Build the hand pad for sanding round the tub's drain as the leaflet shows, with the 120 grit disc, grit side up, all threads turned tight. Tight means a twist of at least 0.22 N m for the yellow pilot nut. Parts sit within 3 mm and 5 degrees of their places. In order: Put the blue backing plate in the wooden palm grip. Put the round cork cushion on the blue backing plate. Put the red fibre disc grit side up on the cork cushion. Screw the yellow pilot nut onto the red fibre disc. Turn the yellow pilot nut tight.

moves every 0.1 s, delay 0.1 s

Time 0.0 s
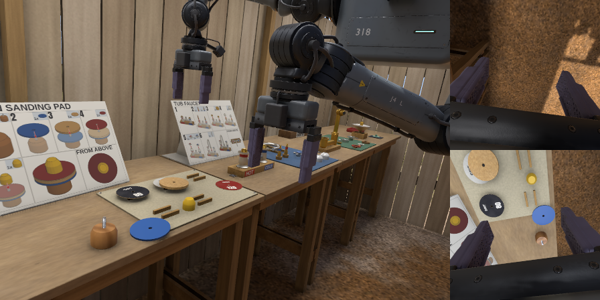C514 R479522466500600500577500436094e486429534 L529543383500600500577500436094e612518399

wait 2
R500501501
R499502502499501499500
R498503502
R498504503499501499500e502503504
R499506504499501498500e502505505
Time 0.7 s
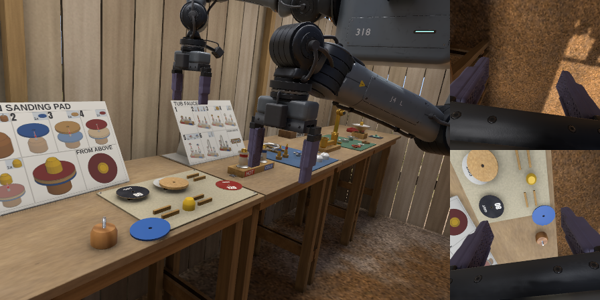C514 R478524467501600499576499435094e487431535 L529543383500600500577500436094e612518399

R499508504498502498500e503511508
R499510504497502497500e504514510
R500512503497501497500
R502513501497501496500
R503516499496501495500e503520508
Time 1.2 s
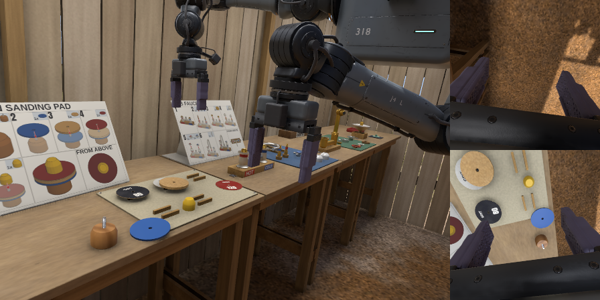C514 R478529469506600494574491434094e488437540 L529543383500600500577500436094e612517399

R505517496496500495500
R507519493496498495500e502526503
R510521490496497495500e500523499
R512520486495496495500e499526496 Le500499500
R514522479494494494500e497531490
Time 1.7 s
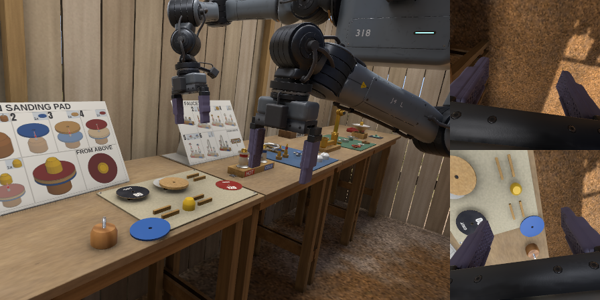C514 R481538465517598487574479437094e489450542 L529543383500600500577500436094e612518400

R518524477495493494500e496532486
R518520474495492495500e495526484
R519520472495490495500e494526479
R520518469495488496500e493523476
R521515468496487497500e491519471
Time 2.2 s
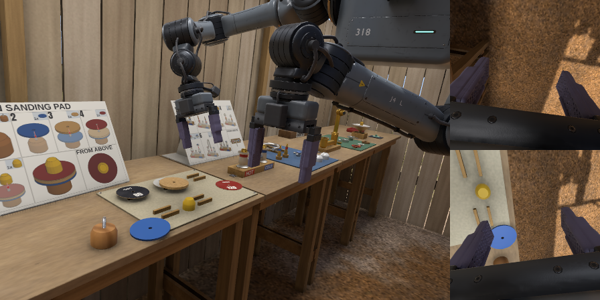C514 R492551451530594482581465453094e487466534 L529543383500600500577500436094e612518399

R519513468497486498500e490516467
R518511468497485500500e490512465
R517509469497484501500e491509464
R514508471498483502500e491504463
R511506474499483503500e491499462
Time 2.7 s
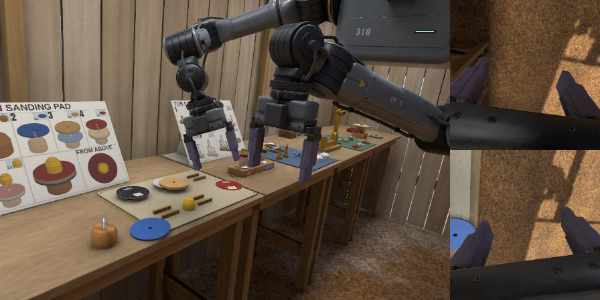C514 R503558433537592486590461480094e482475515 L529543383500600500577500436094e612518399

R507504477500484504500e491494462
R504503479500484506500e492491463
R500502481500484507500e494489465
R496500484501485507500e495486467
R492499487502486508500e496484469
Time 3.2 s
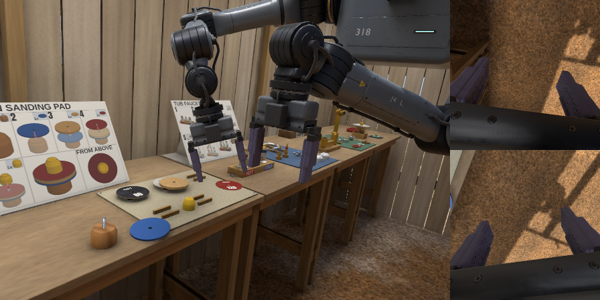C514 R505560421530595497595471510094e478471494 L529543383500600500577500436094e612518399

R490498489502487508500e497483472
R488497490502489508500e499484474
R486496492502490508500e500484476
R486495493502491507500e500484479
R486495494502492507500e500484484
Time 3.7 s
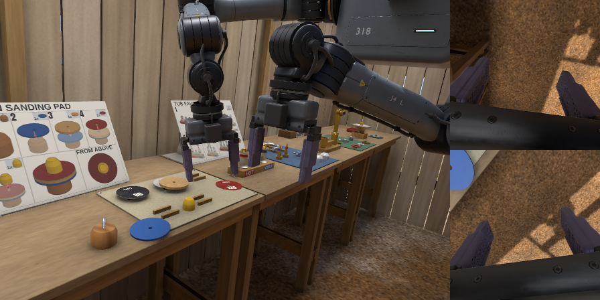C514 R499558416515599506594484531094e477462479 L529543383500600500577500436094e612517399

R487495496502494506500e501488485
R489495497502495505500e501489490
R492497498501496504500e501493491
R494498498e500494496
R497499499500499501500e500497498
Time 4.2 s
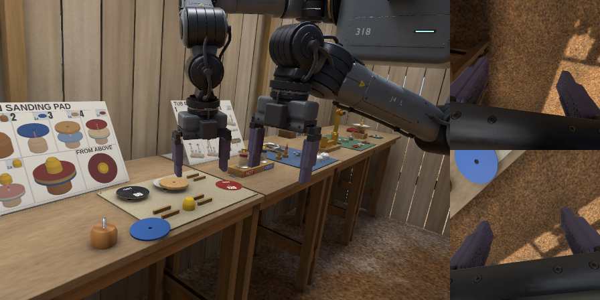C514 R493556414504599509591492540094e478456472 L529543383500600500577500436094e612517399

hold
hold
hold
B502500497
B509499486
B519497469
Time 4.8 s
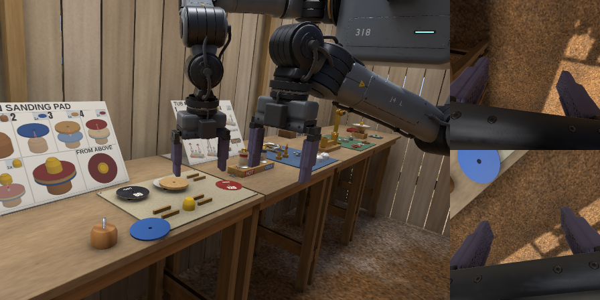C514 R492556414504600509591493541094e478455472 L529543383500600500577500436094e612518399

B529494453
B536493442
B538493439
B536493442
B531494451
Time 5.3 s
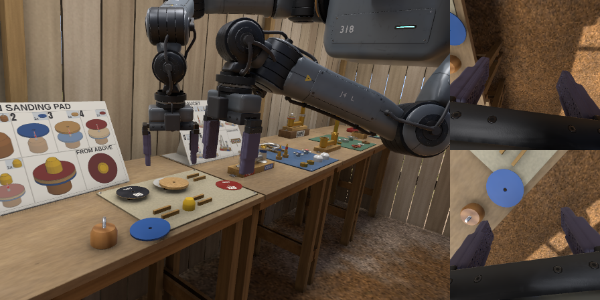C514 R472555426505600508597493523094e469455486 L503543390500600500564500423094e588518390

B522496465
B510498483
hold
hold
hold
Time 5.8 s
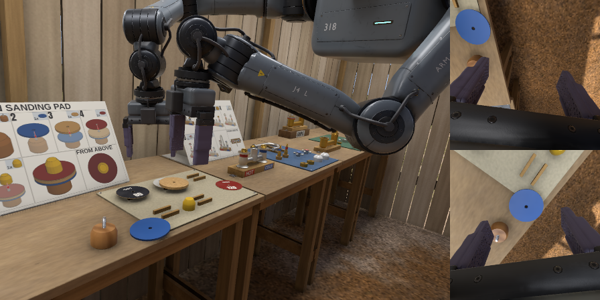C514 R461555436506600508599493512094e464455496 L487543396500600500555500417094e571518387

R499499500
hold
hold
hold
R500503500e500503500 L500503500e500503500
R500510500e500510500 L500510500e500510500
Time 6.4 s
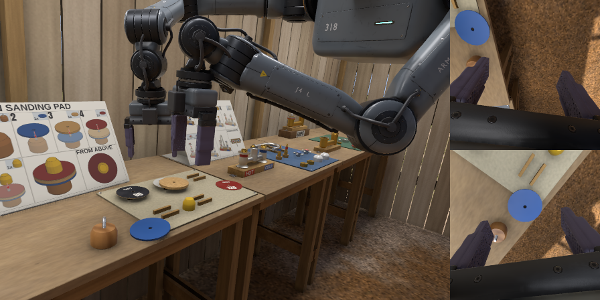C514 R461555436506600508599493513094e464455496 L488543396500600500555500417094e572518387

R500518500e500518500 L500518500e500517500
R501524500e500522499 L500523500e501521500
R500526500e500523499 L500526500e502522501
R500522500e500521500 L501523500e501521500
R500519500e500520500 L500519500e500520500
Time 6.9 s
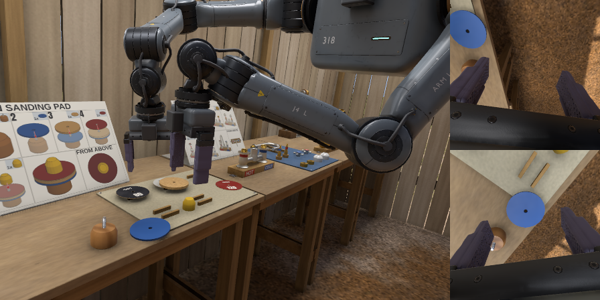C514 R461566436506599508599493513094e464465495 L488553396500600500555500417094e572527387

R499516500e500518501 L500515500e499519500
R499509500e500512502 L500509500e498515499
R500502500
L499500500
hold
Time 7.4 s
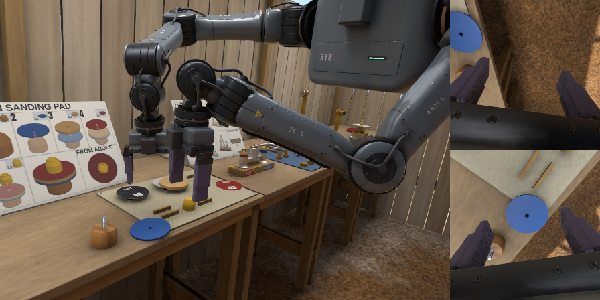C514 R461573436506600508599493513094e464472496 L488560396500600500555500417094e572535387

hold
hold
hold
L498501498499502501500
L494502496497506503500
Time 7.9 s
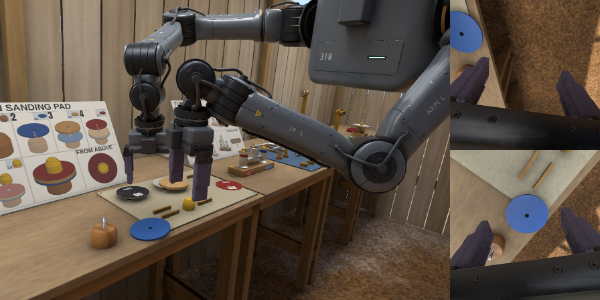C514 R461573436506600508599493513094e464472496 L487560396500600500555500416094e572535387

L490502493496511506500
L486502491494515508500
L483502489492518509500
L479502488490522511500
L476501488488526512500
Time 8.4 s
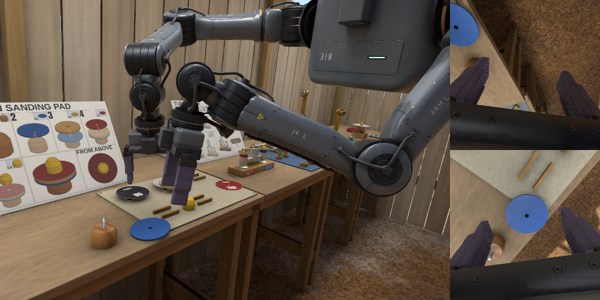C514 R461573436506600508599493513094e464472496 L480561391485598490531495405094e573536384

L474500489485530512500
L471498490482533513500
L470496493480536513500e505499481
L471494497478539513500e507500482
L473494502475541513500e509500481
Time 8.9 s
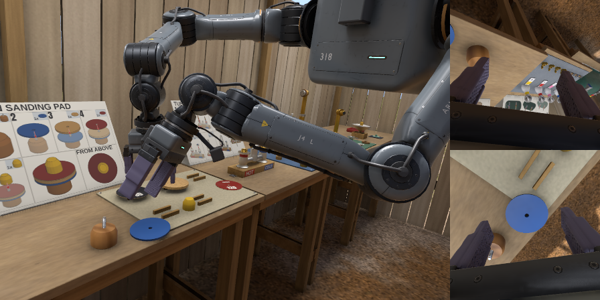C514 R461573436506600508599493513094e464472496 L465560386453585479474463411094e575535375

L475494506473543513500e509499479
L478494511471544513500e510499478
L484496514470543513500e510499479
L490499515470541512500e511498480
L495502512470538511500e510498481
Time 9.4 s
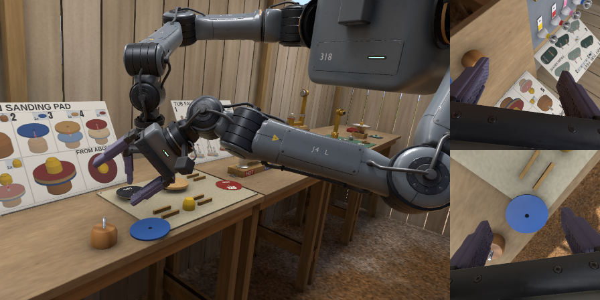C514 R461573436506600508599493513094e464472496 L453558391421561491440421485094e580535364

L499505509470535510500e510498483
L502507506470532510500e510498484
L504508504471530510500e510497485
L506508502472527511500e510497486
L508508502473526511500e510497487
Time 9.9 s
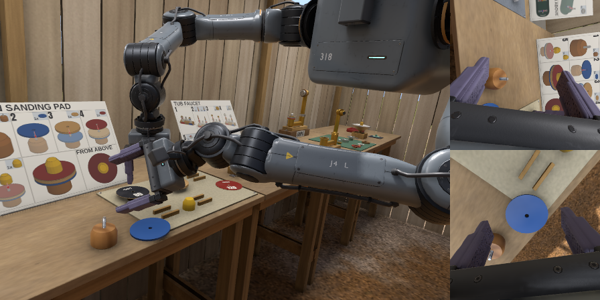C514 R461573436506600508599493513094e464472496 L453561395413547513471428563094e585533355

L510509503474524511500e509498488
L510508502476523511500e508497488
L511508502479521511500e508497489
L511507501481519511500e507497490
L511506501483517510500e507497492
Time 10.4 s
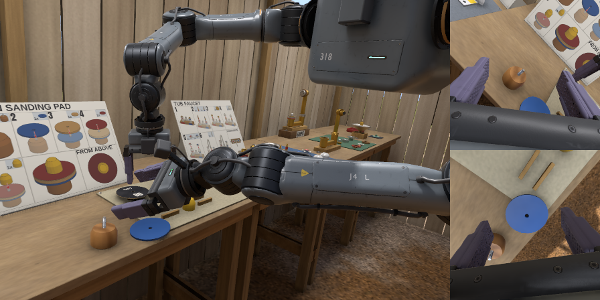C514 R461573436506600508599493513094e464472496 L459565396414539532518464592094e590532348

L511505500485515509500e506497493
L510504501487513509500e505497493
L509504500490511508500e504498494
L507503500492508506500e503499496
L505502500494506504500e502499497
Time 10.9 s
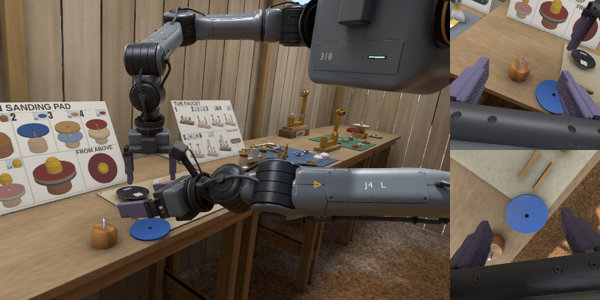C514 R461573436506600508599493513094e464472496 L464568396417535544545493589094e593530344

L503501500496504503500
hold
L501501500
L500500500500500500500
L500500500
hold
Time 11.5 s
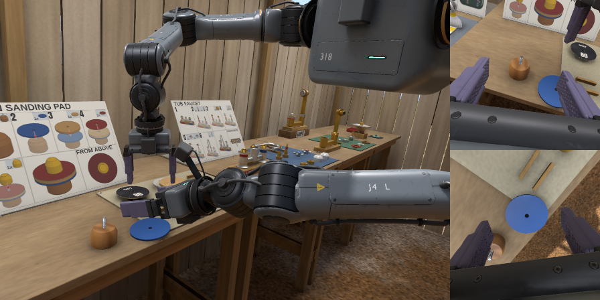C514 R461573436506600508599493513094e464472496 L466568396418535546549500587094e594530343

R500503500 L500503500
R500509500 L500508500
R501517501 L500515501
R501526501 L500522501
R501529501 L501525500
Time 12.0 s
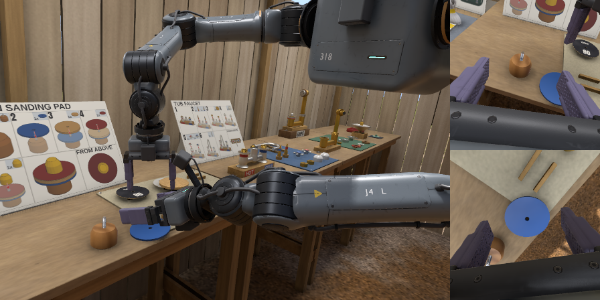C514 R461578436506599508599493513094e465474495 L465573396418535546549500587094e594530345

R500523501 L501520500
R500514500 L500512500
R500506500 L500505500
hold
hold
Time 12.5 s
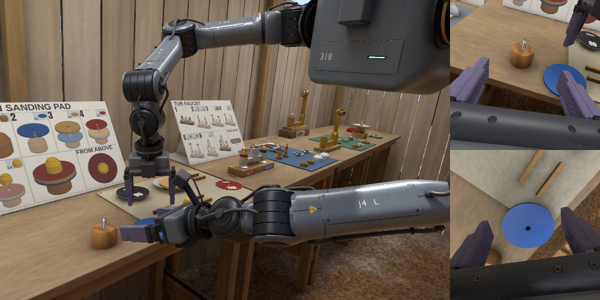C514 R462587436506600508599493513094e466480493 L466581397418534546549500587094e593532347

hold
R500506499
R500513499
R501520499
R501523499
R501520500
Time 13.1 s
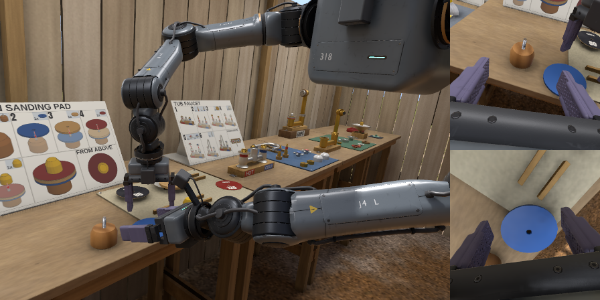C514 R462593436506600508599493513094e466483491 L466581397418535546549500587094e593532347

R501514500
R501510499
R501507496
R501504494
R500501494e500498493
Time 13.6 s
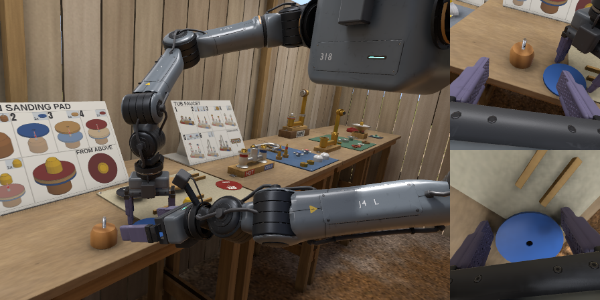C514 R462600435506599508599493513094e468488488 L466581397418535546549500587094e593532347

R500500497
hold
hold
R500500502500499500500
R499500503500497500500
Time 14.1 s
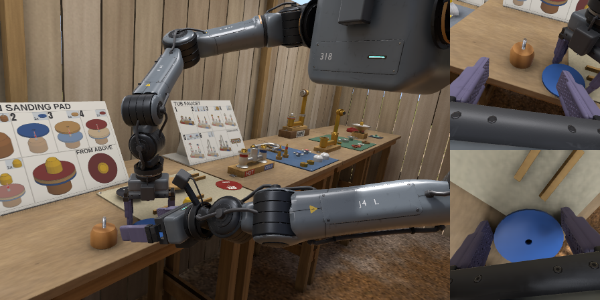C514 R462601434506600508599493513094e468487486 L466581397418535546549500587094e593532347

R497500502499492500500
R496500500499488499500
R498500498499491499500
R500500496
R501500497
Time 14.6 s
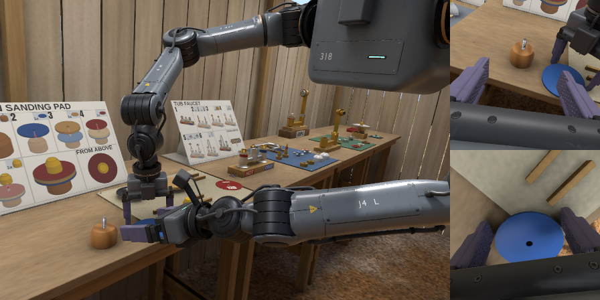C514 R461601434506600507596492526094e468487487 L466581397418535546549500587094e593532347

R501500497
hold
hold
hold
R500501500500500500494
hold
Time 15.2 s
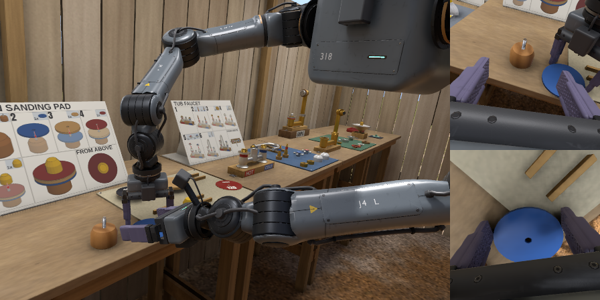C514 R462601433506600507596492527094e468487486 L466581397418535546549500587094e593532347

R500500500
hold
hold
hold
R500494500
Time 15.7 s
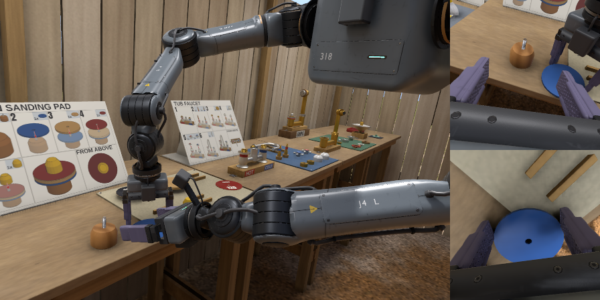C514 R462601433506600507596492527091e468487485 L466581397418535546549500587094e593532347

R499484499500500500496
R494474496500499500500 L499500500
R489465492500496500500
R482467487499491500500
R476478481497487501500
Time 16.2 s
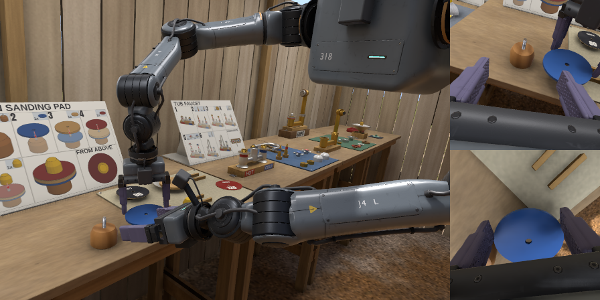C514 R458588430505600507595493531091e466481487 L466581397418535546549500587094e592532348

R476487475497484501500e500487477
R480490470497483501500
R485491467497483502500
R489492466497483502500
R491492469497485502500
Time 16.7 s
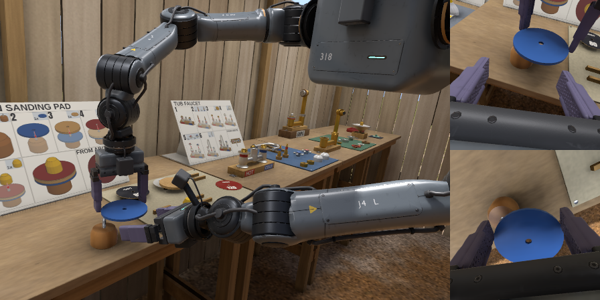C514 R448581415502600503580497559091e467475475 L466581396418535546549500587094e592532347

R493494475498488502500
R496497485499492501500
R499499494
hold
hold
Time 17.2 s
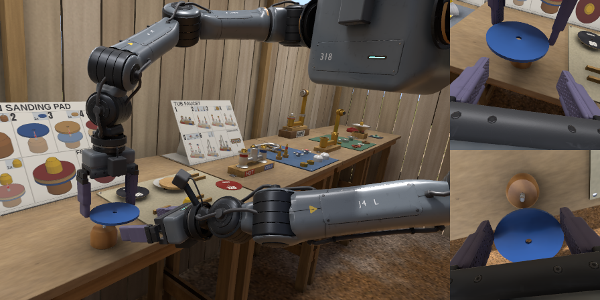C514 R445579405500600500570500571091e469474465 L466581396418535546549500587094e592532347

R494501506
R487503513
R482506518
R482508517
R488509512
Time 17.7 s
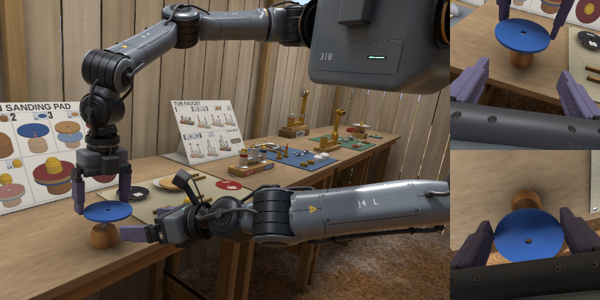C514 R439581411500600500570500571091e469475468 L466581397418535546549500587094e592532347

R492510508500500501500
R496508504
R499506501
R500505500
R500506500
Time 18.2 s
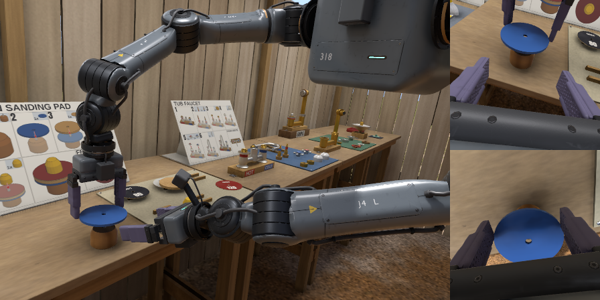C514 R436585414499600500570500571091e469477469 L466581397418535546549500587094e592532347

R500508500
R500511500
R500512499
R500511499
R500506500
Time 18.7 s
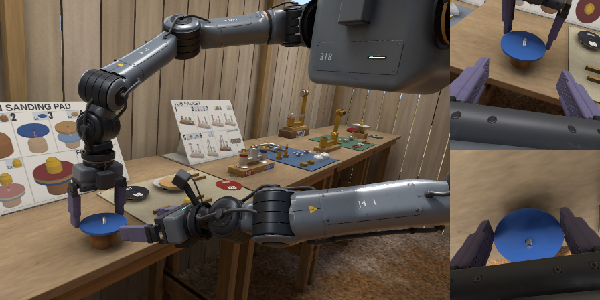C514 R436591414500600500570500571091e470481467 L466581397418535546549500587094e592532347

hold
L500500500
R500500500
R500500500500500500510
hold
R500500500
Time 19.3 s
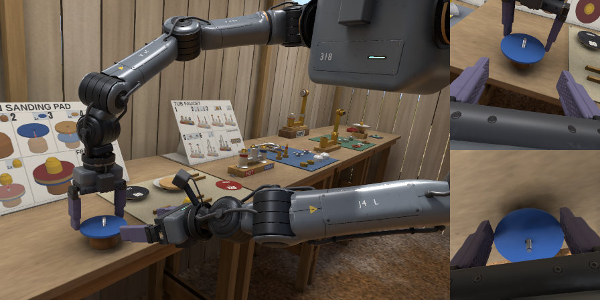C514 R436592414499600500570500571091e471482466 L466581396418535546549500587094e592532347

hold
hold
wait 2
R498500501
R497499503
R496490504
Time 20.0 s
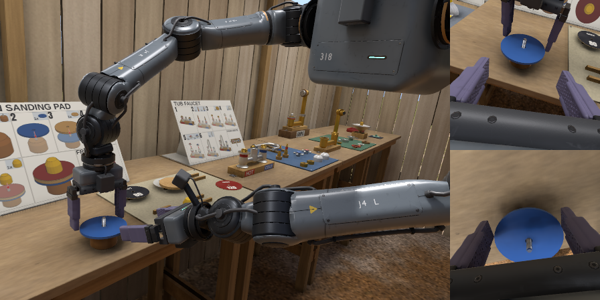C514 R436592414499600500570500571094e471482466 L466581396418535546549500587094e592532347

R496479508
R498475520500501500500
R503478534e487477540
R510488544501502499500
R516498548500503499500
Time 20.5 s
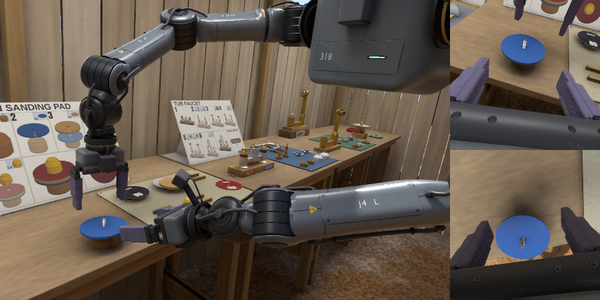C514 R435582423499600500571501571094e466474479 L466581396418535546549500587094e592532347

R517502549500502500500
R516502550500502500500
R516502550500502499500
R517503550500502499500
R517503550500502500500e511495545
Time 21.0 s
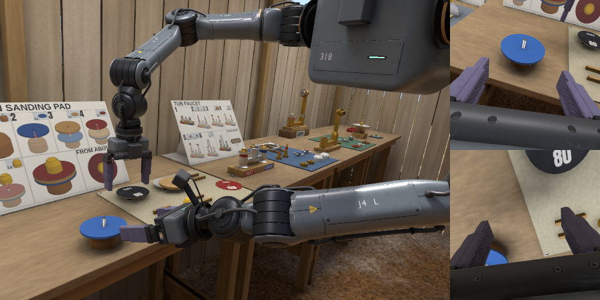C514 R443582451500600500574500567094e465471507 L466581396418535546549500587094e592532347

R517502550501503500500
R516501549
R516503549500502499500
R517503549500503499500
R517502549500503500500
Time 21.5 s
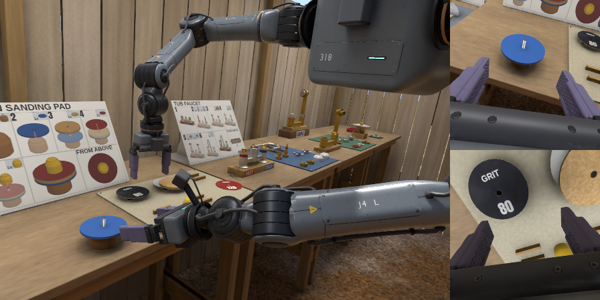C514 R452583479500600501577500564094e474469533 L466581396418535546549500587094e593532347

R515502549500502500500
R515503547500502500500
R513502537
R509501525500501500500
R503500512
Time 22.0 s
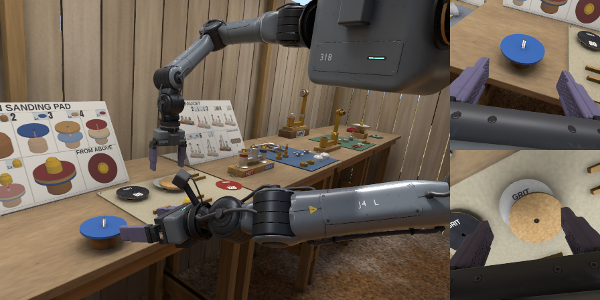C514 R460585505500600500579500561094e489469554 L466581397418535546549500587094e593532347

R500500504
hold
hold
R500511500
R500522500
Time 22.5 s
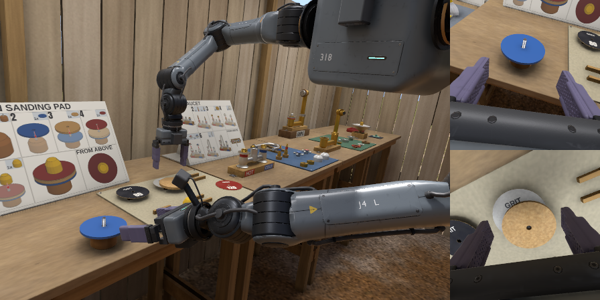C514 R461585508500600500580500560094e492468556 L466581396418535546549500587094e593532347

R501525499500500499500
R501522499
R502516498
R503510496
R503504496
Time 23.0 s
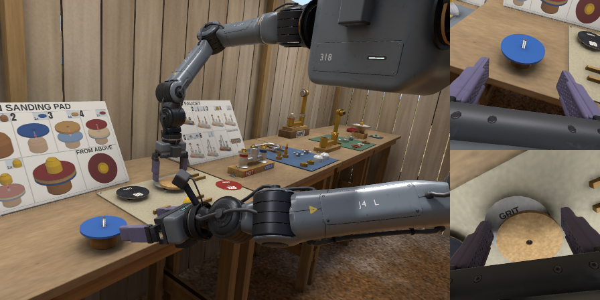C514 R461596507501600500580499560094e486472551 L466581396418535546549500587094e593532347

R502501496
hold
hold
hold
R500499500500500500494
hold
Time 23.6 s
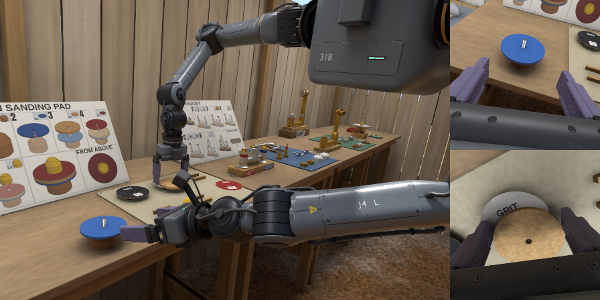C514 R462597506500600500580499560094e486472550 L466581396418535546549500587094e593532347

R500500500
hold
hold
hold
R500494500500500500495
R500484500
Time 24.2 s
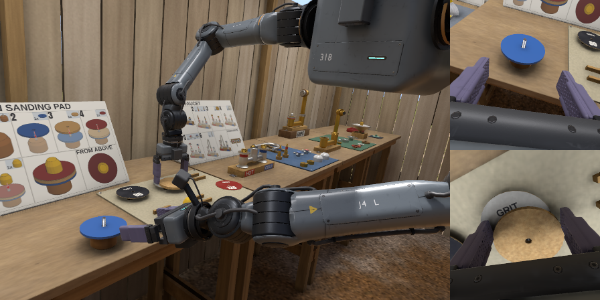C514 R462597506500600500580499560092e486472550 L466581396418535546549500587094e593532347

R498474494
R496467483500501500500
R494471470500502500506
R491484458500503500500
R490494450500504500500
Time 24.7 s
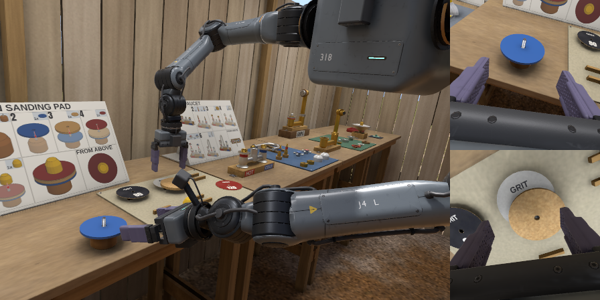C514 R461584499500600500581500559088e487469551 L466581397418535546549500587094e593532347

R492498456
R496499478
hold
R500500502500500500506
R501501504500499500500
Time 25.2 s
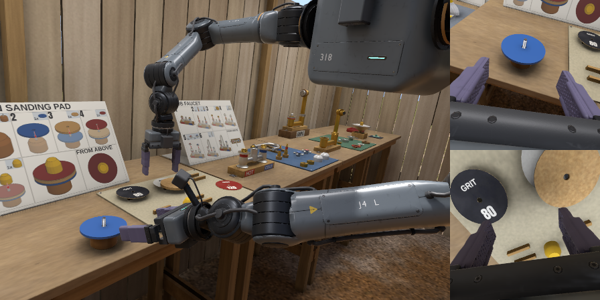C514 R458582482500600500583500556088e478470539 L466581396418535546549500587094e593532347

R502501511500498500500
R504502523500497500500
R506504534500496500500
R507504538500495500500
R507504538500495500500
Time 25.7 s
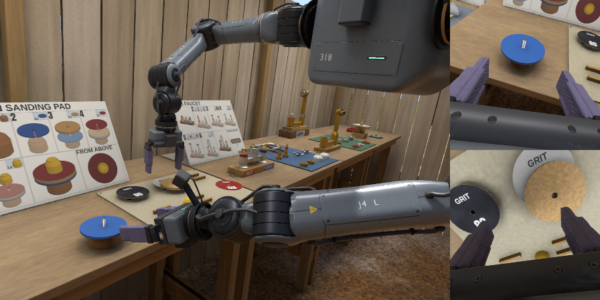C514 R459583492500600500580500560094e483470546 L466581396418535546549500587094e593532347

R505503532500496500500
R504502523500497500500
R502501512500498500500
R501501504
hold
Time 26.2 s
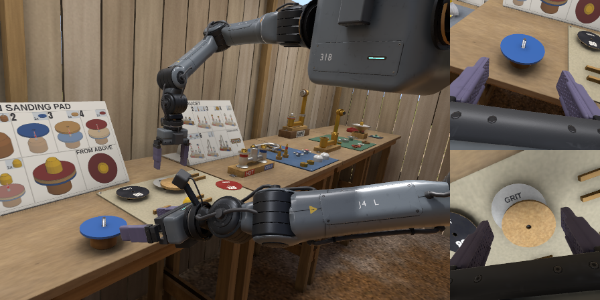C514 R462584507500600500576500565094e492469556 L466581397418535546549500587094e593532347

hold
R500502500
R500511500
R500521499
R500524498
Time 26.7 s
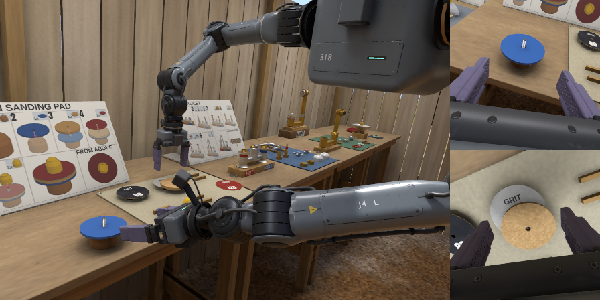C514 R462587507500600500576500565094e491469555 L466581397418535546549500587094e593532347

R500523499
R501517498
R503510496
R503504496
R503501497
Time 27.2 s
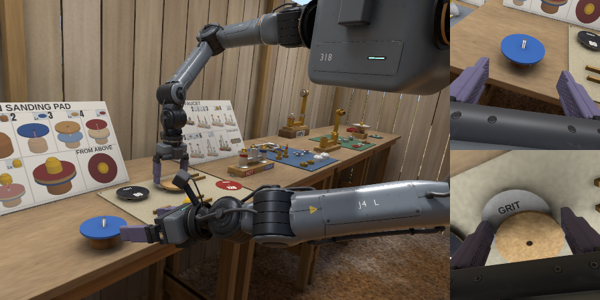C514 R462597505500600500576500565094e486473550 L466581396418535546549500587094e593532347

hold
hold
hold
R500500500500500500494
hold
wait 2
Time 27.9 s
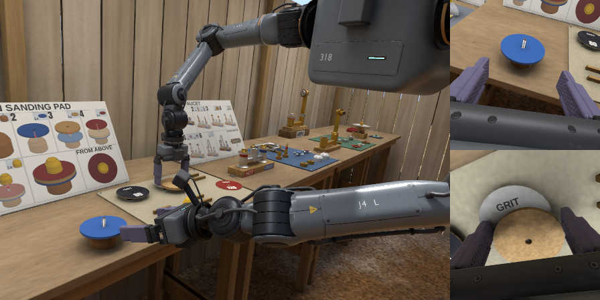C514 R463597505500600500576500565092e486473550 L466581396418535546549500587094e593532347

hold
hold
R500494500500500500495
R500483500
R499473494
R496467484500501500500
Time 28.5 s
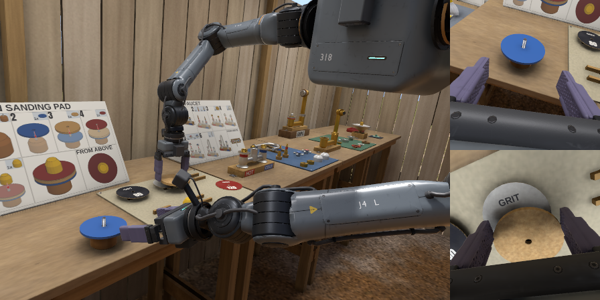C514 R463592504500600500576500565091e488472552 L466581396418535546549500587094e593532347

R493472470500502500500
R491484459501503499500
R490493451500504499500
R490497449500504500500
R489499450500503500500
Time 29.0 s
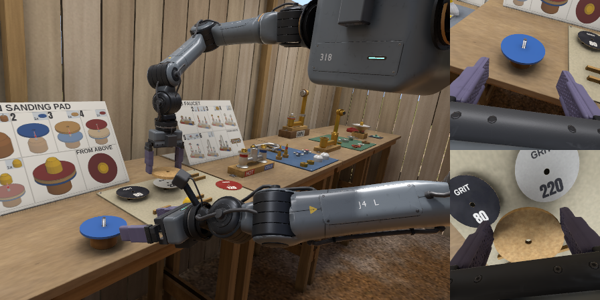C514 R459582484500600500579500561091e481471544 L466581396418535546549500587094e593532347

R489499450500503500500
R489498449500504500500e479502457
R490498449500504500500
R489497449500504501500
R489498450500504500500
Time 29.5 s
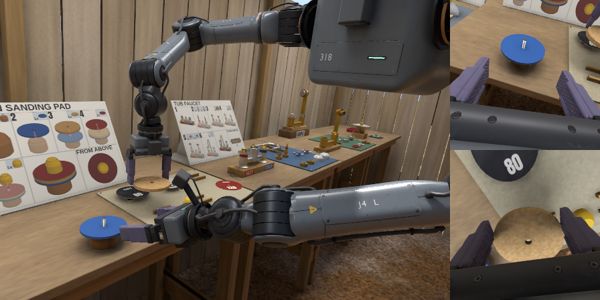C514 R454581455500600500583499555091e468474519 L466581396418535546549500587094e593532347

R489498450500503500500
R489498450500503500500
R490498450500504500500
R490498450499504501500
R489498450500503501500e504501449
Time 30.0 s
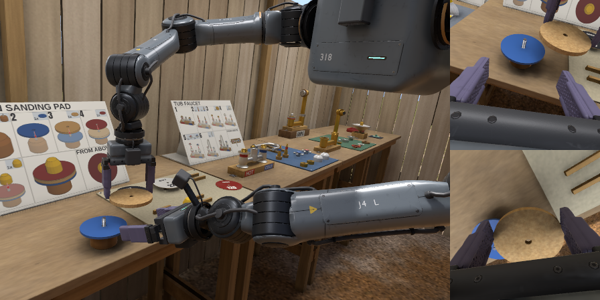C514 R448580427501600500587499549091e465477492 L466581396418535546549500587094e593532347

R489498451500504500500e507500445
R491497457
R493498469500502501500
R496499482500502501500
R498500493
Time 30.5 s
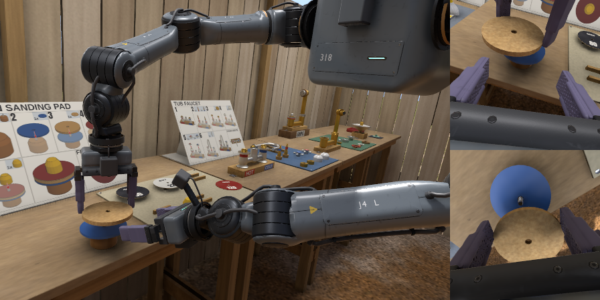C514 R444579405500600501590500544091e470478466 L466581396418535546549500587094e593532347

hold
hold
hold
R497502508
R492504517
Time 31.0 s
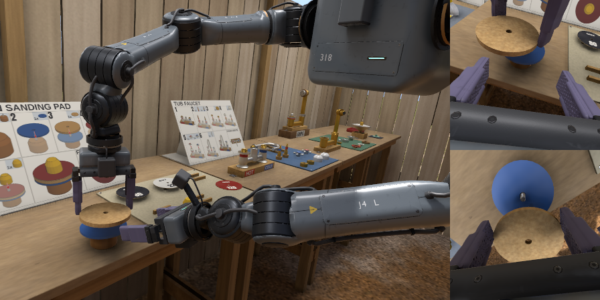C514 R443579404500600500590500544091e470479464 L466581396418535546549500587094e593532347

R490506523
R490507523500500499500
R493510517
R495511511
R498508505
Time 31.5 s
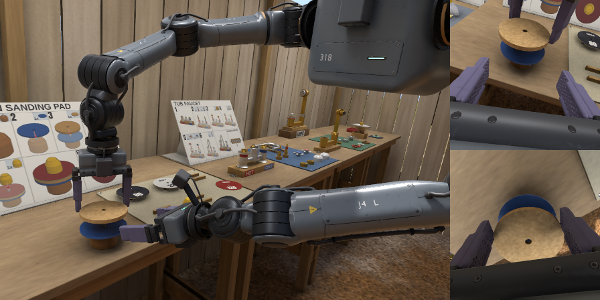C514 R438583415501600500590499544091e468480472 L466581397418535546549500587094e593532347

R499505501
R500505500
R500506500
R500507500
R500509499
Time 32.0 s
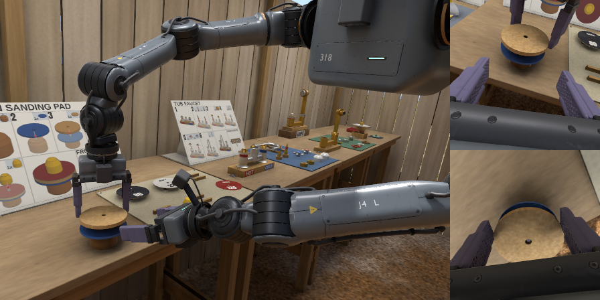C514 R438587415501600501590499544091e469482472 L466581396418535546549500587094e593532347

R500509499
R500509500
hold
R500501500
hold
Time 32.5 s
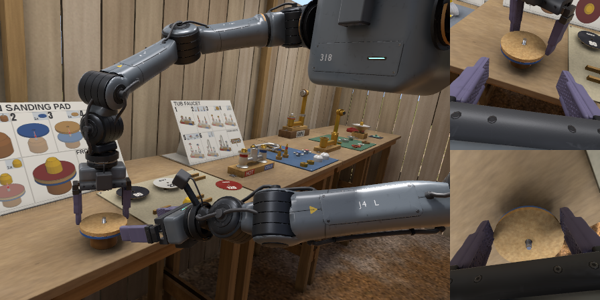C514 R438591415501600500590499544091e470485470 L466581396418535546549500587094e593532347

R500500500
R500500500500500500510
hold
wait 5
R499500502
R498498504
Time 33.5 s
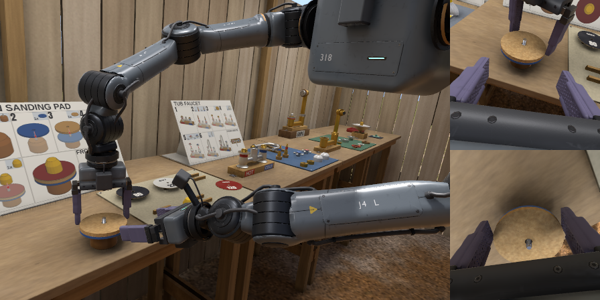C514 R438591415501600500590499544094e470485470 L466581396418535546549500587094e593532347

R497490506
R498481509500501500476
R507479521500505500500
R518483533500509500500
R527492539500512500500e495492552
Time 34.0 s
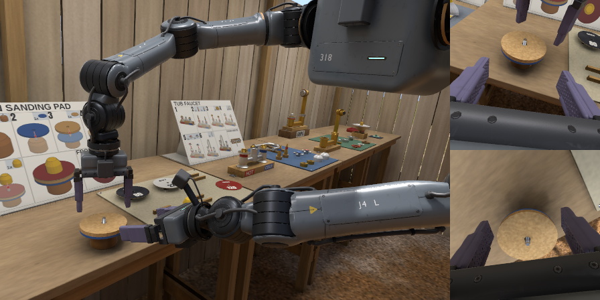C514 R438584421500600500591500541094e467481479 L466581396418535546549500587094e593532347

R531500540500513500500e499496549
R533503540500514499500e503500547
R533504540500514499500
R532503540500514500500
R533503540500514499500
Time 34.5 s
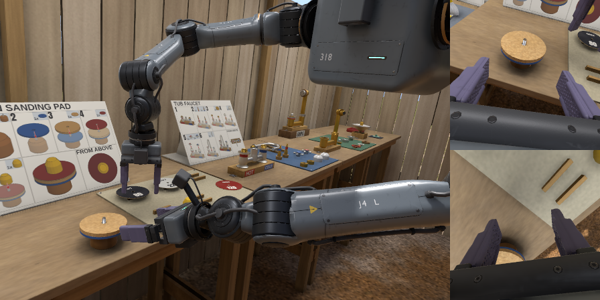C514 R455583443500600500599500516070e466479507 L466581396418535546549500587094e593532347

R533503540500514499500
R532504541500514500500
R532503540500514500500e516495537
R532503540500514499500
R532503540500514499500
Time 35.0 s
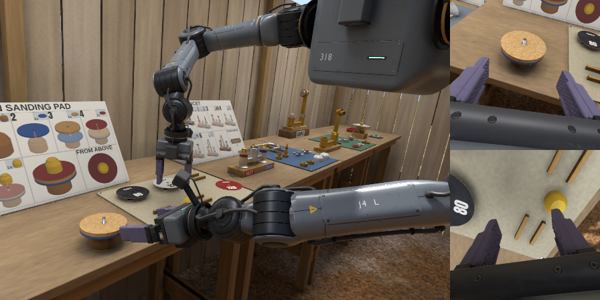C514 R472584466500600500599500489070e474478531 L466581397418535546549500587094e593532347

R533503540500514500500
R533503540500514500500
R532504540500514500500
R532503540500514500500
R533503540500514499500
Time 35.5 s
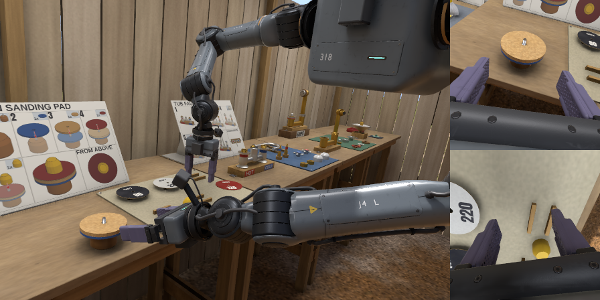C514 R490586489500600500592500462070e488475551 L466581396418535546549500587094e593532347

R532503540500514499500
R530503538500513500500
R524502530499510500500
R516501520499507500500
R508500509500504500500
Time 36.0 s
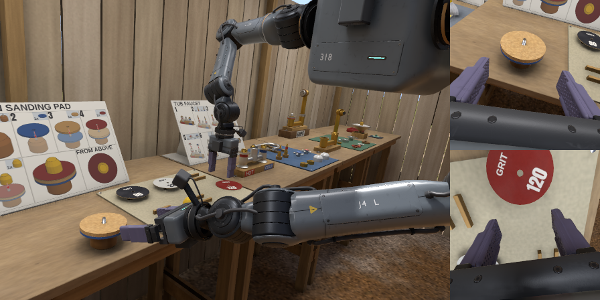C514 R506588510500600499580500440070e505465566 L466581397418535546549500587094e593532347

R502500502
hold
hold
R496507495
R492516490
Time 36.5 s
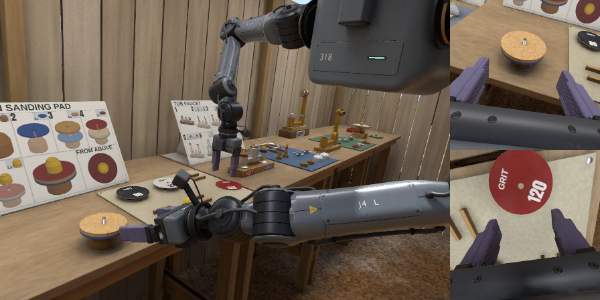C514 R508588513500600499578500437070e507463567 L466581396418535546549500587094e593532347

R492523490
R496527495501500500500
R500522500
R502514502
R505507507
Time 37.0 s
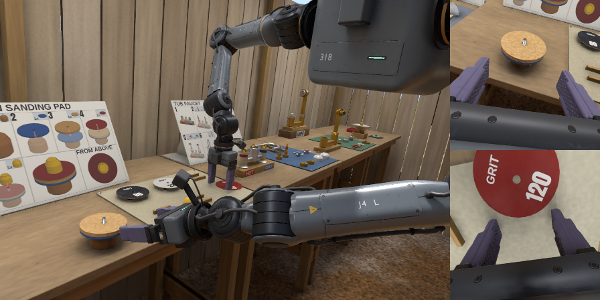C514 R506599509500600500578500437070e497473560 L466581396418535546549500587094e593532347

R508503510
R510501512500501500500
R509499511
R505492506
R502484502500500500524
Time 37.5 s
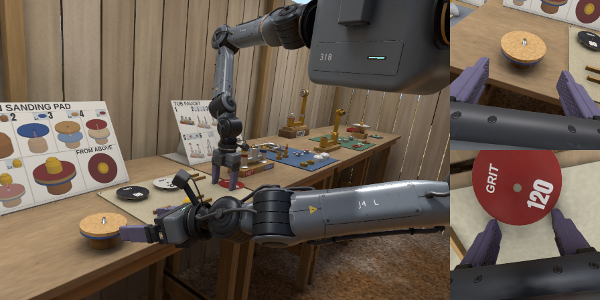C514 R510601514500600500577500437070e500471562 L466581396418535546549500587094e593532347

R507480509e521482513
R517481520e529477518
R525485528
R527490531e523473510
R522493526
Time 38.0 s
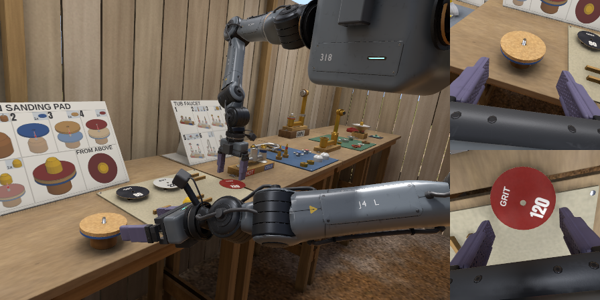C514 R516592523500600500577500437094e512461570 L466581397418535546549500587094e593532347

R514495517
R507498508
hold
R500500500500500499500
hold
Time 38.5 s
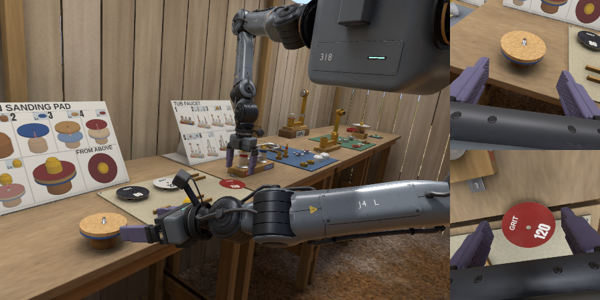C514 R523589531500600500577500437094e517454572 L466581396418535546549500587094e593532347

hold
R500512500
R499523500e476521491
R499525499e474522489
R499522499e480521490
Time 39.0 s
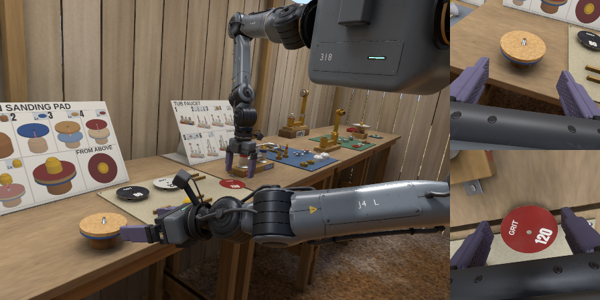C514 R523594531501600500577500437094e511458570 L466581397418535546549500587094e593532347

R498515498
R497508496
R496504496
R497501497
R498499498
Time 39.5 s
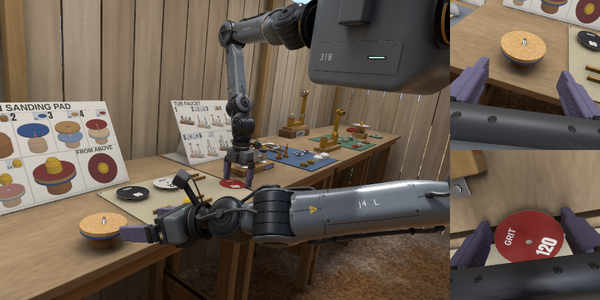C514 R522602530501600500577500437094e505466566 L466581396418535546549500587094e593532347

hold
hold
hold
R501500500500500500493
hold
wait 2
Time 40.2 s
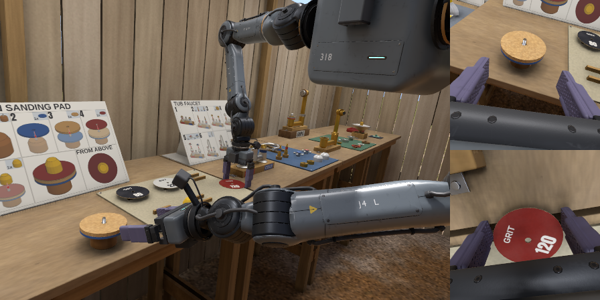C514 R522602529500600500577500437093e505466566 L466581396418535546549500587094e593532347

hold
hold
R500494500
R500484500
R496474496500498500500
R489466487500494500500
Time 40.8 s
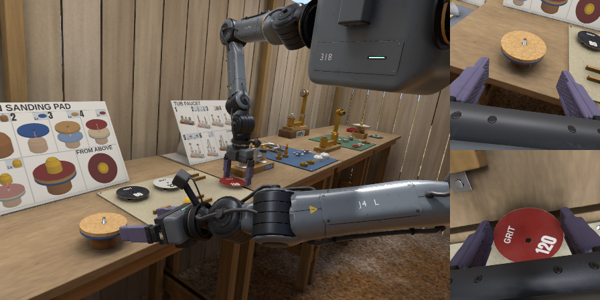C514 R522598529501600500577500437092e507463567 L466581396418535546549500587094e593532347

R481471476500489500500
R474484467500484500500
R470493461500482500500
R469496460500482500500
R469497460500482500500
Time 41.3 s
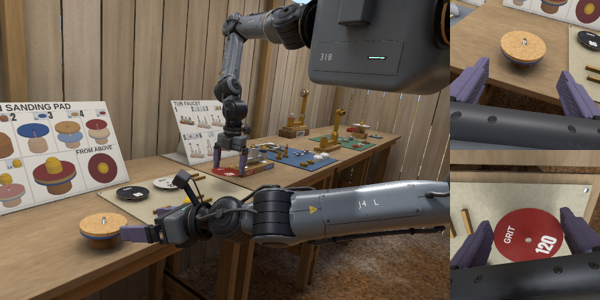C514 R511586515500600500590500457092e507460567 L466581396418535546549500587094e593532347

R469498460500482500500
R468498461501482500500
R469497461501482500500
R469497460500482500500
R469498460500481500500
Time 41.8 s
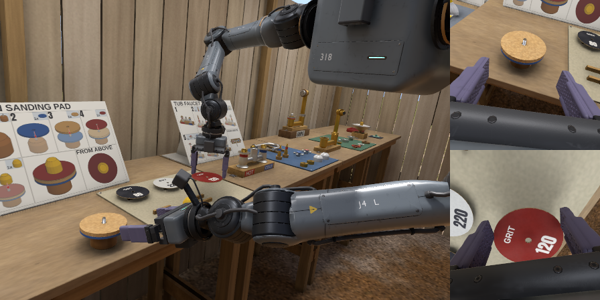C514 R494585492501600500600499490092e491475555 L466581396418535546549500587094e593532347

R469497461500482500500e474514467
R469497461500482500500e475510465
R469497461500482501500
R470497460500482501500
R470497460500482500500
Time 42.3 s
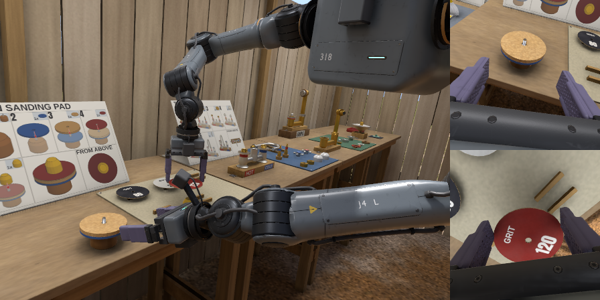C514 R477583470500600500597499526092e478483536 L466581396418535546549500587094e593532347

R469497460500482500500
R469497461500482500500
R469497461500482501500e486499460
R470497460499482501500
R472497459499482500500
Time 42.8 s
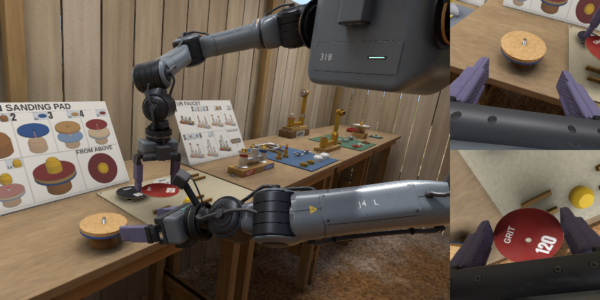C514 R460581447500600501581499558092e469486514 L466581396418535546549500587094e593532347

R476497457500482500500
R480497454500482501500
R485497452500482501500
R490498451500483500500
R494498457500486500500
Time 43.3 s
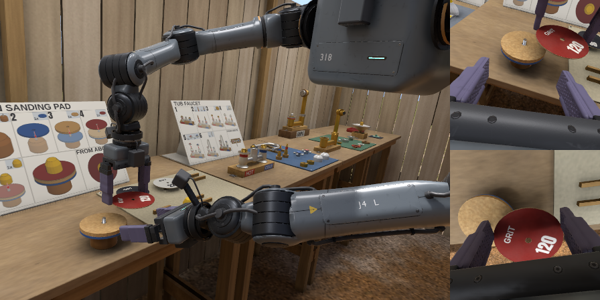C514 R448580422500600501556499583092e467485487 L466581396418535546549500587094e593532347

R497498468500489501500
R498498482499494501500
R499499493500498500500
hold
hold
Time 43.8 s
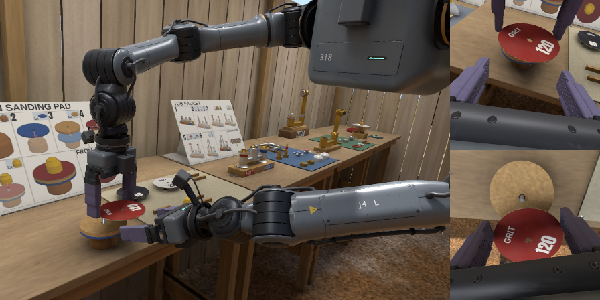C514 R446579407500600501541499591092e470484470 L466581397418535546549500587094e593532347

hold
R492503504
R483506508499500500500
R479507510
R479509510
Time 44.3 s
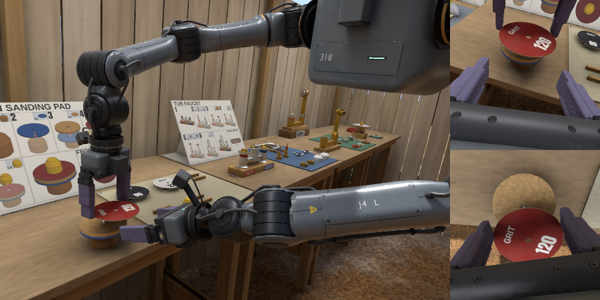C514 R441581409500600500541500591092e470485470 L466581396418535546549500587094e593532347

R484511507
R490511504
R495508502
R498506501
R500505500
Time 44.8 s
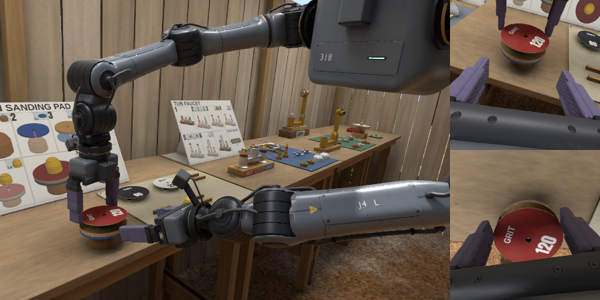C514 R435586412500600500541500591092e471487468 L466581396418535546549500587094e593532347

R501506500
R500507500
R500507500
R500504500
R500501500
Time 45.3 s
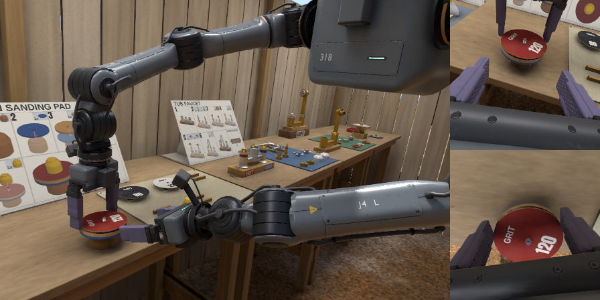C514 R435589412500600500541500591092e472489467 L466581396418535546549500587094e593532347

hold
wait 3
R500500500500500500496
R500500500500500500510
hold
hold
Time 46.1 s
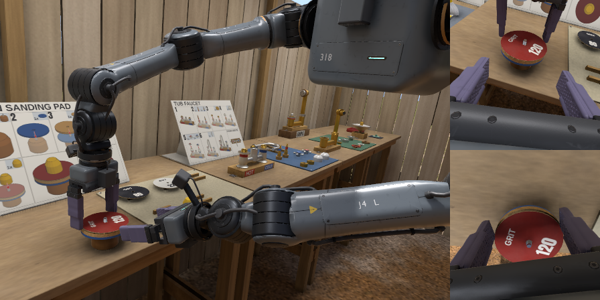C514 R435589412500600500541500591090e472489467 L466581396418535546549500587094e593532347

hold
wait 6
R499500500
R497500501
R495495502
R493485503
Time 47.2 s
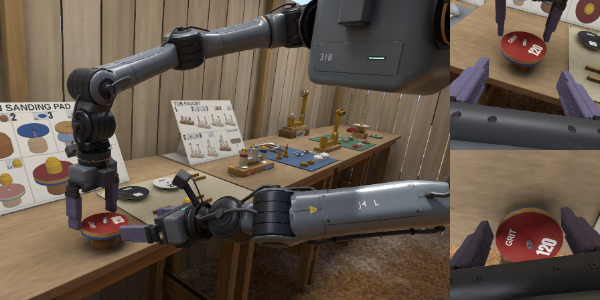C514 R434589412500600500541500591094e472489466 L466581396418535546549500587094e593532347

R499481510500496500468
R512484521500489500500
R524492529500484500500e487489545
R530499530500483500500
R533503529500483499500
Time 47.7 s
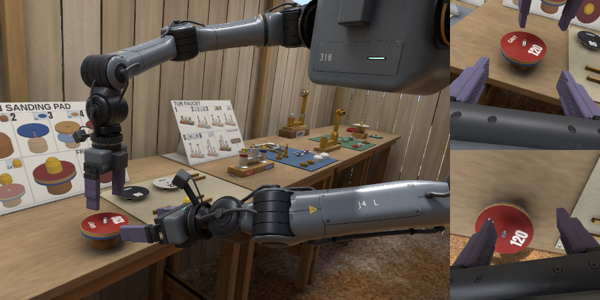C514 R440582422499600500523500597075e467483481 L466581397418535546549500587094e593532347

R533503529500482499500
R533503529500482500500
R532504529501482500500
R532504528501482499500
R532503528500482499500
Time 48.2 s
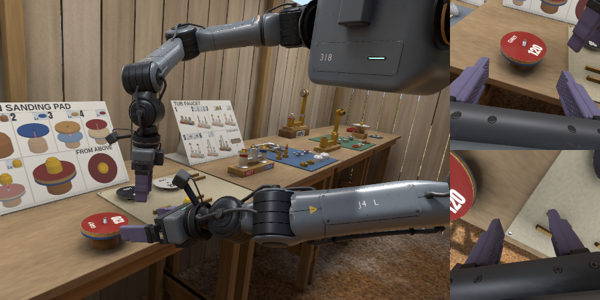C514 R458584439499600501489499599062e466482502 L466581397418535546549500587094e593532347

R532503529500482499500
R532504530500482500500
R532504529500482500500e507497525
R532503528500483500500e507495524
R528502525500485500500
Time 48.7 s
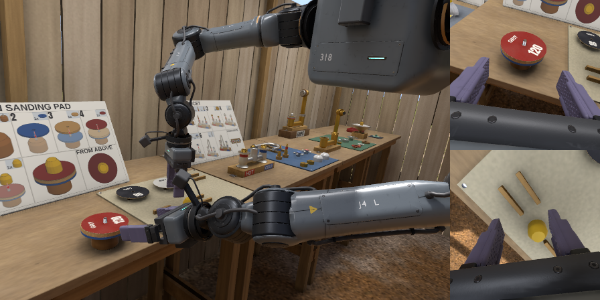C514 R475585455499600500455499589062e469481518 L466581396418535546549500587094e593532347

R522502520500488499500
R514502512500493499500
R505501504500497500500
hold
hold
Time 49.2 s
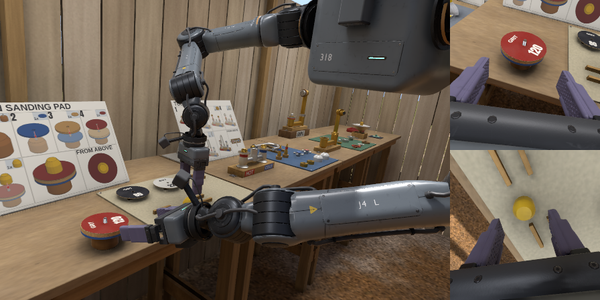C514 R484586463499600500442500581062e472480526 L466581396418535546549500587094e593532347

hold
R500508499500494500500 L495507503
R500517499500488499500 L489516505
R500523500500489499500 L483524509
R500524500500492500500 L479529511
R500521500 L477526513
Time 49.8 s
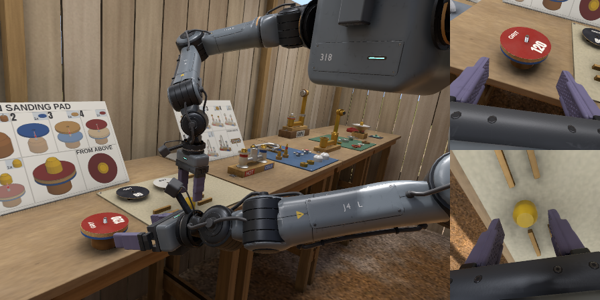C514 R484593462500600500432500573062e472483524 L461588399418535546549500587094e586533352

R500516499 L476522514
R500508500 L476515514
R499502501500499500500 L477509513499500500490
L480505511
L484503509
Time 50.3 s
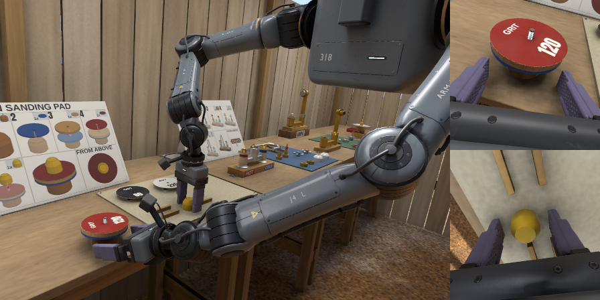C514 R484600463500600501429500570062e472487522 L448598406418534546549500587094e567529370

R501500499 L492503505500499499500
L498503501
hold
hold
hold
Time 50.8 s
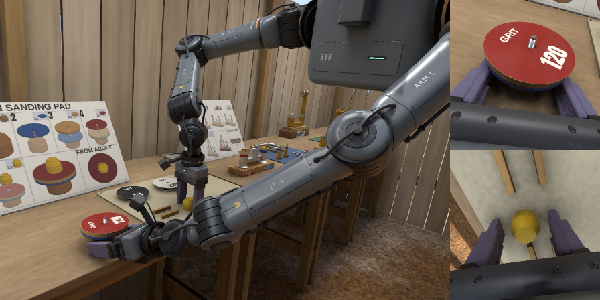C514 R484600462500600500429500570062e472487522 L444599408418535546549500587084e560525377

hold
hold
R500500500500500500463 L500500500500500500462
hold
hold
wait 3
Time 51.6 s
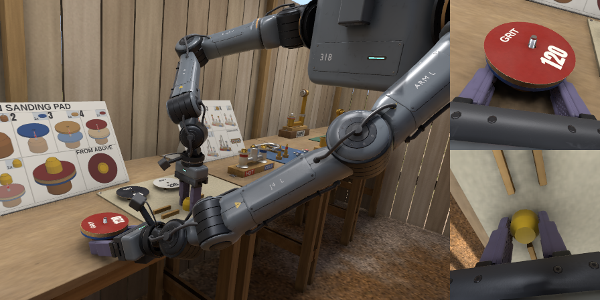C514 R484600462500600500429500570037e472487522 L444599408418535546549500587064e560525377

hold
hold
R500494500
R500485500
R496475497500499500500
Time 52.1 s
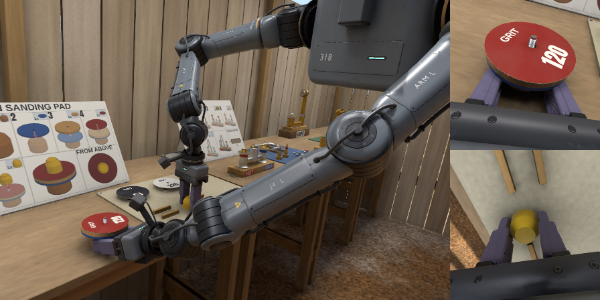C514 R484598462500600500429500570037e472487522 L444599408418535546549500587056e560525377

R491467491500497500500
R484469482500495500500
R475480473500491500500e489488477
R470489466500489500500
R468492464500488500500
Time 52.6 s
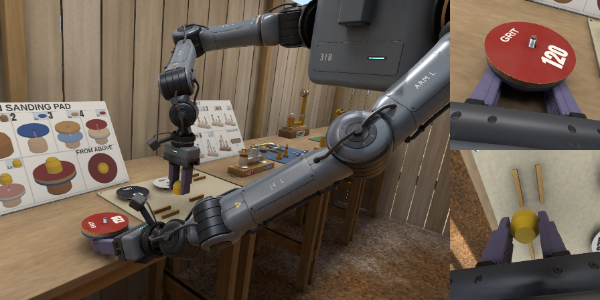C514 R475584453500600500421500562037e469480519 L444599408418535546549500587056e560525377

R468494464500488500500
R467495464500488501500
R467494463500489501500
R468494464500489500500
R468495465500488500500
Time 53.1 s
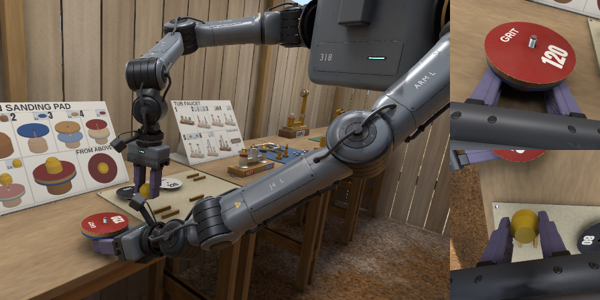C514 R457581432500600500410500543037e465478498 L444599408418535546549500587056e560525377

R469495465499488501500
R473495470499490501500
R481496479500493501500
R489498488500496501500
R495499495
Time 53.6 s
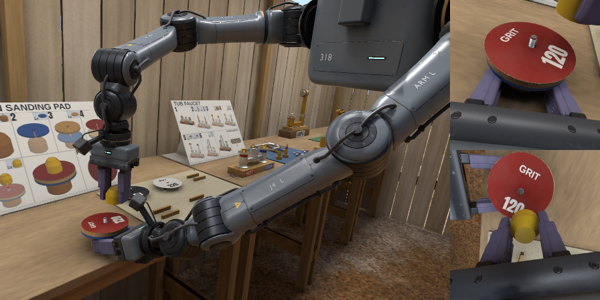C514 R444578416500600500403500525037e466477479 L444599408418535546549500587056e560525377

hold
hold
hold
R499504491500500499500
R497507483
R498510483
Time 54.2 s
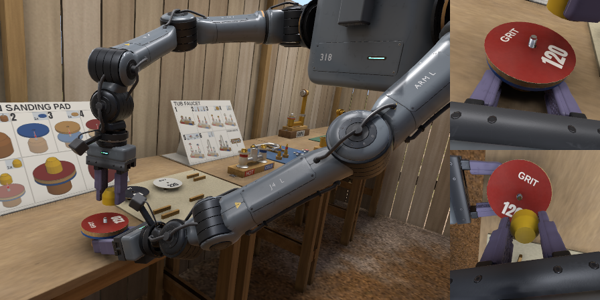C514 R443579414500600500403500525037e467477475 L444599408418535546549500587056e560525377

R498512489
R499510495
R500506498500500500500
R500505501
R500505501
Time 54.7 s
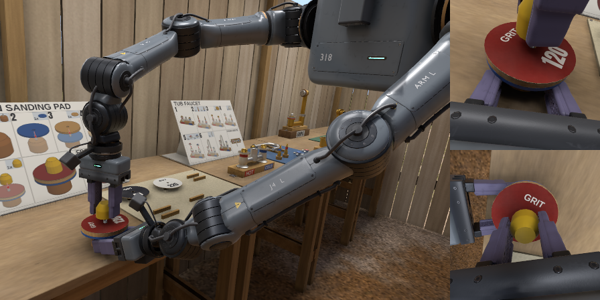C514 R442584409500600500403500525037e470481468 L444599408418535546549500587056e560525377

R500505500
R500504499
R500503500
R500502501
hold
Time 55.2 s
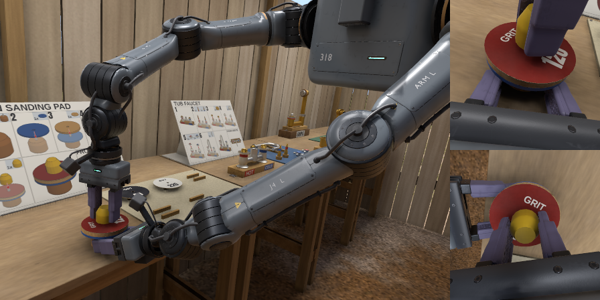C514 R442586409500600500403500525037e470482467 L444599408418535546549500587056e560525377

hold
R501501501500524500500
R501501501501547500500
R500501501501553500500
R500501500501553500500
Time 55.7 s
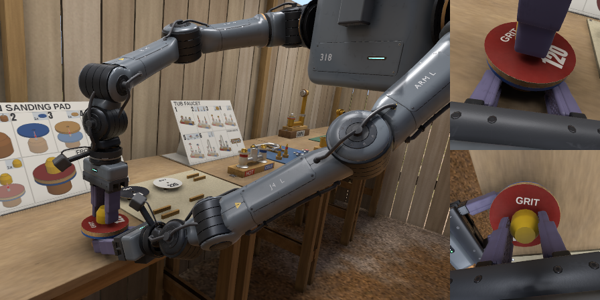C514 R442587409500600500424500565037e471485468 L444599408418535546549500587056e560525377

R500501501501554500500
R500501501501554500500
R500501501501554500500
R500501501501554500500e503508500
R501501501501554500500
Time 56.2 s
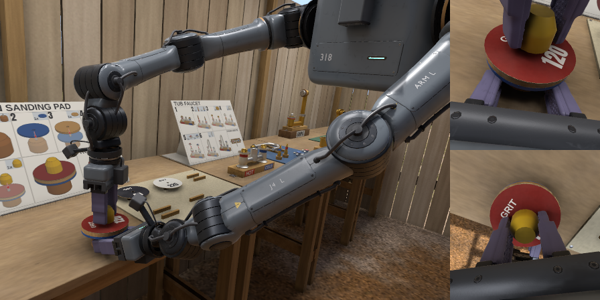C514 R442587409501600500518500598037e472491469 L444599408418535546549500587056e560525377

R501501500501554500500
R500501500501554500500
R500501500501554499500
R501501500501554499500
R501501500501554500500
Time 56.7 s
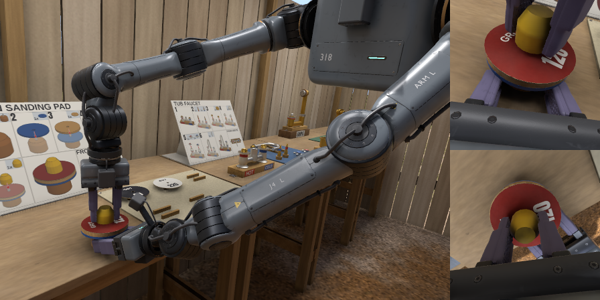C514 R442587409501600500594499533037e474496470 L444599408418535546549499587056e560525377

R501501500501554499500
R501501500501554499500
R501501500501554499500
R501501500500554499500
R500501500500554500500e502504500
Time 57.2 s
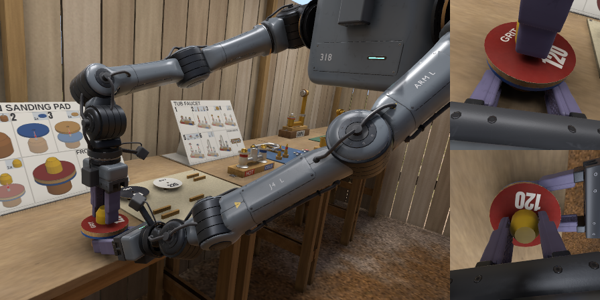C514 R442587409501600500576500435037e476500470 L444599408418535546549500587056e560525377

R500501500500550500510
R500501500500533500500
R500501500500515499500
R500501500500505499500
R500500500500497500500
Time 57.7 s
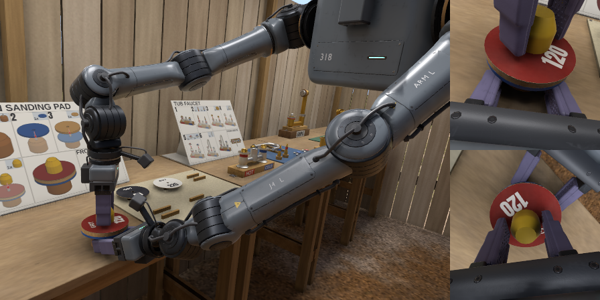C514 R442587409501600500523500403047e477502470 L444599408418535546549500587056e560525378

R500499499500478500500
R500499499499459500500
R500499500499450500500
R500500501500449500500
R500500500500449500500
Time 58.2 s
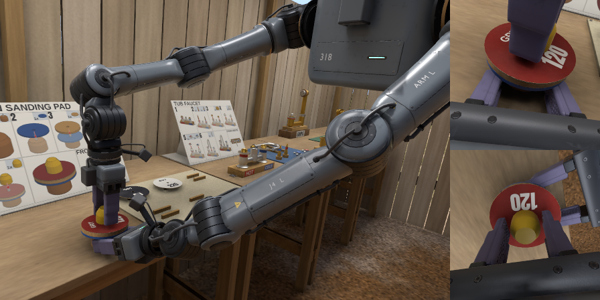C514 R442587409501600500576499435047e476500470 L444599408418535546549500587056e560525377

R500500500499449500500
R500499500499449500500
R500500500500449500500
R500500499500449500500
R500499500500449500500
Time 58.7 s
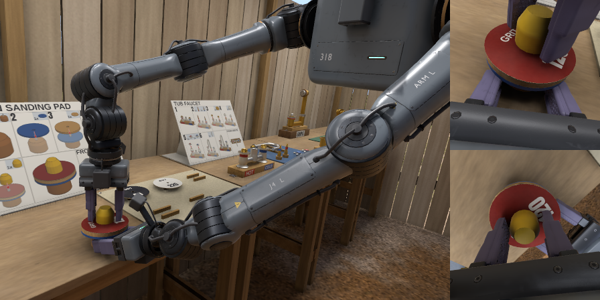C514 R442587409501600501596499527047e474497469 L444599408418535546549500587056e560525377

R500500500499449500500
R500500500499449500500
R500500501500450500500
R499499500500449500500e496488497
R500500500500449499500
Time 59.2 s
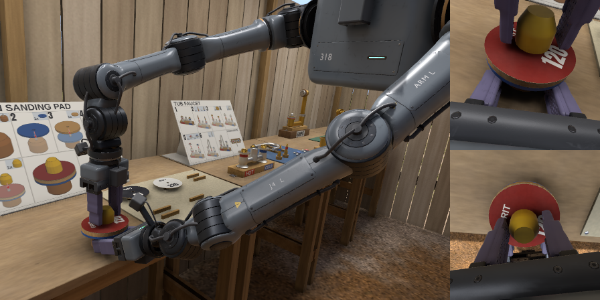C514 R442587409500600501530499595047e473492469 L444599408418535546549500587056e560525377

R500500499499449500500
R500500500499449500500
R500500500500449500500
R500499499500450500500
R500500500499450500500
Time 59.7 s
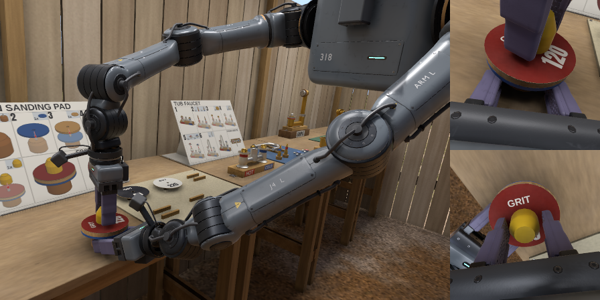C514 R442587409500600501437499577047e471487468 L444599408418535546549500587056e560525377

R500500500499449499500
R500500501500449499500
R500499499499449500500
R500499500499449500500
R500500501500449500500
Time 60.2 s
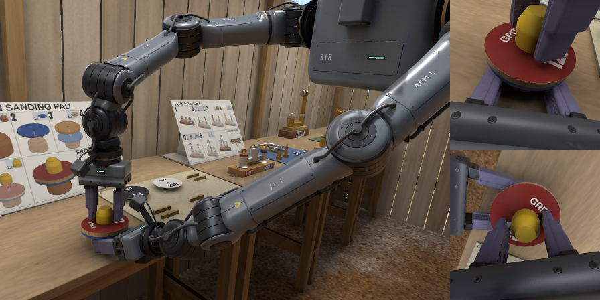C514 R442587409501600500401501490047e470481466 L444599408418535546549500587056e560525377

R500500500500449500500
R500500500499450500500
R500500500499453499485
R500500500500468500500
R500499500500485500500
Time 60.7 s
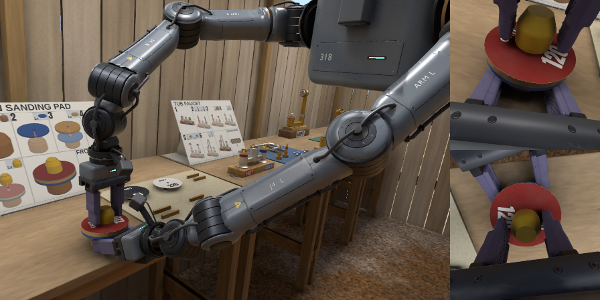C514 R442587409501600500448500414047e470474464 L444599408418535546549500587056e560525377

R500499500
hold
R500500500
R500500500500500500493
R500500500500500500504
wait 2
R500500500500523500500
R500500500501546500500
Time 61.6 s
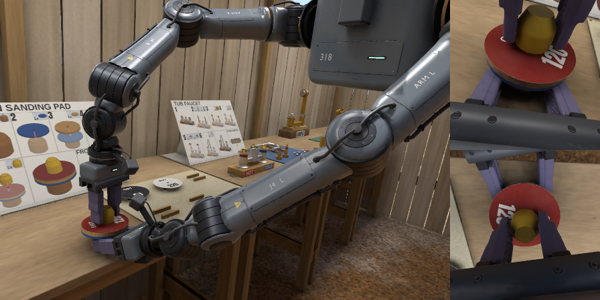C514 R442586409501600500455500411037e470473463 L444599408418535546549500587056e560525377

R500500501501554500500
R500500501501554500500
R500500501501554500500
R500500500501554500500
R500500500501554500500
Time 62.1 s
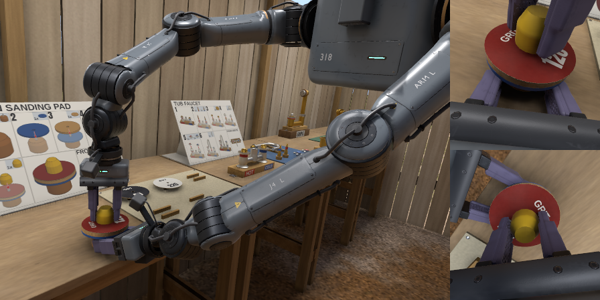C514 R442587409500600500401500488037e470480466 L444599408418535546549500587056e560525377

R500500500501554500500
R500500501501553500500
R500500501501553500500
R500500501501554500500
R500500500501554500500e502506500
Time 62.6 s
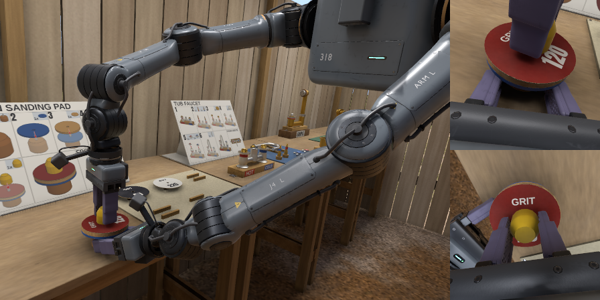C514 R442587409501600500439500579037e471487468 L444599408418535546549500587056e560525377

R500500500501554500500
R500500500501554500500
R501500501501554500500
R500500501501554500500
R500500500501554500500
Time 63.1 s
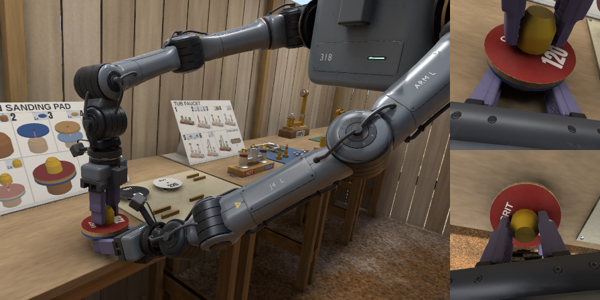C514 R442587409501600500539500592037e472492470 L444599408418535546549500587056e560525377

R500500500501554500500
R501500500501553499500
R501500500501554499500
R500500500501554499500
R500500500501553499500
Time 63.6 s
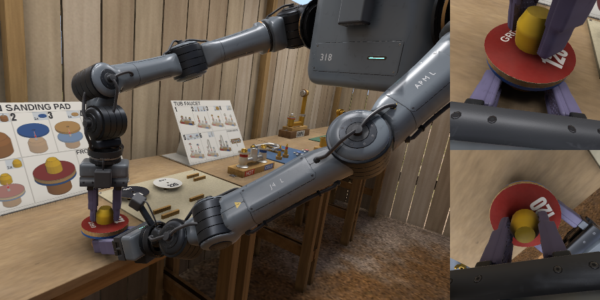C514 R442587409500600500599500513037e474497470 L444599408418535546549500587056e560525377

R500500500501554499500
R501500500501554500500
R500500500500554500500
R500500500500551500510
R500500500500533500500
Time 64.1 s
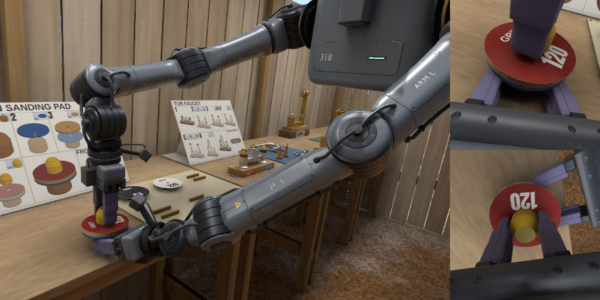C514 R442587409501600500561500421037e477501470 L444599408418535546549500587056e560525377

R500500500500515500500
hold
R500500500500497500500
R500500500500477500500
R500500500500458500500
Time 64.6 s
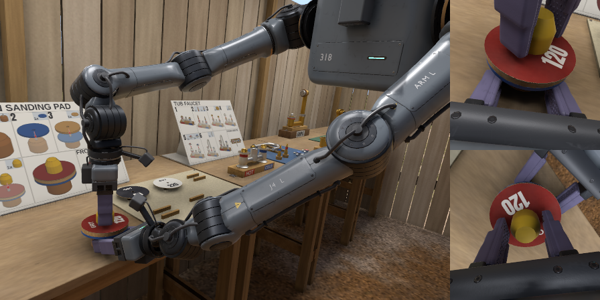C514 R442587409501600500535500406047e477503470 L444599408418535546549500587056e560525377

R500500499500450499500
R500500500499448499500e495490499
R500499500499448500500
R500500501500448500500
R500500499500448500500
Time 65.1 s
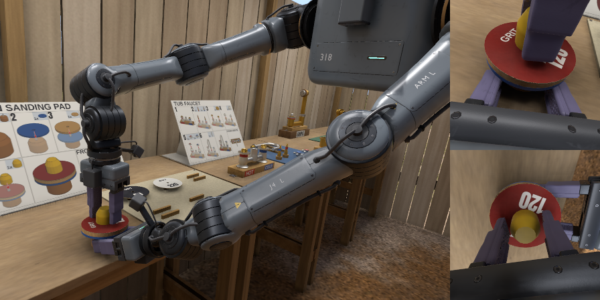C514 R442587409501600500596499471047e475498470 L444599408418535546549500587056e560525377

R500500499499449500500
R500500501499449500500
R500500501500448500500
R500499499500448500500
R500500499499448500500
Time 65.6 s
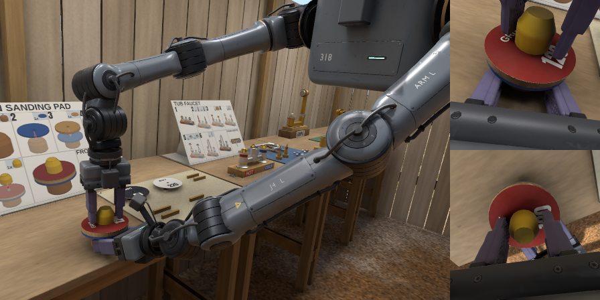C514 R442587409501600501576499565047e473494469 L444599408418535546549500587056e560525377

R500500500499448500500
R500500501500449500500
R499500500500449500500e497488497
R500500500500448499500
R500499499499448499500
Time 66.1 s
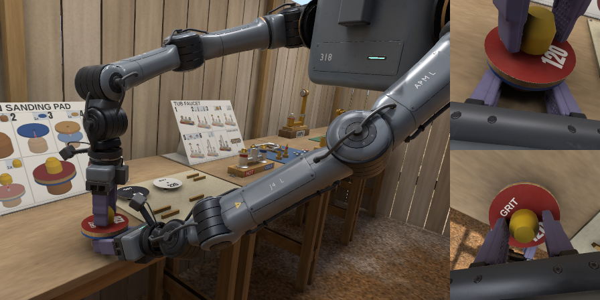C514 R442587409500600501486499599047e472489469 L444599408418535546549500587056e560525377

R500500499499448500500
R500500500499449500500
R501500500500449500500
R500500500500448500500
R500500500499448500500
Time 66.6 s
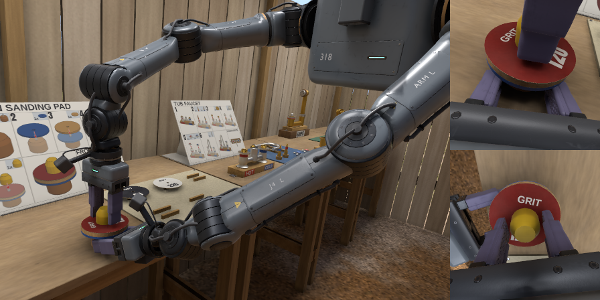C514 R442587409500600501409500541047e471484467 L444599408418535546549500587056e560525377

R500500500499448500500
R500500500500448500500
R500499500500449499500
R500500501500449499500
R500500500499448500500
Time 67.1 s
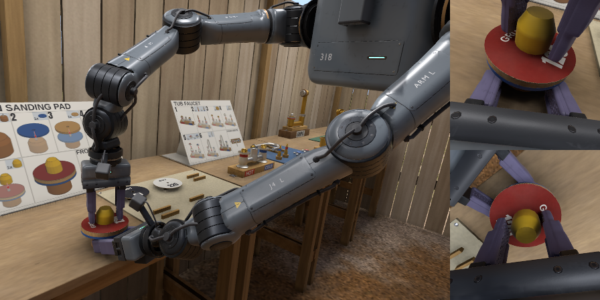C514 R442587409501600500417501445047e470477465 L444599408418535546549500587056e560525378

R500500500499452500485
R500500500500468500500
R500500499500486500500
R500500500500495500500
hold
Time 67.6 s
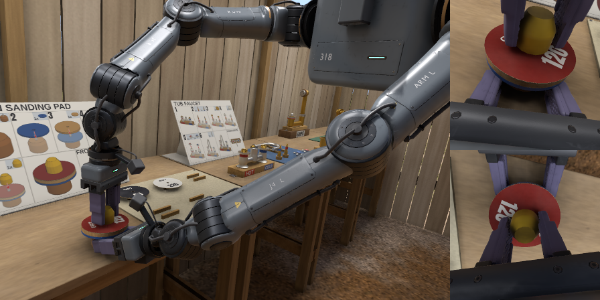C514 R442587409501600500472500404037e470472462 L444599408418535546549500587056e560525377

hold
R500500500500501500493
R500500500500501500504
hold
hold
R500500500500523500500
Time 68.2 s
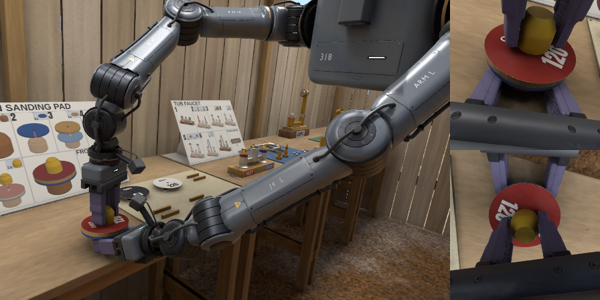C514 R442587409500600500473500404037e470472462 L444599408418535546549500587056e560525377

R500500500500546500500
R500500501500553500500
R500500500500554500500
R500500500501554500500
R500500500501554500500
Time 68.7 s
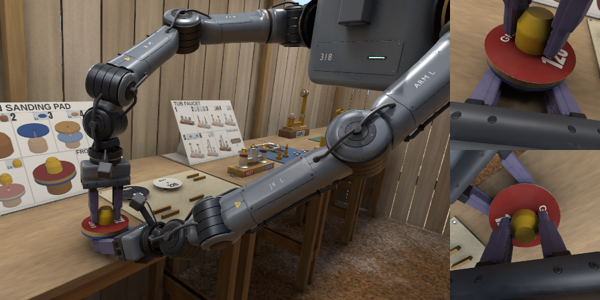C514 R442587409500600500409500459037e470478465 L444599408418535546549500587056e560525377

R500500500500554500500
R500500501501553500500
R500500501501553500500
R500500500501554500500
R500500500501554500500
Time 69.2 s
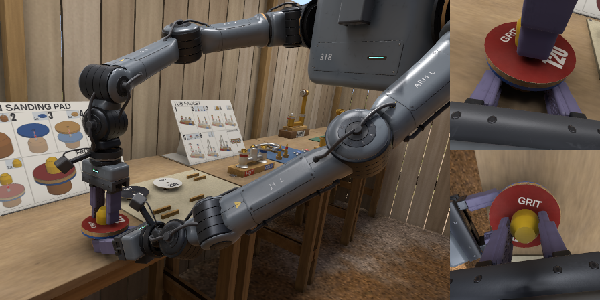C514 R442587409500600500419500558037e471485468 L444599408418535546549500587056e560525377

R500500500501554500500
R500500501501554500500
R500500501501553500500
R500500501501553500500
R500500500501554500500
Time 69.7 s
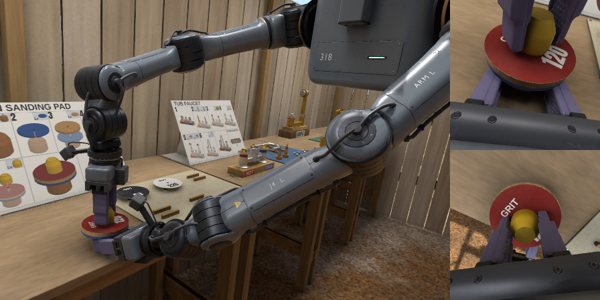C514 R442587409501600500509500600037e472491469 L444599408418535546549500587056e560525377

R500500500501554500500e502505498
R501500501501554500500
R501500501501554500500
R500500500501554499500
R500500500501554499500
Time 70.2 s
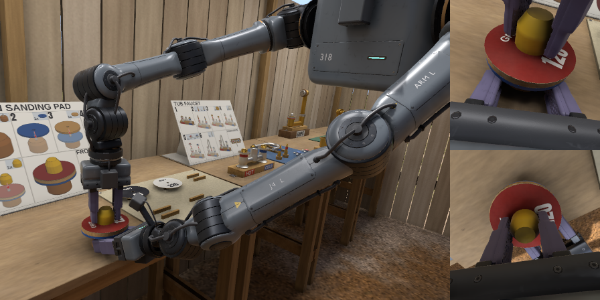C514 R442587409500600500591500542037e474495470 L444599408418535546549500587056e560525377

R500500500501554499500
R501500500501554499500
R501500500501554499500
R501500500500554500500
R500500500500553500500
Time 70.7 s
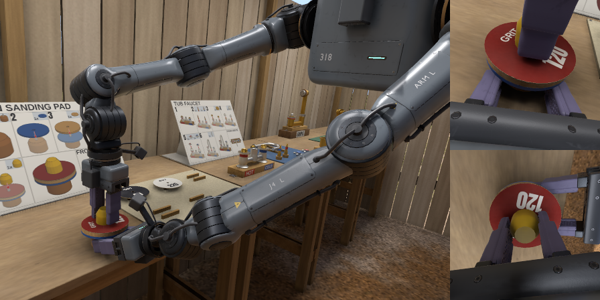C514 R442587409501600500582500442037e476500469 L444599408418535546549500587056e560525377

R500500500500554500500
R500500500500551500510
R500500500500534500500
R500500500500515500500
hold
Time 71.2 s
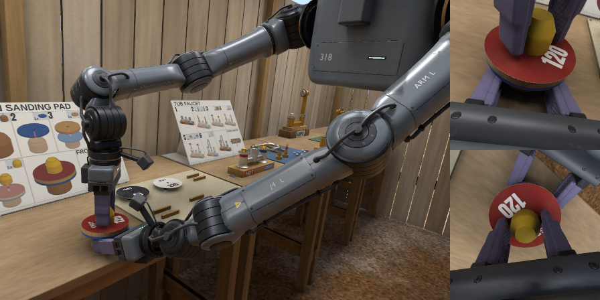C514 R442587409501600500513500401047e478504470 L444599408418535546549500587056e560525377

R500500500500497500500
R500500500500477500500
R500500500500456500500
R500500500500447499500
R499499500499446499500
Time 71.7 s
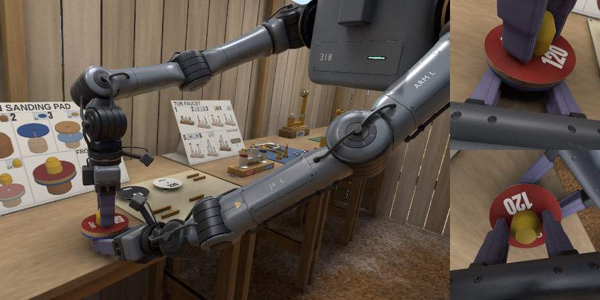C514 R442587409501600501554500416047e477503470 L444599408418535546549500587056e560525377

R500499499499446500500
R500500500500446500500e496490500
R500500500500446500500
R499499500499447500500
R500500500499447500500
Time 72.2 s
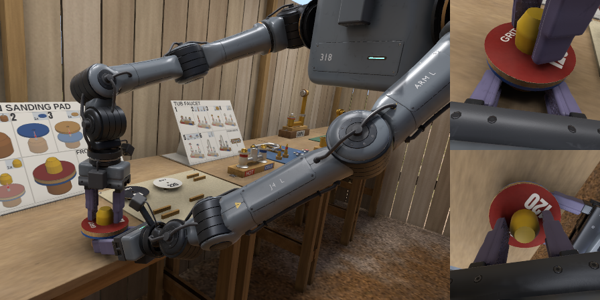C514 R442587409501600501600499504047e475498469 L444599408418535546549500587056e560525377

R500500500500446500500
R500500500500446500500
R500500499499446500500
R500500501500446499500
R500500500500446500500
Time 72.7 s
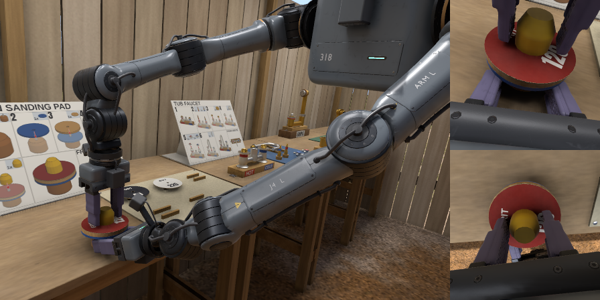C514 R442587409501600501546499589047e473494469 L444599408418535546549500587056e560525377

R500500499499446500500e496488499
R500500500499447500500
R500499500500447500500
R500500500500446500500
R499500500499446500500
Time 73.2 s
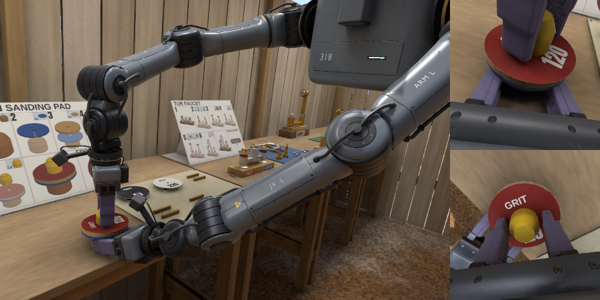C514 R442587409500600501447499585047e472488468 L444599408418535546549500587056e560525377

R500500501499446499500
R500500500500446499500
R500500499500446500500
R500500499499446500500
R500499501499447500500
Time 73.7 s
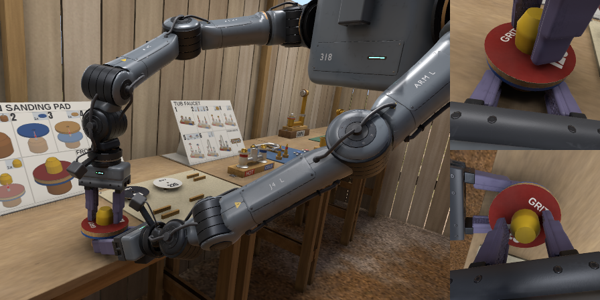C514 R442587409500600500400500496047e471482466 L444599408418535546549500587056e560525377

R500499501499447500500
R500500500500446500500
R500500500500446500500
R501500500500450499485
R500500500500467500500
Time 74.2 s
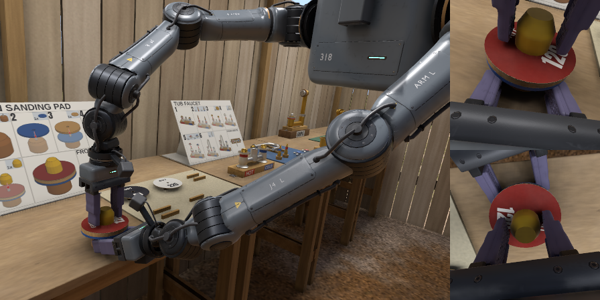C514 R442587409501600500452500412047e470475463 L444599408418535546549500587056e560525377

R500500499499485500500
hold
hold
hold
hold
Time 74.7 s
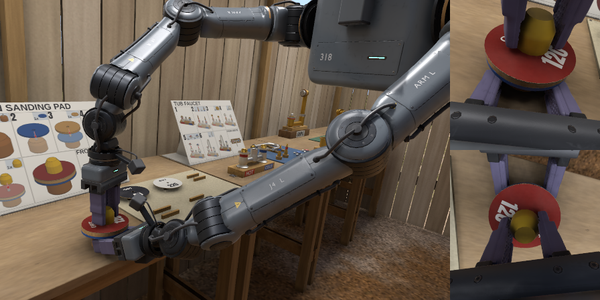C514 R442587409501600499473500404037e470473462 L444599408418535546549500587056e560525377

hold
R500500500501500500494
hold
hold
R500500501500500500500
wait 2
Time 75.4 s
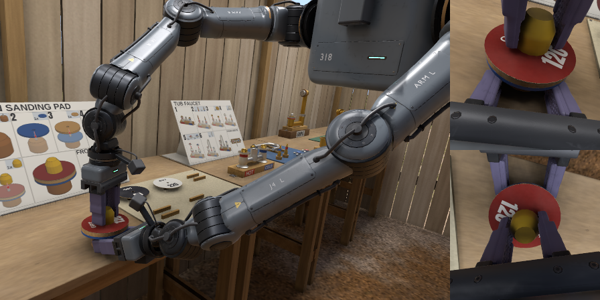C514 R442587409501600499473500404037e470473462 L444599408418535546549500587056e560525377

R500500500501523500500
R500500500501546500500
R500500501501553500500
R500500501501554500500
R500500501501554500500
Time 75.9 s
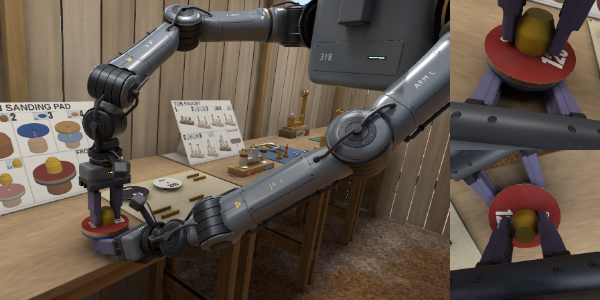C514 R442587409500600500426500432037e470477464 L444599408418535546549500587056e560525377

R500500500501554500500
R500500500501554500500
R500500500500554500500
R500500501500554500500
R500500501500554500500
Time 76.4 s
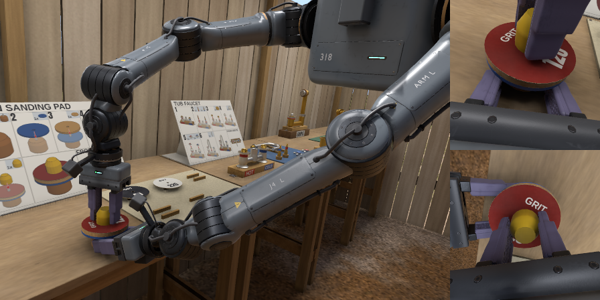C514 R442587409500600500405500530037e471484467 L444599408418535546549500587056e560525377

R500500500501554500500
R500500500501554500500
R500500500501553500500
R500500501501554500500
R500500501501554500500
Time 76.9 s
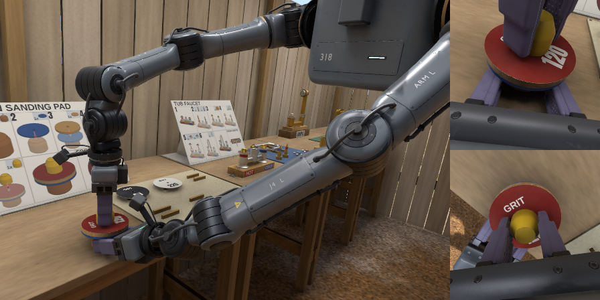C514 R442587409500600500478500598037e472490468 L444599408418535546549500587056e560525377

R500500501501554500500
R500500500501554500500
R500500500501554500500
R501500500501554500500e502505498
R501500500501554499500
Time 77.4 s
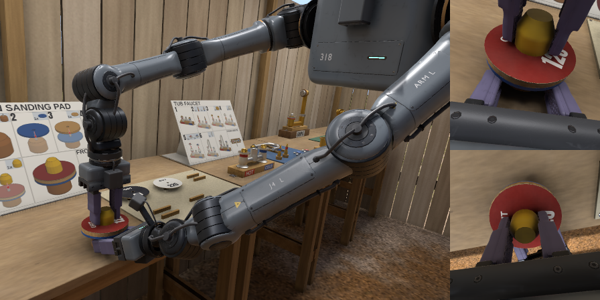C514 R442587409500600500574500568037e474495469 L444599408418535546549500587056e560525377

R500500500501553499500
R501500500501554499500
R501500500501554500500
R500500500500554500500
R500500500500554499500
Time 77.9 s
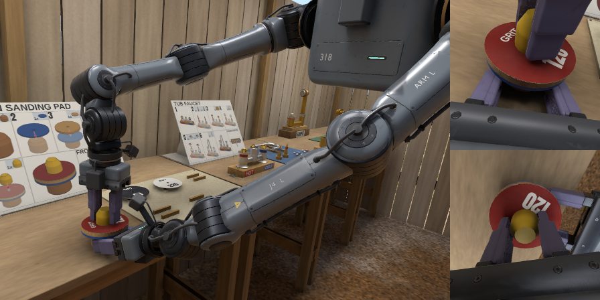C514 R442588409500600501595500470037e476499469 L444599408418535546549500587056e560525377

R500500500500554499500
R500500500500554500500
R500500500500550500510
R500500500500533500500
R500500500500515500500
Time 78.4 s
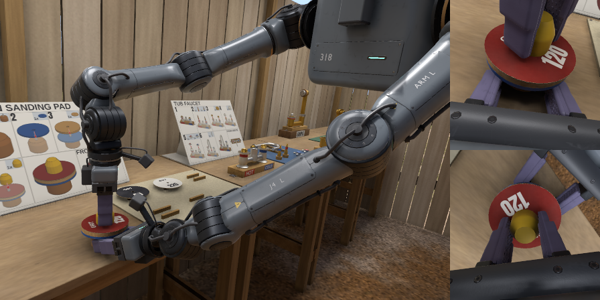C514 R442588409501600500524500403037e478503470 L444599408418535546549500587056e560525377

R500500500500505500500
R500500500500497500500
R500500500500477500500
R500500500500456500500
R500499500500447500500
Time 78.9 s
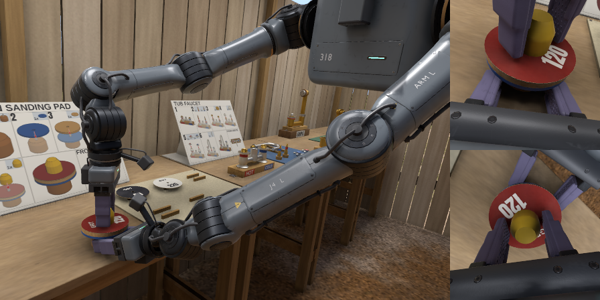C514 R442588409501600500526500403047e478503470 L444599408418535546549500587056e560525377

R499499500499446500500
R499500500499446500500
R500500500500446500500
R500500500500446500500e495489498
R500500500500447500500
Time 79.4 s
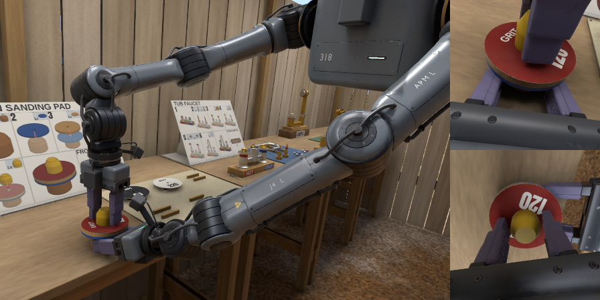C514 R442588409501600500596499473047e476500470 L444599408418535546549500587056e560525377

R500499500500447500500
R500500500500446499500
R500500500499446499500
R500500499499446500500
R500500500500446500500
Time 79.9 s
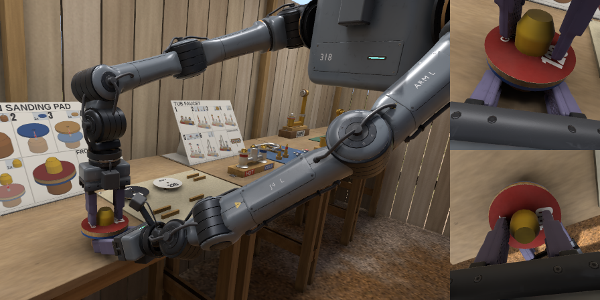C514 R442587409501600501572499570047e474494469 L444599408418535546549500587056e560525377

R500499499499446500500
R500500500499447500500
R500500501500447500500
R500500500500446500500
R500500499499446500500
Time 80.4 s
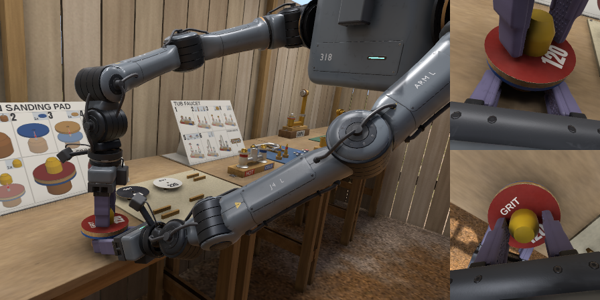C514 R442588409500600501476499597047e472490468 L444599408418535546549500587056e560525377

R500500500499446499500
R500499500500446499500e498486496
R500500500500446500500
R500500500499446500500
R500500501499447500500
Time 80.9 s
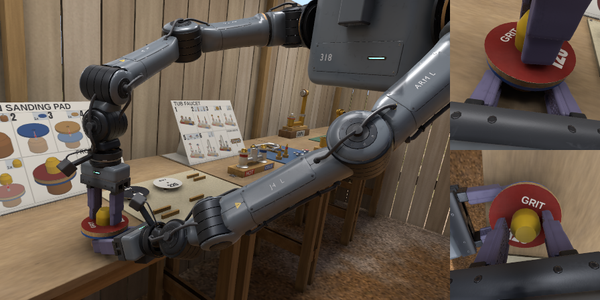C514 R442588409500600501404500527047e471483466 L444599408418535546549500587056e560525377

R500500500499447500500
R500500500500446500500
R500500500500446500500
R500500500500447499500
R500500500500450499485
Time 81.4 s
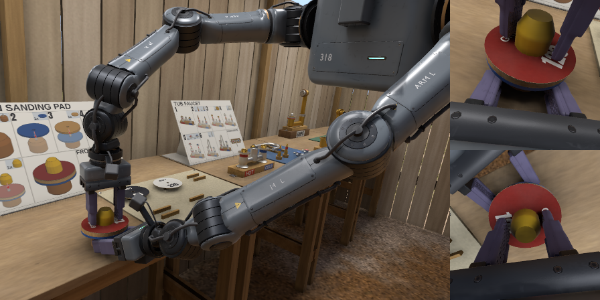C514 R442588409500600500428500431047e470477464 L444599408418535546549500587056e560525377

R500499500499467500500
R500499500499485500500
R500500501500495500500
hold
hold
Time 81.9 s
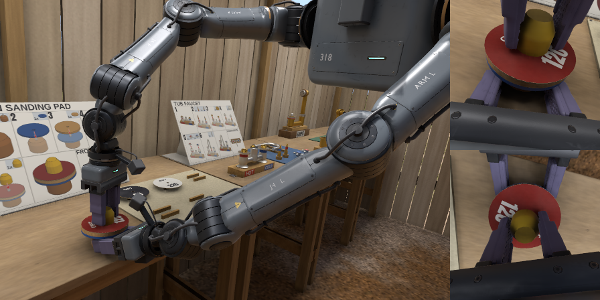C514 R442587409501600500473500404037e470473462 L444599408418535546549500587056e560525377

R500500500500500500493
R500500500500500500504
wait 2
R500501500501522500500
R500501500501543500500
R500501501501550500500
R500501501501551500500
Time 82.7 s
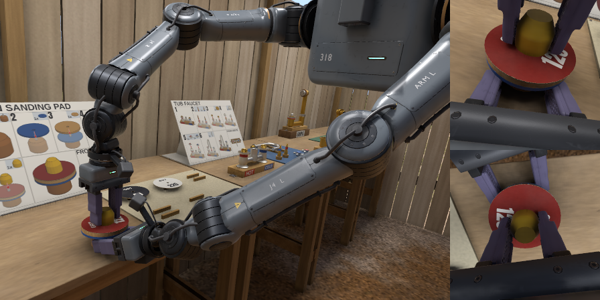C514 R442587409501600500436500423037e470475463 L444599408418535546549500587056e560525377

R500501501501550500500
R500501501501550500500
R500501501501550500500
R500501501500550500500
R500501501500550500500
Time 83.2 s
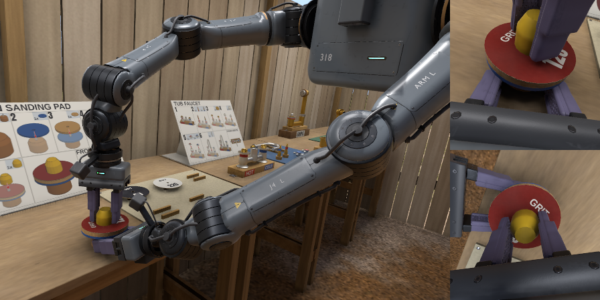C514 R442588409500600500400500510037e470482466 L444599408418535546549500587056e560525377

R500501501501550500500
R500501500501550500500
R500501500501550500500
R501501500500550500500
R501501501501550500500
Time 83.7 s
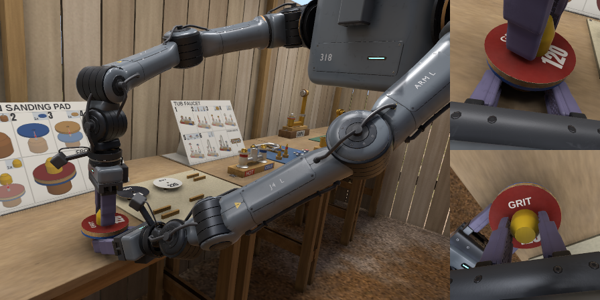C514 R442588409500600500452500588037e472488468 L444599408418535546549500587056e560525377

R501501501501550500500
R500501500501550500500
R500501500501550500500
R500501500501550500500
R501501500501550500500
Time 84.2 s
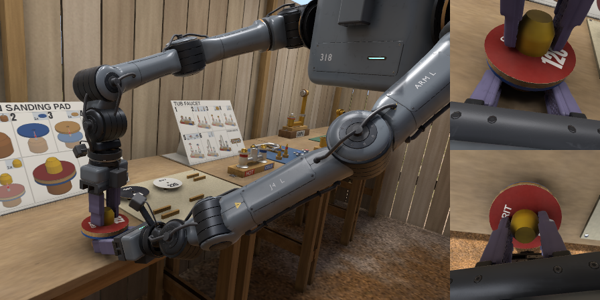C514 R442588409500600500545500589037e473493469 L444599408418535546549500587056e560525377

R501501500501550500500
R501501500501550500500
R500501500501548499500e503503497
R500501500500539499500
R500500499500528500500
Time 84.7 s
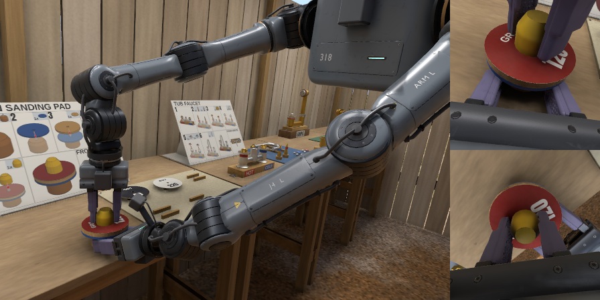C514 R442588409501600501598499518037e475497469 L444599408419535546549500587056e560525377

R500500499500515500500
hold
R500500500500502500500
hold
hold
R500500500500504500490
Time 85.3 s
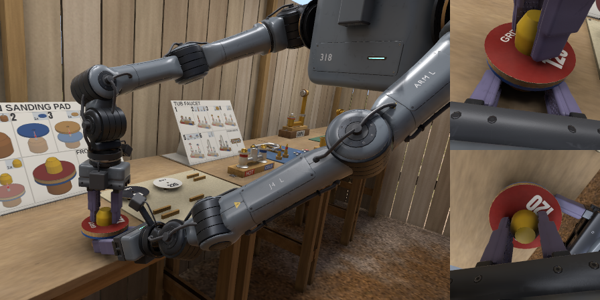C514 R442588409501600500600499500036e475498469 L444599408419535547550500587056e560525377

R500500500500507500500
R500500500500513500500
R500500499500519500500
R500500499500521500500
R499500499500519500500
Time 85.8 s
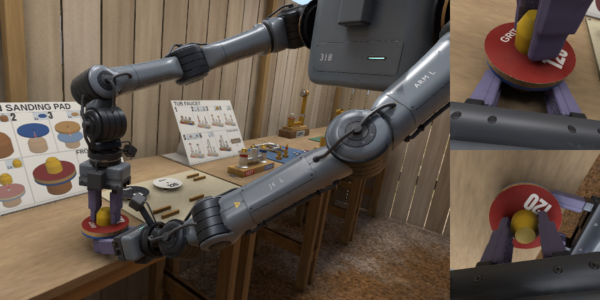C514 R442588409501600500598499483036e475499470 L444599408419535547550500587056e560525377

R499500500500512500500
R499500500500506500500
hold
hold
R500500499500502500524 L499500500500498500528
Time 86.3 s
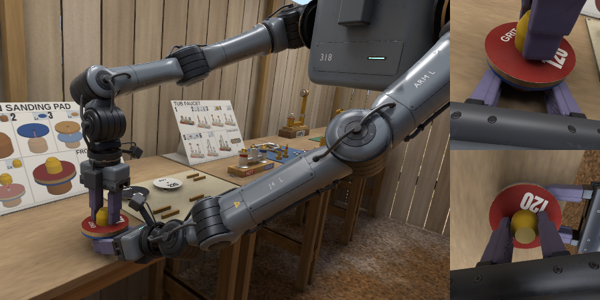C514 R442588409501600500594499466036e476499469 L444599408419535547550500587056e560525377

hold
hold
hold
hold
hold
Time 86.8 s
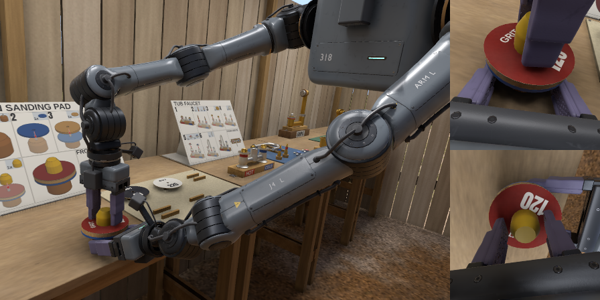C514 R442588409501600500594499465058e476499469 L444599408418535546549500587080e560525377

R500499501500500500534 L501501499500500500510
R500490501e496493504 L508498495
R499478500e492485506 L516493489
R500465499e488477507 L526489483
R501458499e486468508 L532484481
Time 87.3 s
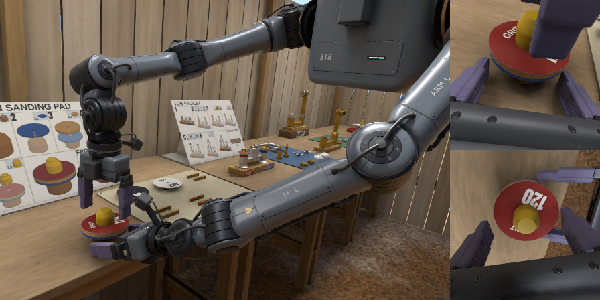C514 R442581409501600500594499465094e474496471 L449597405418535546549500587094e567529370

R500464500e488467505 L533478481
R500475501e492475503 L531475483
R500488501 L524479486
R500497501 L516485491
L507492497
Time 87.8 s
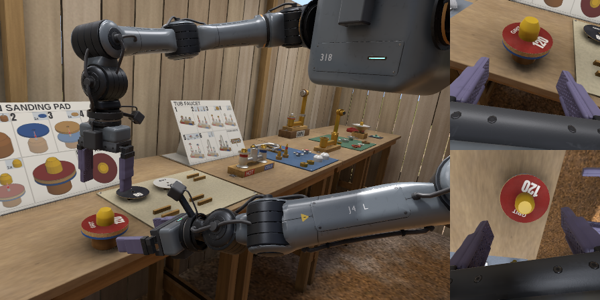C514 R442567409501600500594499465094e469483474 L465586396418535546549500587094e589533350

L502497500
R500500500
hold
hold
hold
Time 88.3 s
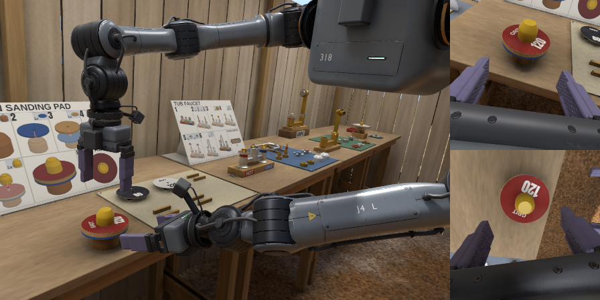C514 R442567409501600500594499465094e469483473 L466585396418535546549500587094e592532348

hold
hold
hold
hold
hold
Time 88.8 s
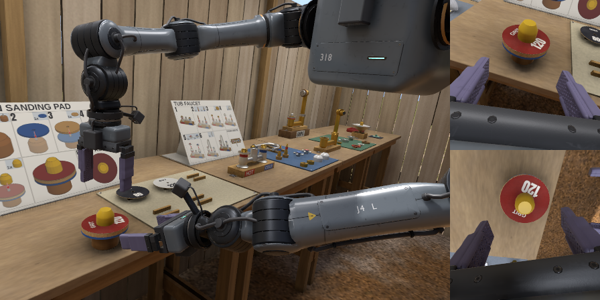C514 R442567409501600500594499465094e469483473 L466585396418535546549500587094e592532348

done
